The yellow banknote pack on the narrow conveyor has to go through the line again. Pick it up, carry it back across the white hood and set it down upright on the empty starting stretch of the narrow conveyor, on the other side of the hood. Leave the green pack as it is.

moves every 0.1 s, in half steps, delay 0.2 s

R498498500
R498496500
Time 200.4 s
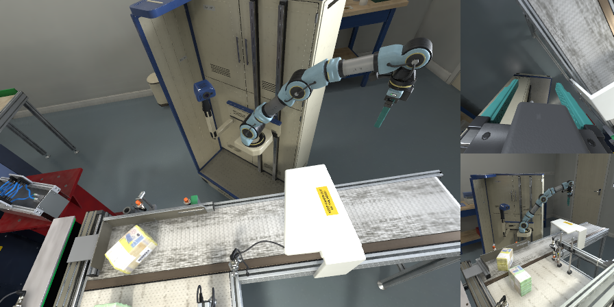C550 R629663412500600501437500422080e559642450

R498490500e500490500
R500480500e500478500
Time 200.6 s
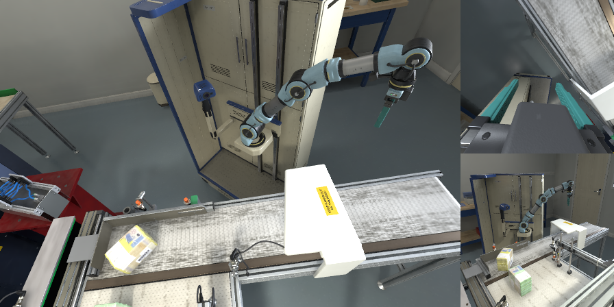C550 R629663412500600501437500422080e559642450

R500470500e498468500
R498462500e498462500
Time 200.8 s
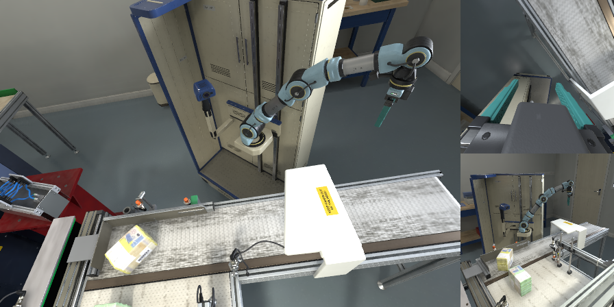C550 R629662412500600501437500422080e559641450

R498454500e502462500
R500446500e510466497
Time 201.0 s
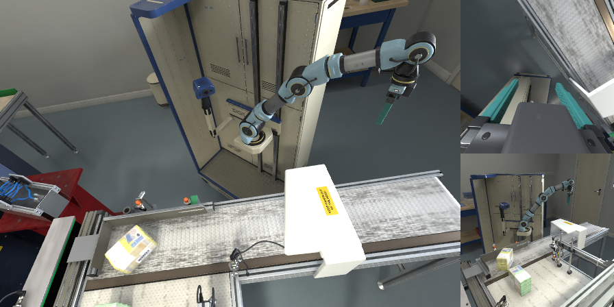C550 R629658412500600501437500422080e559638450

R500448500e508464497
R498452500e502460498
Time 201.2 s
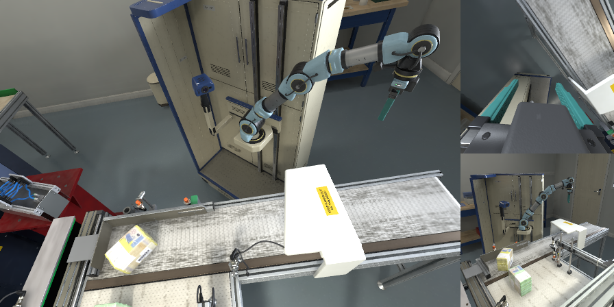C550 R629653412500600501437500422080e559634450

R498454502e500458500
R498456500e500458500
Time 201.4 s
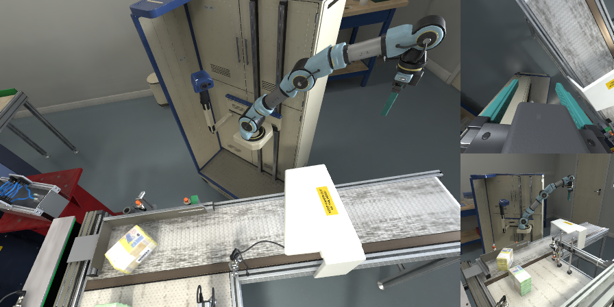C550 R629648412500600501437500422080e560630449

R498456500e500458500
R498458500e498456502
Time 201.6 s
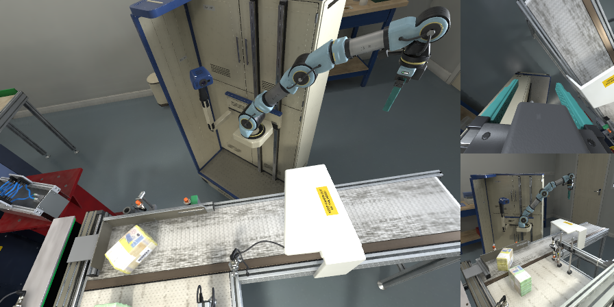C550 R629643412500600501437500422080e560625449

R500458502e498456500
R500456502e500458500
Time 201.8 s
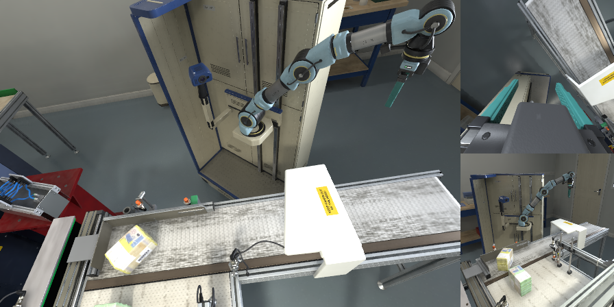C550 R629638412500600501437500422080e560621449

R498458500e500458500
R498456500e500460500
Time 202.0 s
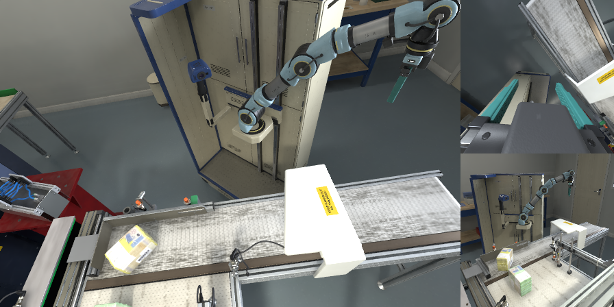C550 R629634412500600501437500422080e560616449

R498456500e500458500
R498458500e500458500
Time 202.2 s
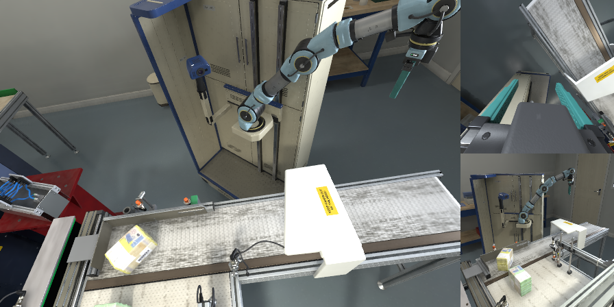C550 R629629412500600501437500422080e560611449

R498460500e498458502
R498458500e498458500
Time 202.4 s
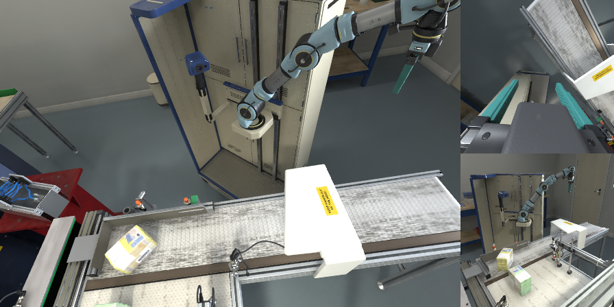C550 R629625412500600501437500422080e560607449

R500458500e498458500
R500458500e500458500
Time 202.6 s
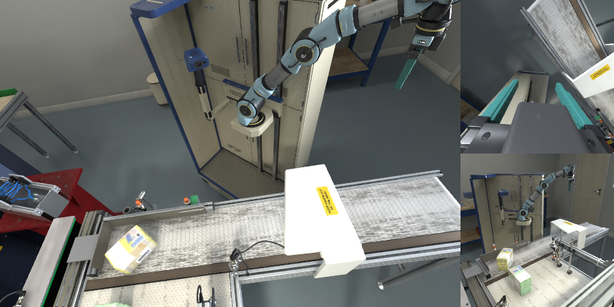C550 R629620412500600501437500422080e560603449

R498458500e500458502
R498456500e500460500
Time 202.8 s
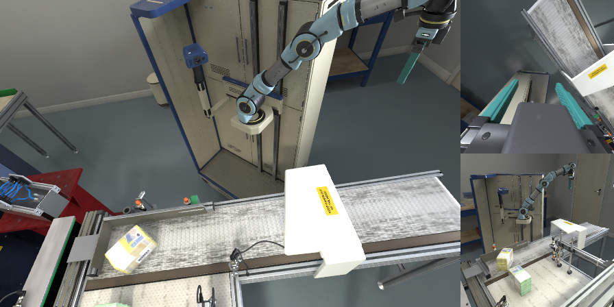C550 R629616412500600501437500422080e560598449

R498456502e500458500
R498458500e498458500
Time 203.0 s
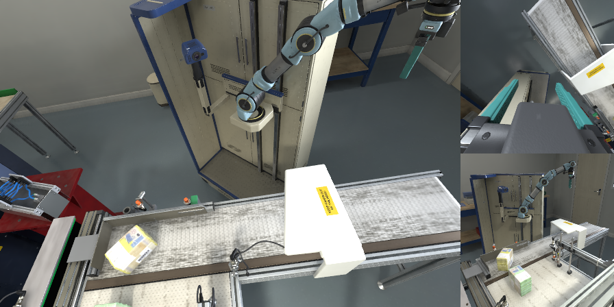C550 R629611412500600501437500422080e560593449

R498462500e496454502
R500470500e490450505
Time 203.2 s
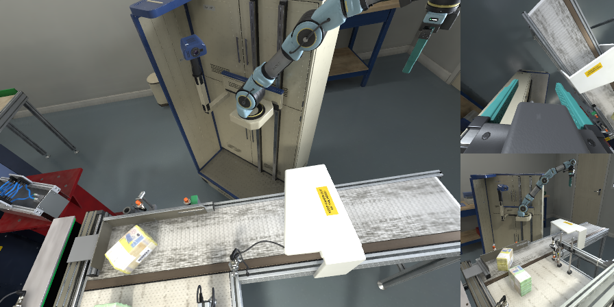C550 R629607412500600501437500422080e560589449

R500478502e492462505
R498488500e496484502
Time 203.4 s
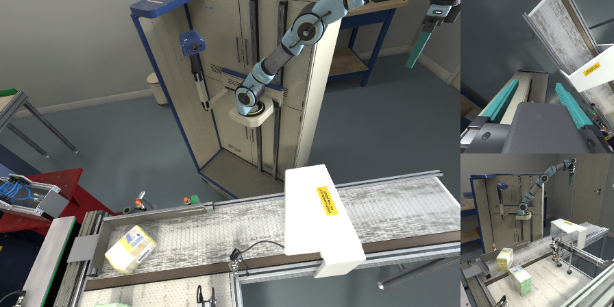C550 R629603412500600501437500422080e560584449

hold
hold
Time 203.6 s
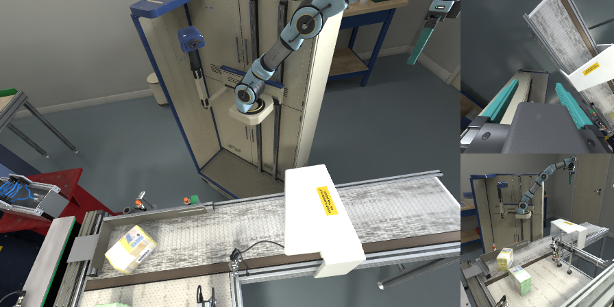C550 R629601412500600501437500422080e559579450

hold
R496498500
R480504495
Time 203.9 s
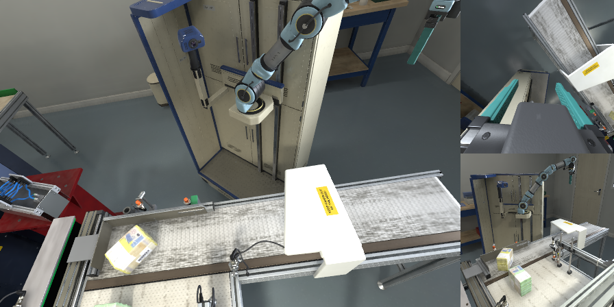C550 R629601412500600501437500422080e559579450

R463510488498502500500e448468505
R441516480498506500500
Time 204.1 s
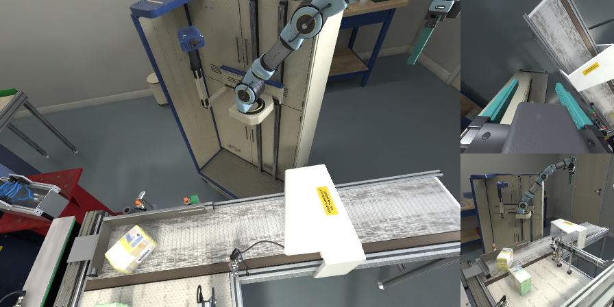C550 R628601412500600501437500422080e558579450

R425522475498508500500
R410526470496512500500
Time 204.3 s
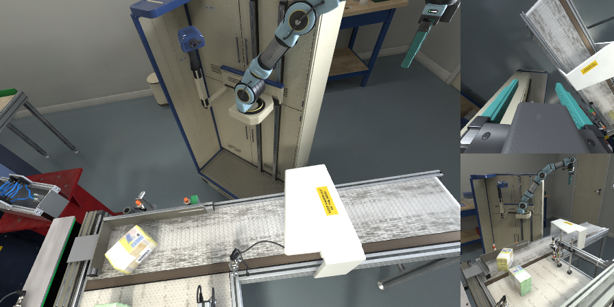C550 R624603410500600500436500423080e553575450

R402530466496514500500
R400532465494516500500
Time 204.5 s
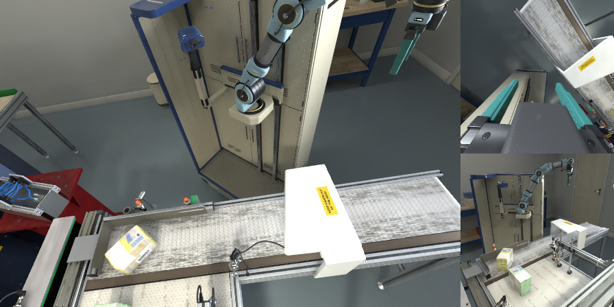C550 R615606407500600499433499425080e544571452

R398532463494518500500
R398530463494520500500
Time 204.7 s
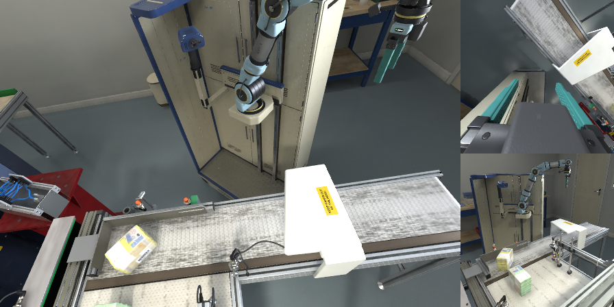C550 R604610403500600498429498429080e536566456

R400532463492520499500
R398532465492520499500
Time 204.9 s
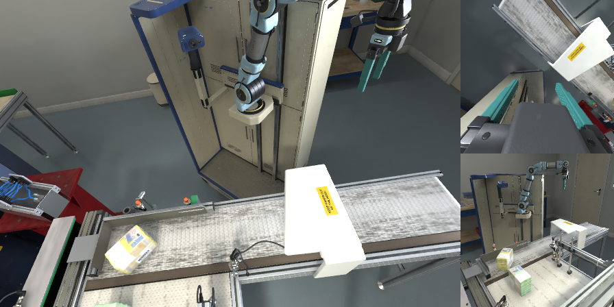C550 R593613399500600495424497435080e528563460

R400532465492520499500
R400532463494520500500
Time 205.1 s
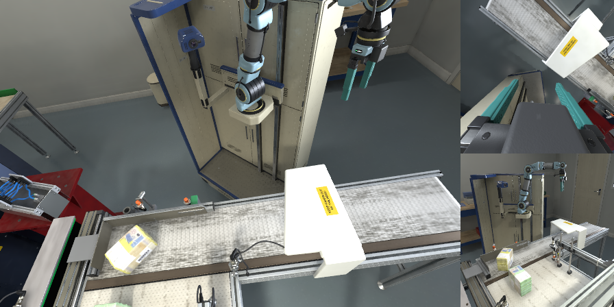C550 R582617395500600492419495441080e522562464

R400530463494520502500
R398532463492522501500
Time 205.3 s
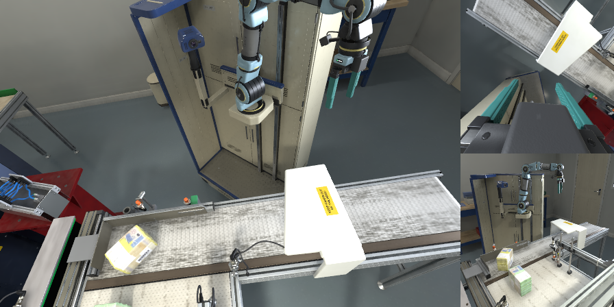C550 R571621391500599490415494448080e517561468

R398532463492522499500
R398532463492520499500
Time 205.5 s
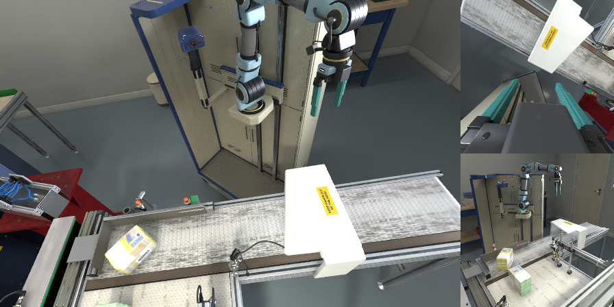C550 R561624387498599488411493454080e514560470

R400532463494520502500
R400532465494520502500
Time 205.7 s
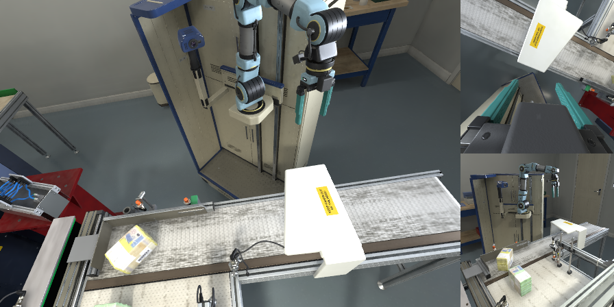C550 R550628382498599485408492462080e511560473

R400532463492520499500
R398532465492520499500
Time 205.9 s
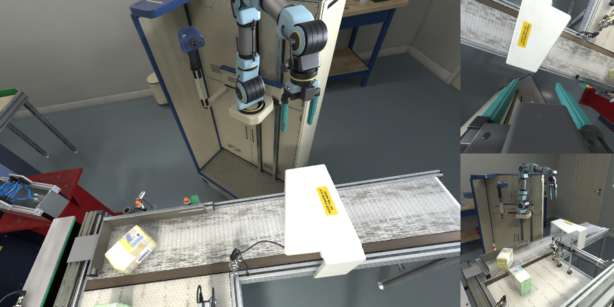C550 R539632378496598483405491469080e510560473

R398532465492522501500
R400532463492522501500
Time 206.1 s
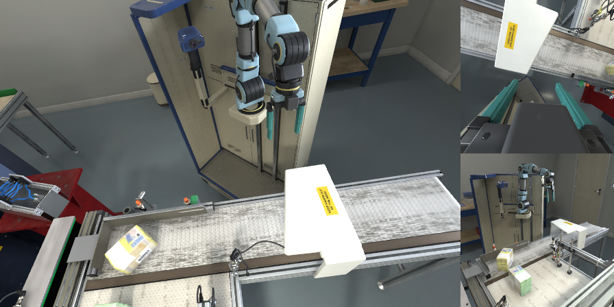C550 R528636374496598481403491477080e508559473

R400532463492520499500
R398532463494520500500
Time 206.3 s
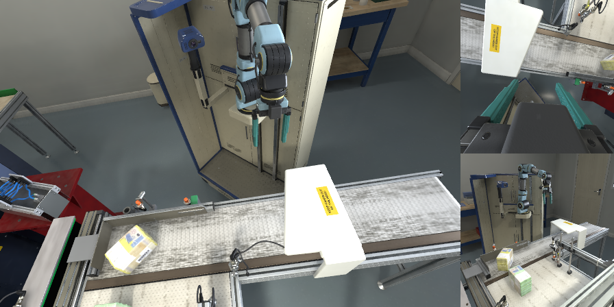C550 R517639370494597478402490485080e508560472

R400532465494520500500
R400532463492520499500
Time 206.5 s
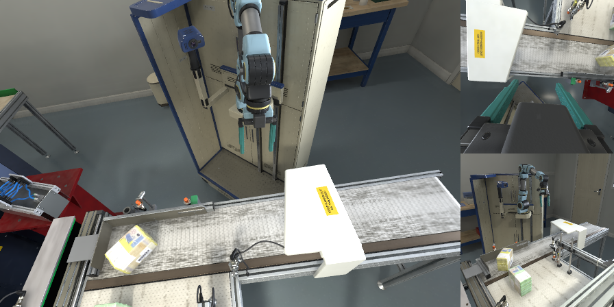C550 R506643366492597476401490493080e508560470

R398532465492520501500
R398532465492522501500
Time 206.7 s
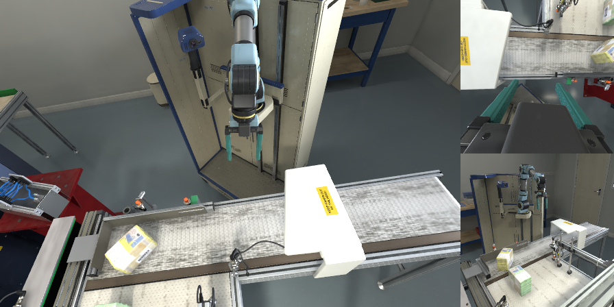C550 R495647362491596475400491501080e508560466

R398532463492522501500
R400532463492520499500
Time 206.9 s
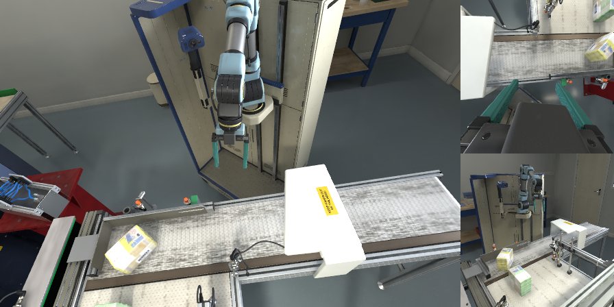C550 R484650358489596473401491509080e508561461

R398532465492520499500
R398532465492522501500
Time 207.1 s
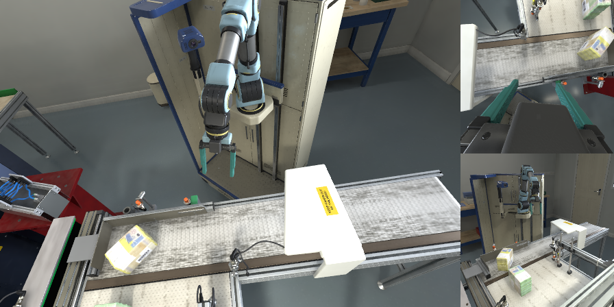C550 R473654354486595472402491517080e507562455

R398532463492522501500
R400532465492520499500
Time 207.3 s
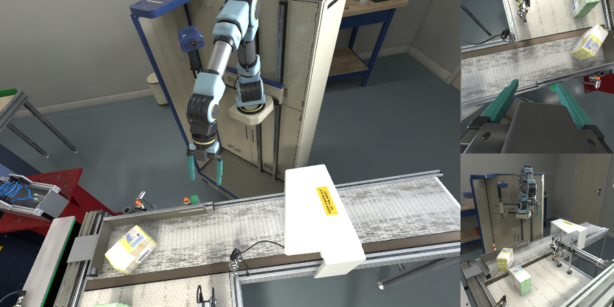C550 R462658350485594470403492525080e505565448

R398532465492520499500
R400530465492520501500
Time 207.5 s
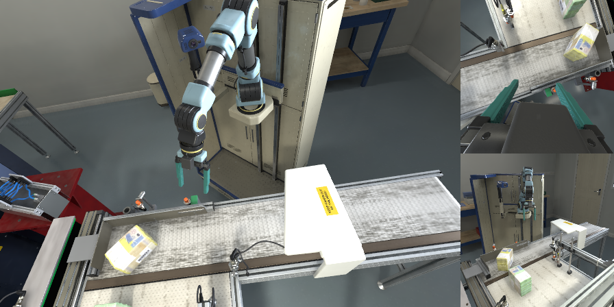C550 R451662346482593469406493533080e503567441

R398532465492520501500
R400534465492520499500
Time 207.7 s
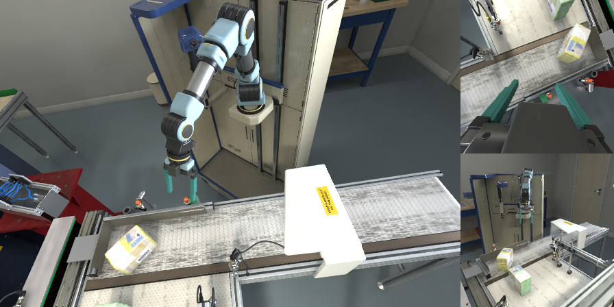C550 R440665342480593468409494540080e499571434

R402534464492520499500
R402536464492520501500
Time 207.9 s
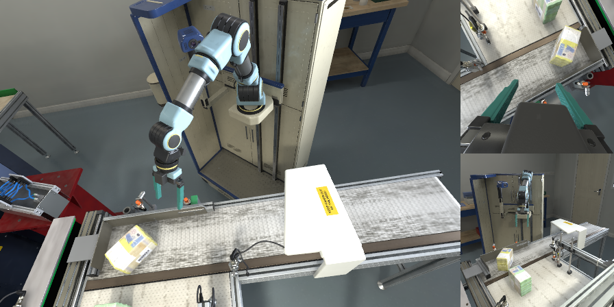C550 R429669338478592468412495547080e494575427

R404536464492520501500
R404540462494518500500
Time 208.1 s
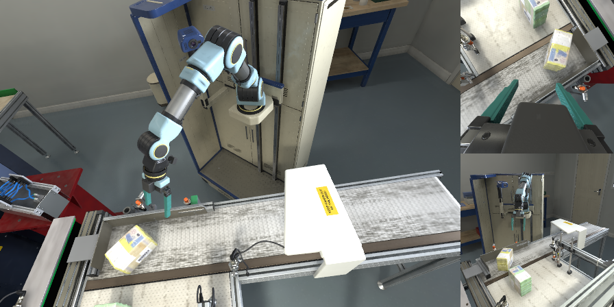C550 R418673334475591467416497554080e489581421

R406542462494516500500
R418540467494512502500
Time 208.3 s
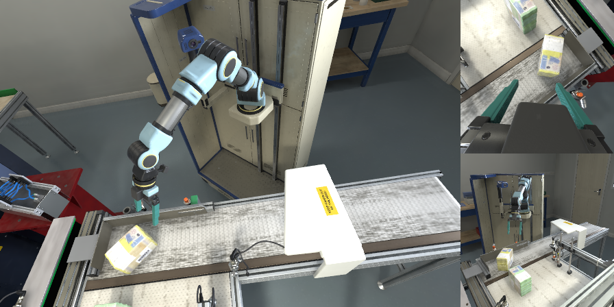C550 R407678330473590467420498560080e483587415

R436534472496508502500
R451530477496506502500
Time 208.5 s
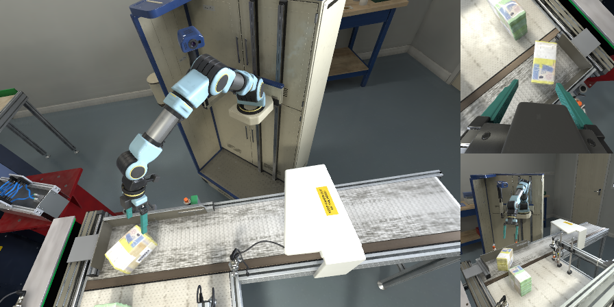C550 R397683326471590467423499564080e476595410

R465524482
R479516489
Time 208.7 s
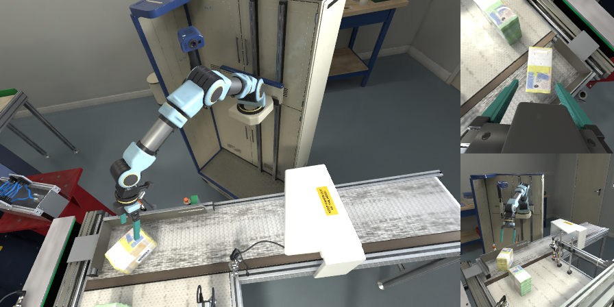C550 R391687322470590467425500566080e471602406

R486510493
R494506496
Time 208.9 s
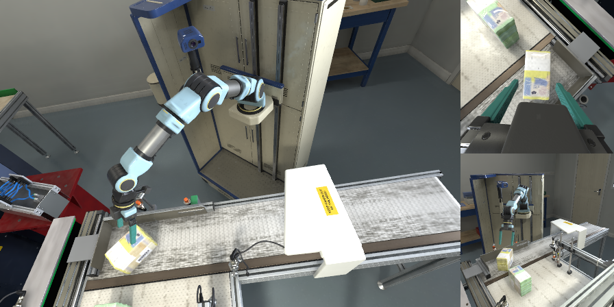C550 R388689321470589466426500567080e468606404

R498502498
hold
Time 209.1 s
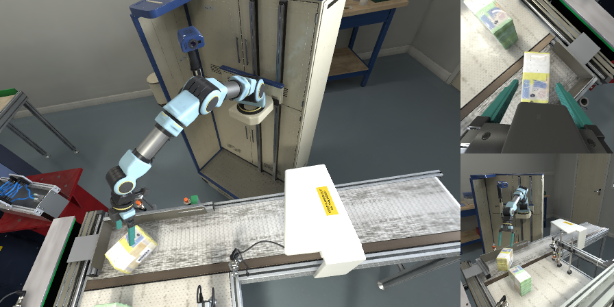C550 R386690320470589466426500567080e467609404

R500498502500502500500
hold
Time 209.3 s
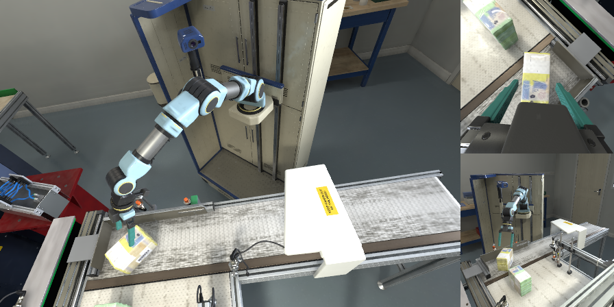C550 R386691320470589466426500567080e466609403

R502498502500500500500
R500500500
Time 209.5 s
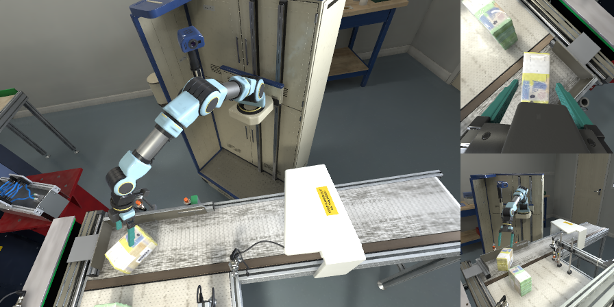C550 R386691320469589467426500568080e466609403

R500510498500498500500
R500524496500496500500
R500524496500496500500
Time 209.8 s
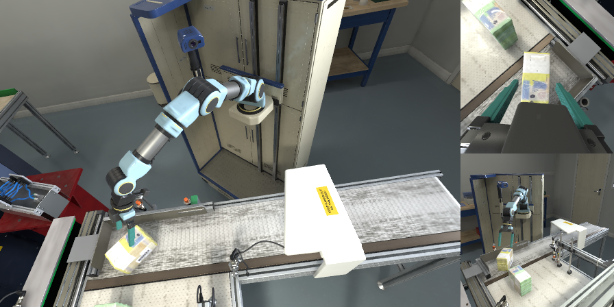C550 R386691320469589466426500567080e466609403

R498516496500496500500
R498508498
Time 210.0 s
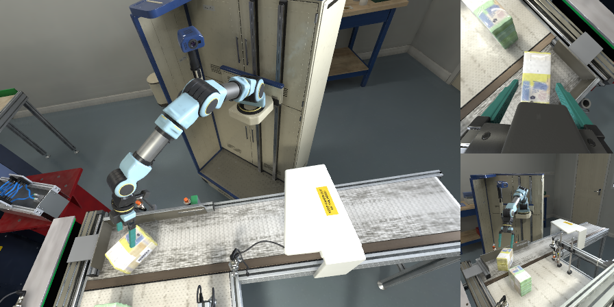C550 R386694319470589466425500566080e466611403

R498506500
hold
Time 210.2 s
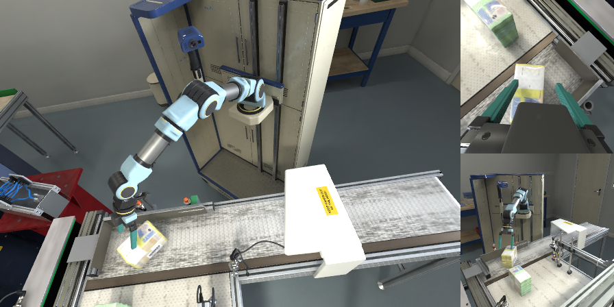C550 R386696318470589466424500565080e465612402

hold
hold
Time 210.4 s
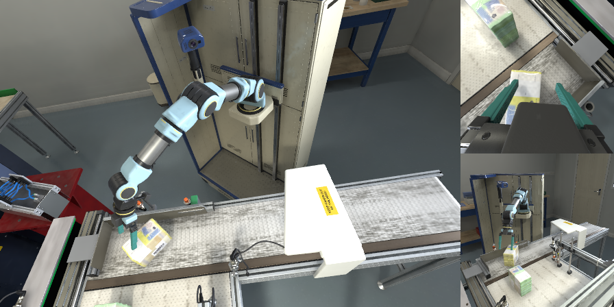C550 R386697318471589466424500565080e464613402

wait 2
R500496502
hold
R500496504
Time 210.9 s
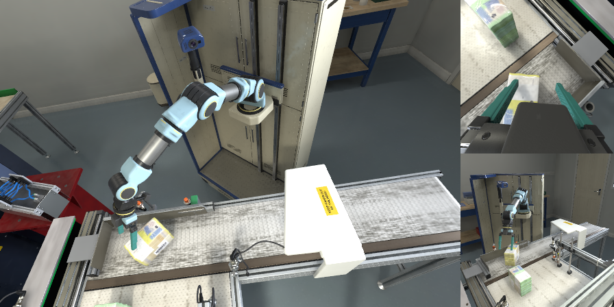C550 R386697318471589466424500565080e464613402

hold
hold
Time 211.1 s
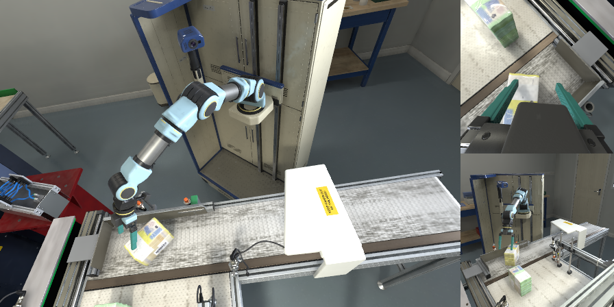C550 R386696318471589466424500565080e464613402

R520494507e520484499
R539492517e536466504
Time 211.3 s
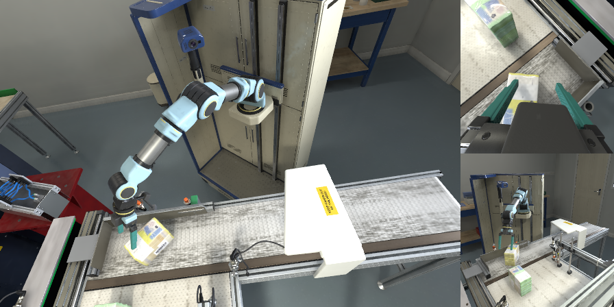C550 R386696319471589466424500565080e464612402

R559488524
R564490532
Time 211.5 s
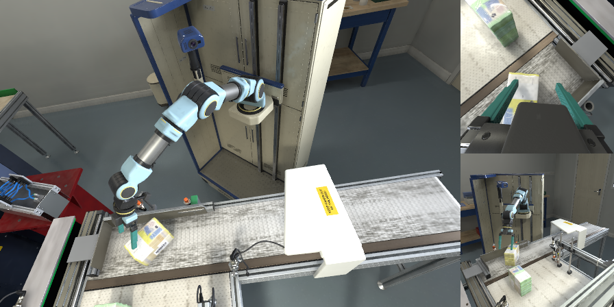C550 R387696319471589466424500565080e466611402

R559496524
R541506515
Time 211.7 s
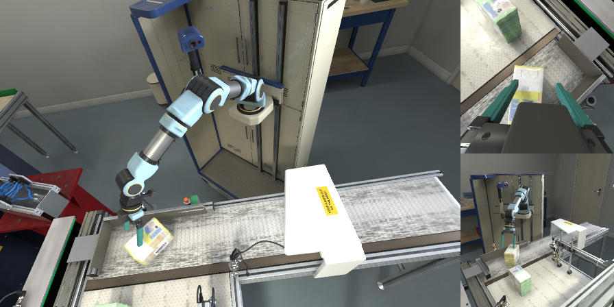C550 R393695322470589465424500565080e471606404

R520508507
R506504502
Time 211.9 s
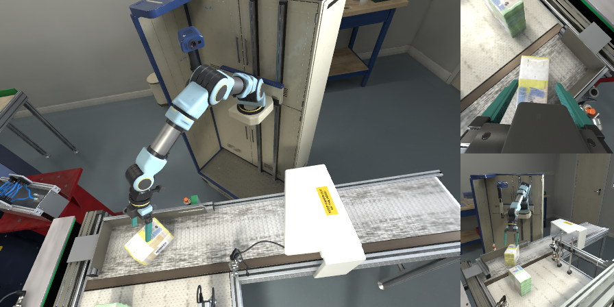C550 R399695324470589465424500565080e475600406

hold
R500500500
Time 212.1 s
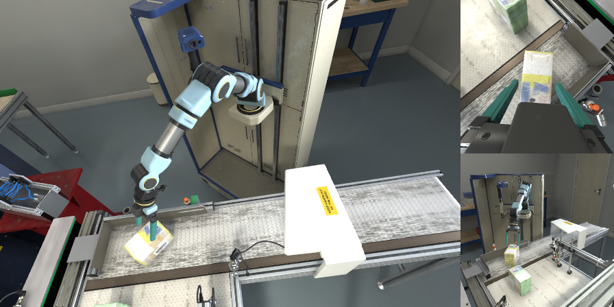C550 R402696325470589465424500565080e477599406

hold
hold
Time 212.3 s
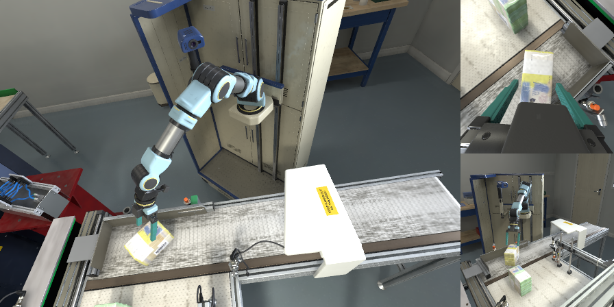C550 R402696325470589466424500565080e477600406

R496512496
R493524491
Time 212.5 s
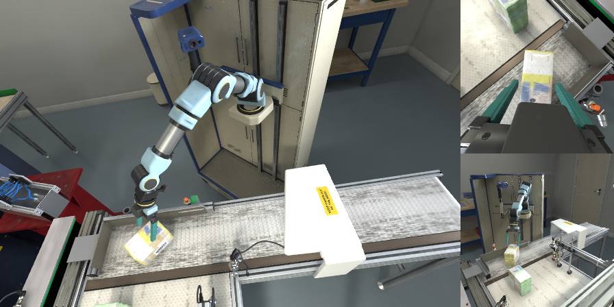C550 R402696325470589466424500565080e477600406

R491530489
R491528489
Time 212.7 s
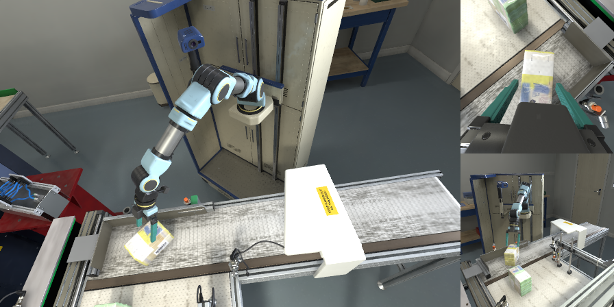C550 R401699324471589466424500565080e476601405

R491528489
R491524489
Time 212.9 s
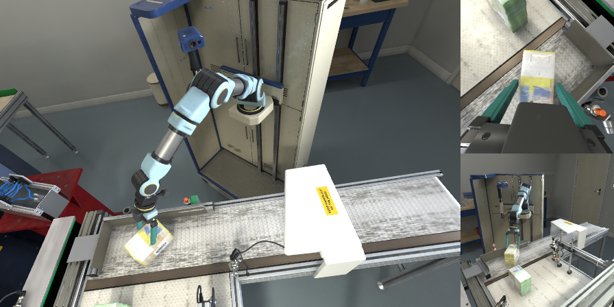C550 R400702323470589466424500565080e475603404

R493522491
R494520494
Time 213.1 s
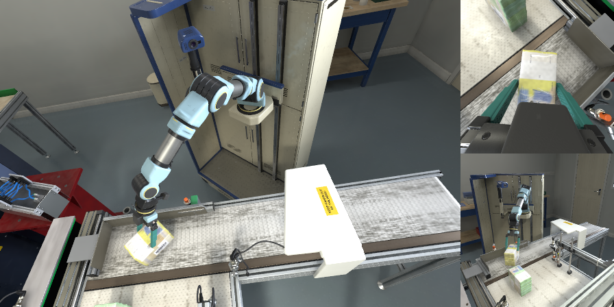C550 R399705322471589466424500565080e474606402

R494514496
R496508498
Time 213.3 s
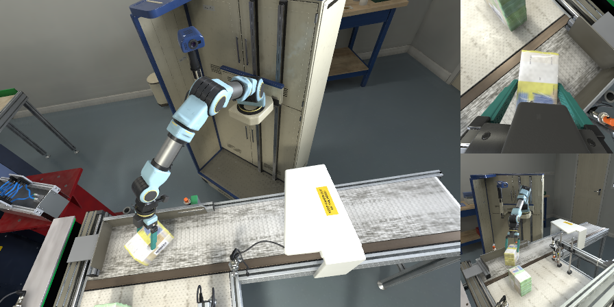C550 R398708321471589466424500565080e472608401

hold
hold
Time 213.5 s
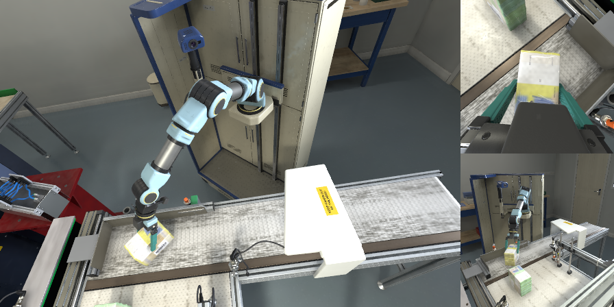C550 R398709320471589466424500565080e472610400

R500496500500500500484
hold
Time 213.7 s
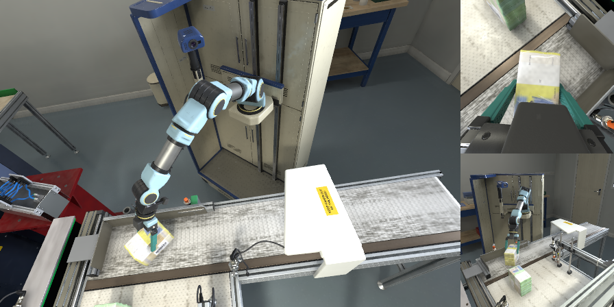C550 R398710320471589466424500565080e471611400

hold
hold
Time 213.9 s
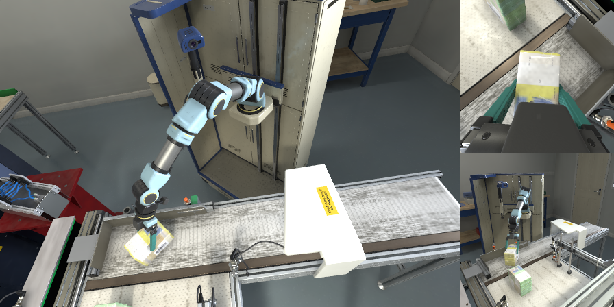C550 R398709320471589466424500565075e471611400

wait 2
R502486502
R502472502
R500446502
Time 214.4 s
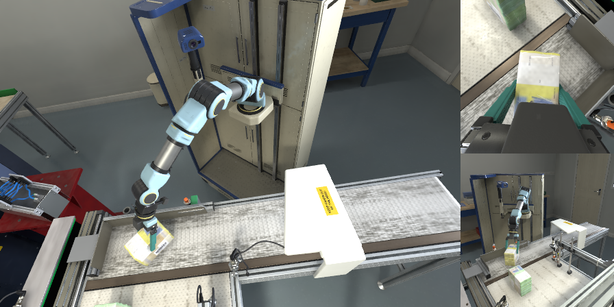C550 R398709320471589466424500565075e471611400

R498424500
R500400502
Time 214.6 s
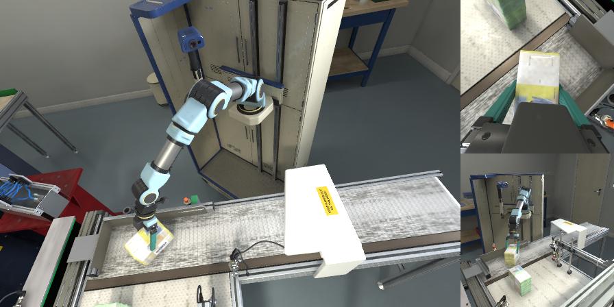C550 R398708320471590466424500565075e472610400

R504392502
R510390505
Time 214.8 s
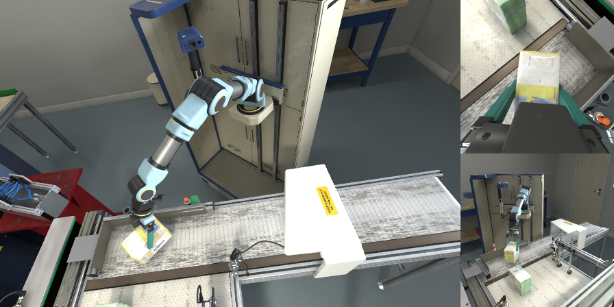C550 R398701320471589466424500565075e473607402

R522398505
R536400506
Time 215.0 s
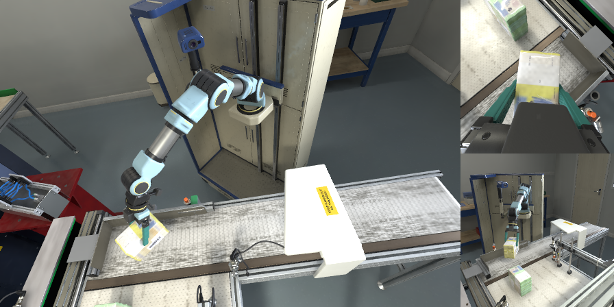C550 R398690320471589466424500565075e474603404

R550408507
R566424508498500500500
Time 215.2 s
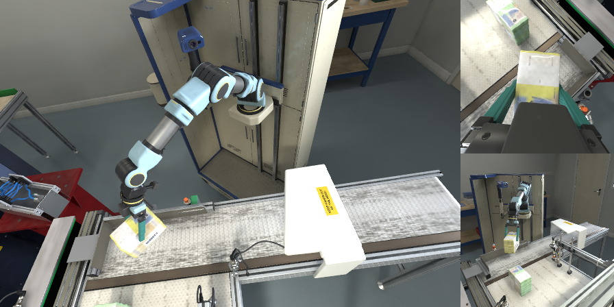C550 R400680320471589466424500565075e477598407

R577440511
R581456511
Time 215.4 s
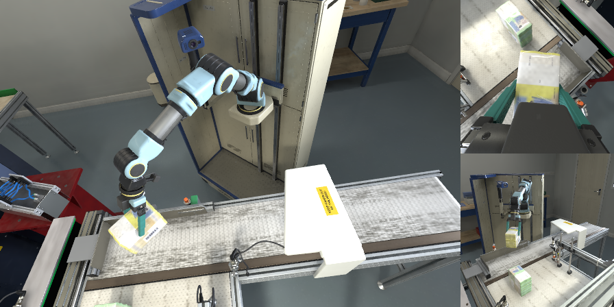C550 R405670321471589466424500565075e481593410

R575472511
R561484510
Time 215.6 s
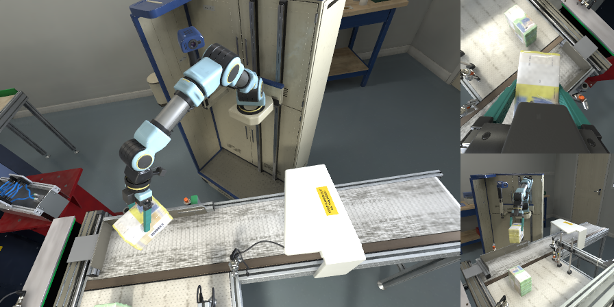C550 R413664322471589465424500565075e487588413

R546490507
R524490506
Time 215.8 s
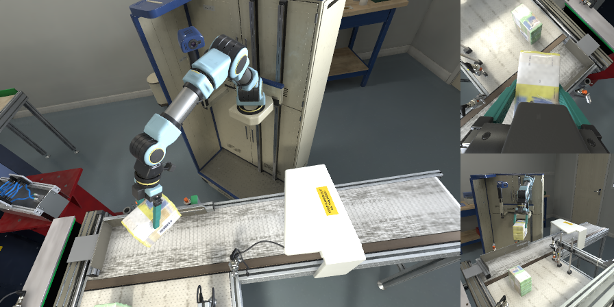C550 R421662323471589466424500565075e493584416

hold
hold
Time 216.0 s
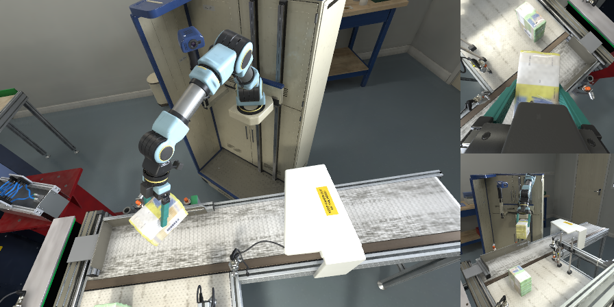C550 R427661323470589465424500565075e496583417

hold
R520492503e518496501
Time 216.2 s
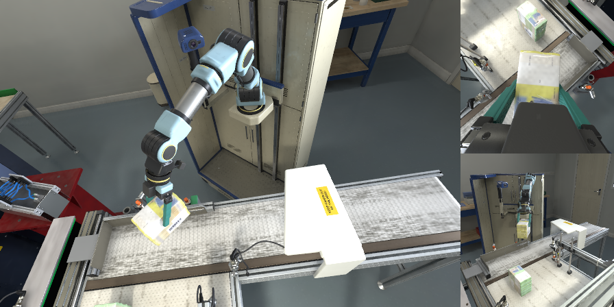C550 R427661324471589466424500565075e497582417

R542492507500498500500
R568492508500494500500
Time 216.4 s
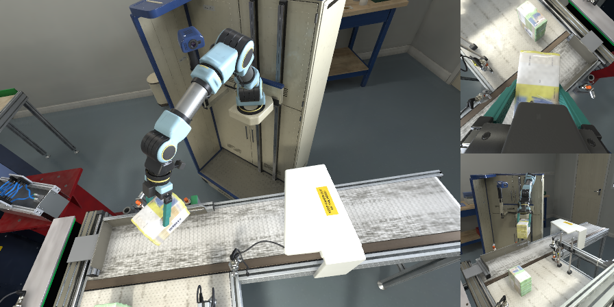C550 R428661324471589466424500565075e497582417

R579492513500492500500
R597494512500492500500
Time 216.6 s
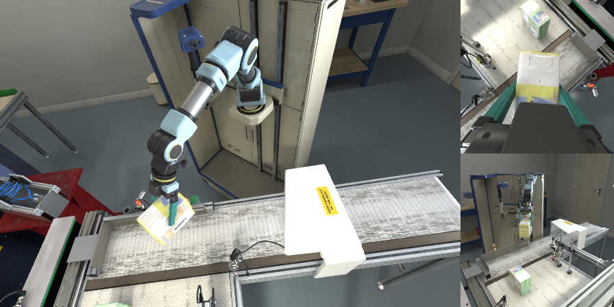C550 R433661324471589465423500564075e500581418

R603494513500490500500
R609492513500488500500
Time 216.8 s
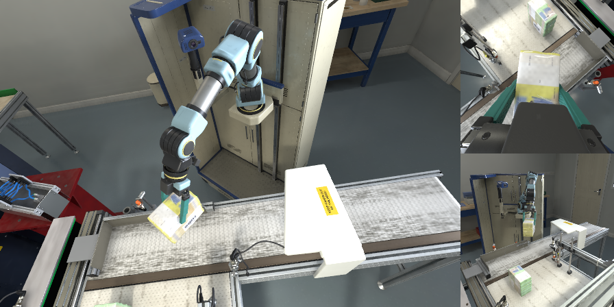C550 R443661325472589464421500562075e504579421

R609492515500486498500
R609492513500486498500
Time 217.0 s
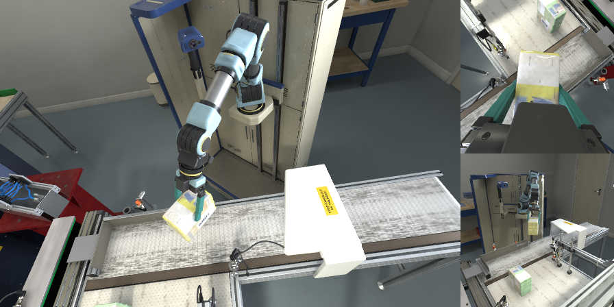C550 R454662327473589463419500559075e509576425

R609492513500486500500
R609494513500486500500
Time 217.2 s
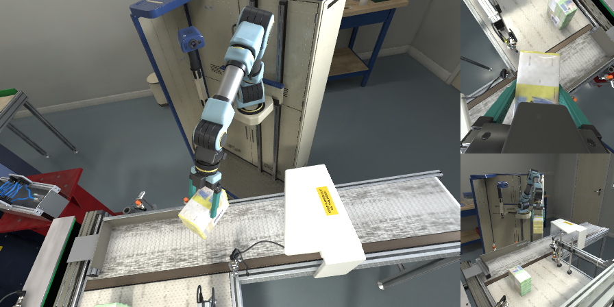C550 R466661328476589462416500554075e513573429

R609494515500486500500
R609492515500488500500
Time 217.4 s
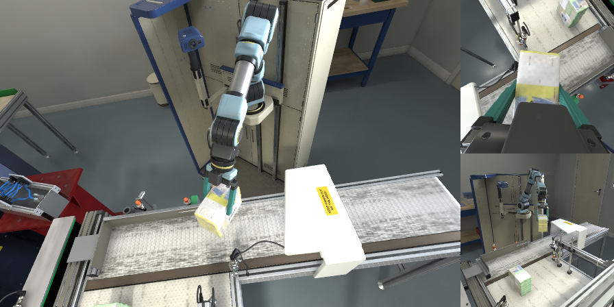C550 R478661329477589461413500550075e517572433

R609492513500488500500
R607492513500486498500
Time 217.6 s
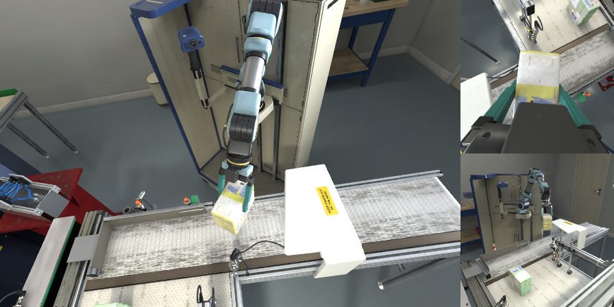C550 R490661331479589460411500546075e521570437

R605492513500486498500
R607494513500486500500
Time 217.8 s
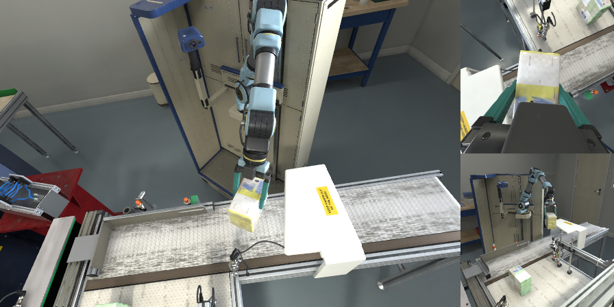C550 R502661332481589459409500541075e524569440

R609494513500486500500
R607492515500488500500
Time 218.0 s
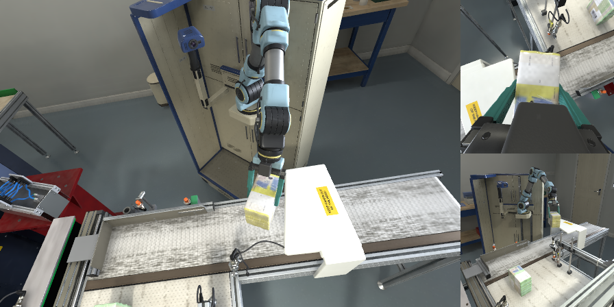C550 R513661333484589458407500537075e526569443

R607492515498488500500
R611494513498486500500
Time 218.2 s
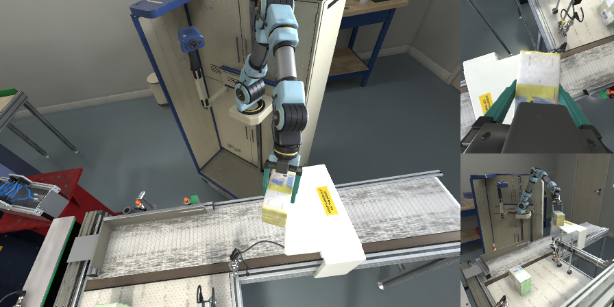C550 R525661335486589457405500532075e530569445

R607494513500486500500
R607492513500486498500
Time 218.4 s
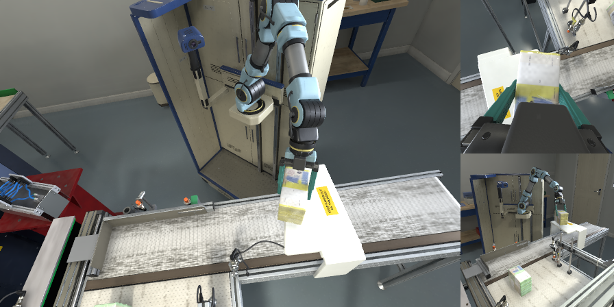C550 R537661336487589456404500527075e533569446

R607492513500486498500e540510507
R607492513500488500500e544514505
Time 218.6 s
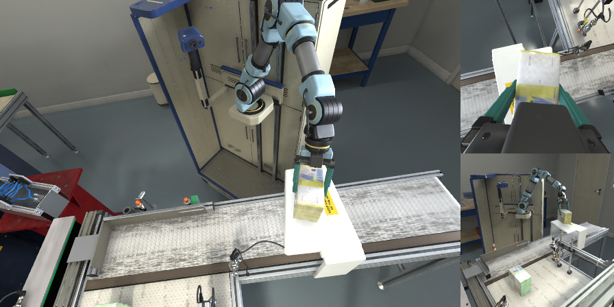C550 R549661337490589456403500522075e536570447

R607492513498488500500e532512498
R607492513498486500500e522512495
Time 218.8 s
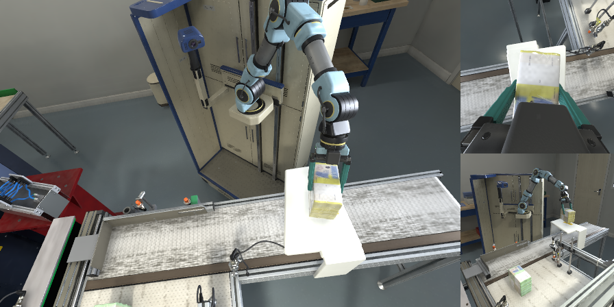C550 R561661339492589456401500517075e540571448

R607494515500486500500e521514489
R605498515500486500500e525518486
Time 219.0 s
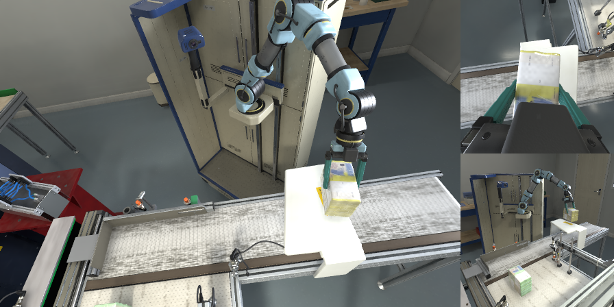C550 R573661340494589455401500513075e544572448

R607502513498486498500e533520486
R607512515498486498500e535524482
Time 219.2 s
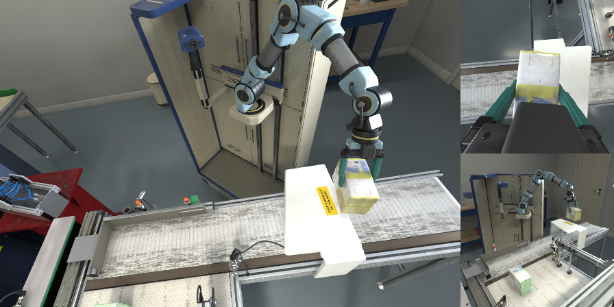C550 R584661342496589455400499508075e547574447

R603520515500486500500e535528478
R597532512500488500500
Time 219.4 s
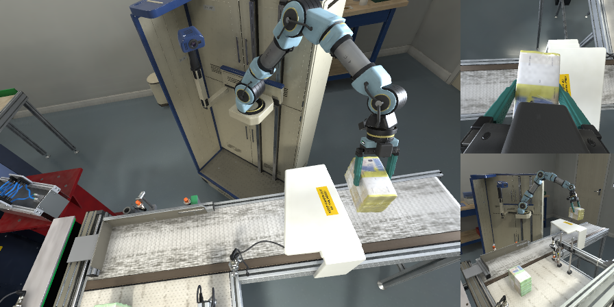C550 R596663343499589455400500503075e550576445

R591544512498488500500
R581560511498490500500e543542479
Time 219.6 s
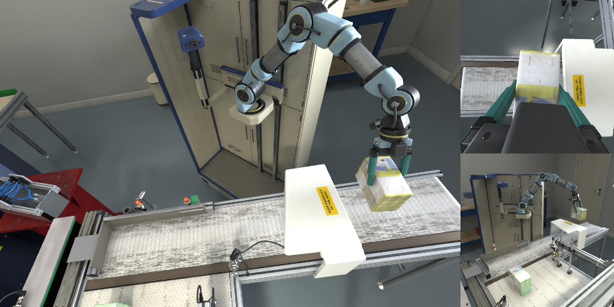C550 R607666344501589455400500498075e555580443

R567572510500492498500e536542472
R548584507500494498500e538544472
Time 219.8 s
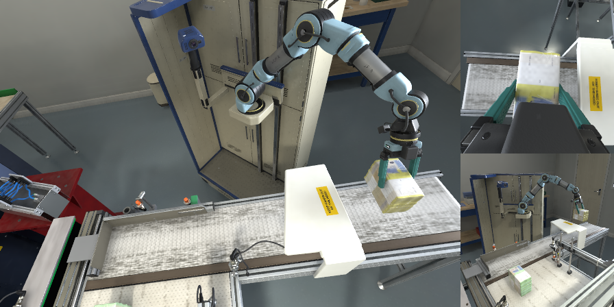C550 R617673345502589454400499493075e560584441

R532590506
R516584505500498500500
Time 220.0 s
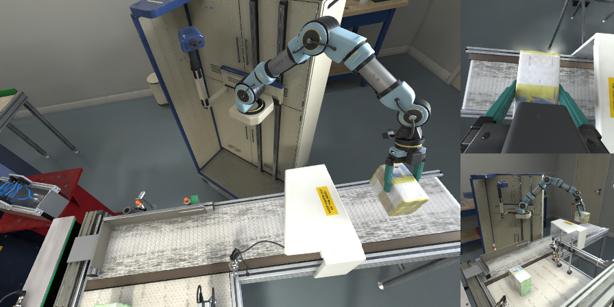C550 R624682346504589455400500491075e564589438

R506574504
R498556502
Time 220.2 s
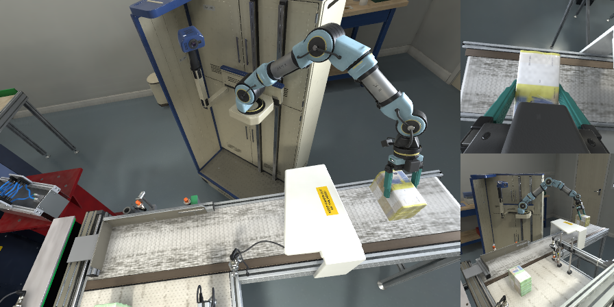C550 R627693347505589454400500490075e569594436

R498544502
R498524502
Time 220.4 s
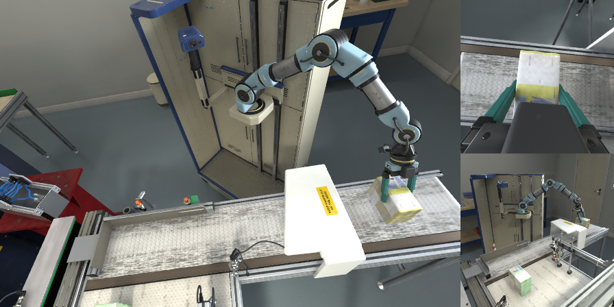C550 R628701347505589455401500490075e572598434

R498516504
R498508502
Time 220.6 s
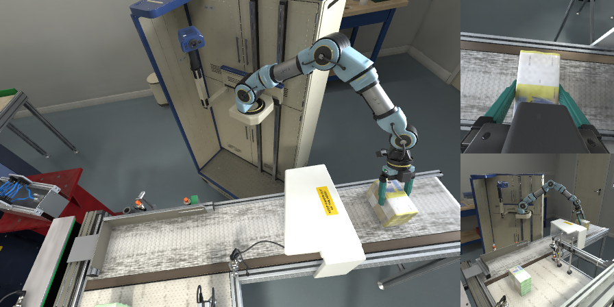C550 R628706347505589455401500490075e574601433

R498504502
hold
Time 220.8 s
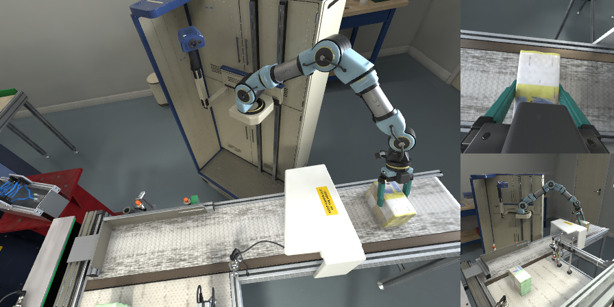C550 R628708347505589455401500490075e575602433

hold
hold
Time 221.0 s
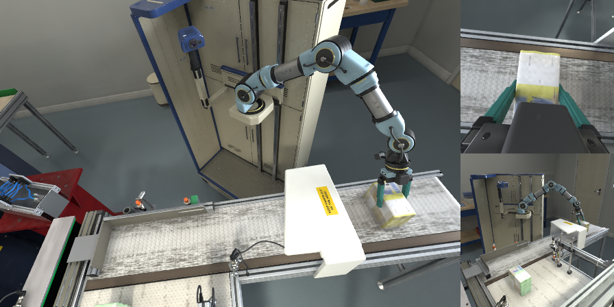C550 R628709347505589455401500490075e575603433

hold
R496492500
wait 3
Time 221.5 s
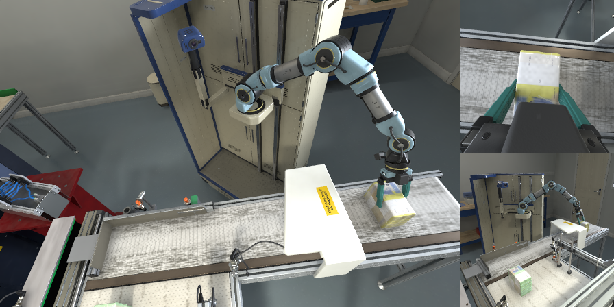C550 R628709347505589455401500490075e575603433

hold
R498496502
R498500502
R498492502
hold
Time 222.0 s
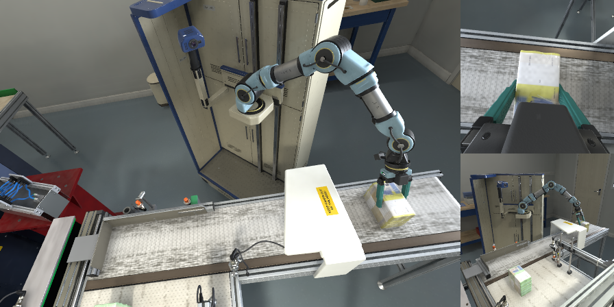C550 R627709346505589455401500490075e575603433

R500492502
hold
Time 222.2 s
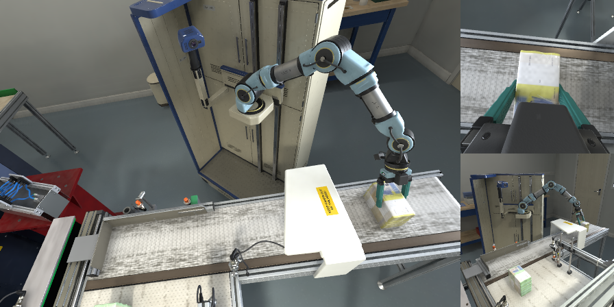C550 R627709347505589455401500490075e575603433

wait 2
R498498500500500500510
hold
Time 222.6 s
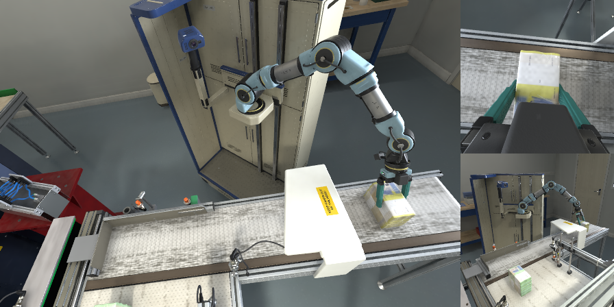C550 R627709347505589455401500490075e575603433

R498500504
R497492508
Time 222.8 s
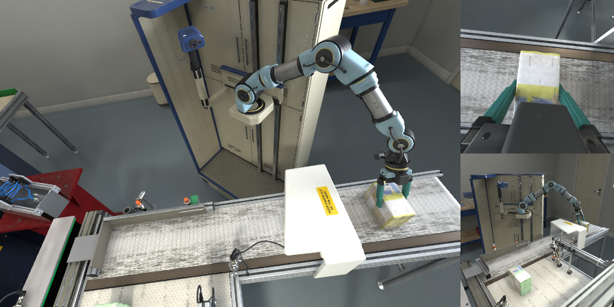C550 R628709346505589455401500490080e575603433

R497480512
R497464518e485474511
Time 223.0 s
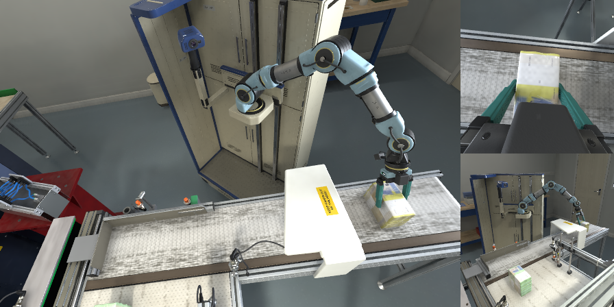C550 R627709347505589455401500490080e575603433

R496452526e475464512
R496438532e467456516
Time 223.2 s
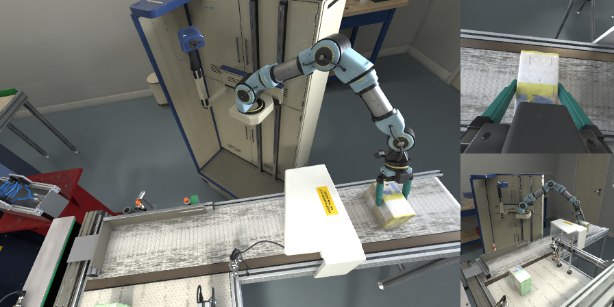C550 R627707348505589455401500490080e574601434

R494428536e463452520
R491424542e462450528
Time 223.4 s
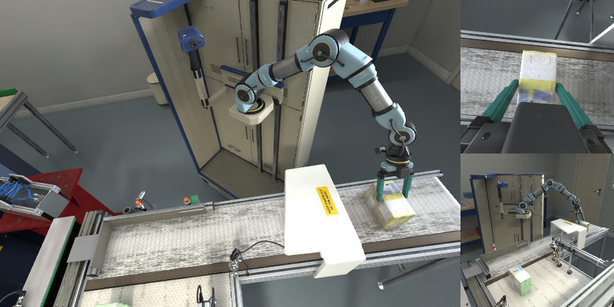C550 R627702350505589455401500490080e572597435

R487428547e458450527
R485438547e458454527
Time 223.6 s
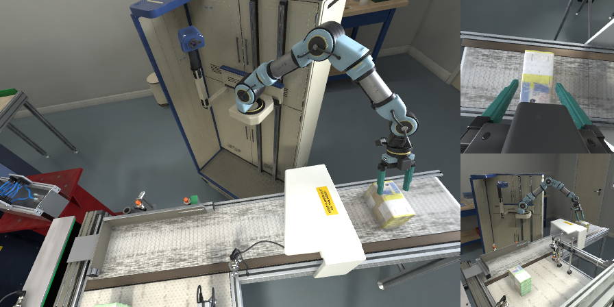C550 R627695354505589455401500490080e568592437

R479450541e462460526
R482464533e469470518
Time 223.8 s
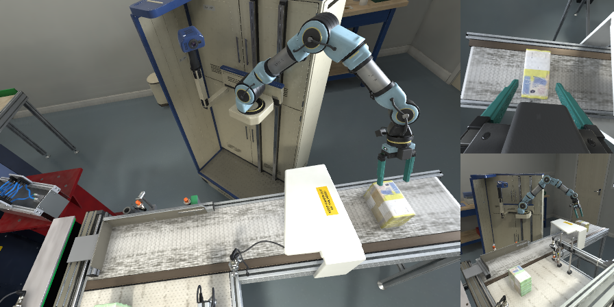C550 R625687359505589455401500490080e563586441

R484474525e473478510
R491488515e484490505
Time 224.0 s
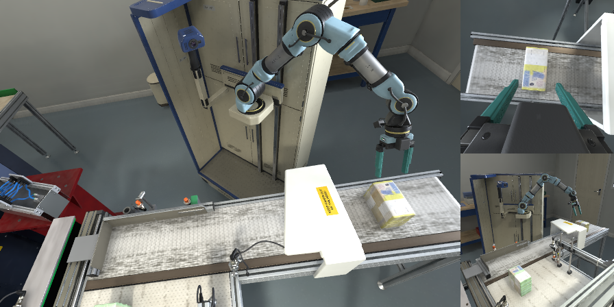C550 R623681363505589455401500490080e559582444

hold
hold
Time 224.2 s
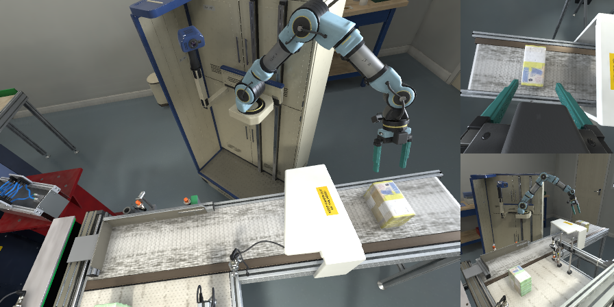C550 R622678366505589455401500490080e556579445

R500496500
hold
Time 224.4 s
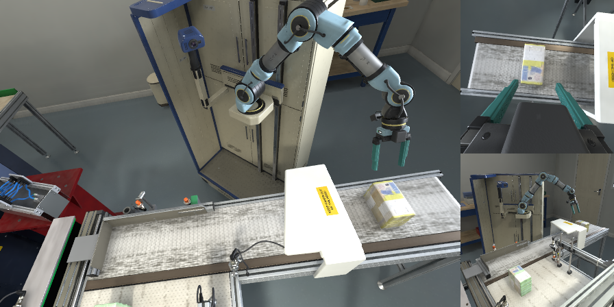C550 R621678367505589455401500490080e555579445

hold
hold
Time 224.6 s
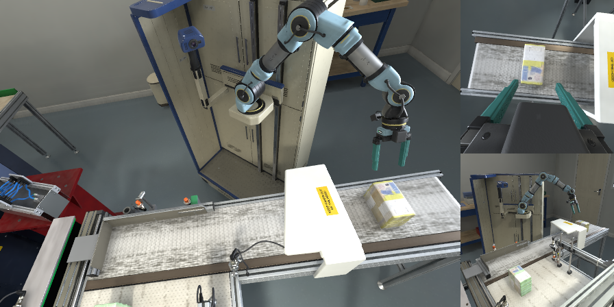C550 R622678367505589455401500490080e555579445

hold
hold
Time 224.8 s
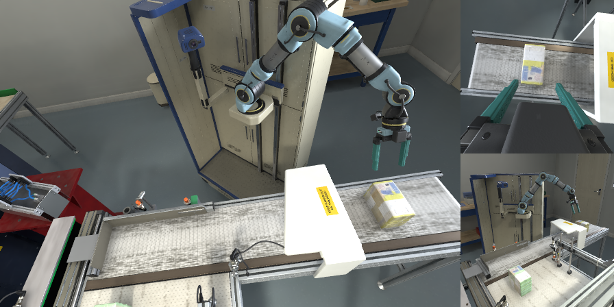C550 R622678367505589455401500490080e555579445

hold
hold
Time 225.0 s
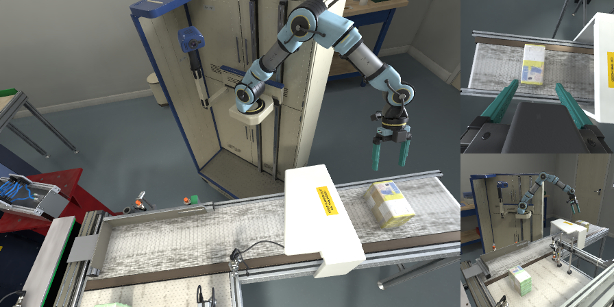C550 R622678367505589455401500490080e555579445

hold
hold
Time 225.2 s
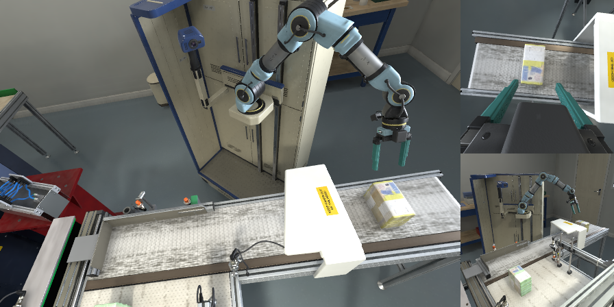C550 R622678367505589455401500490080e555579445

done
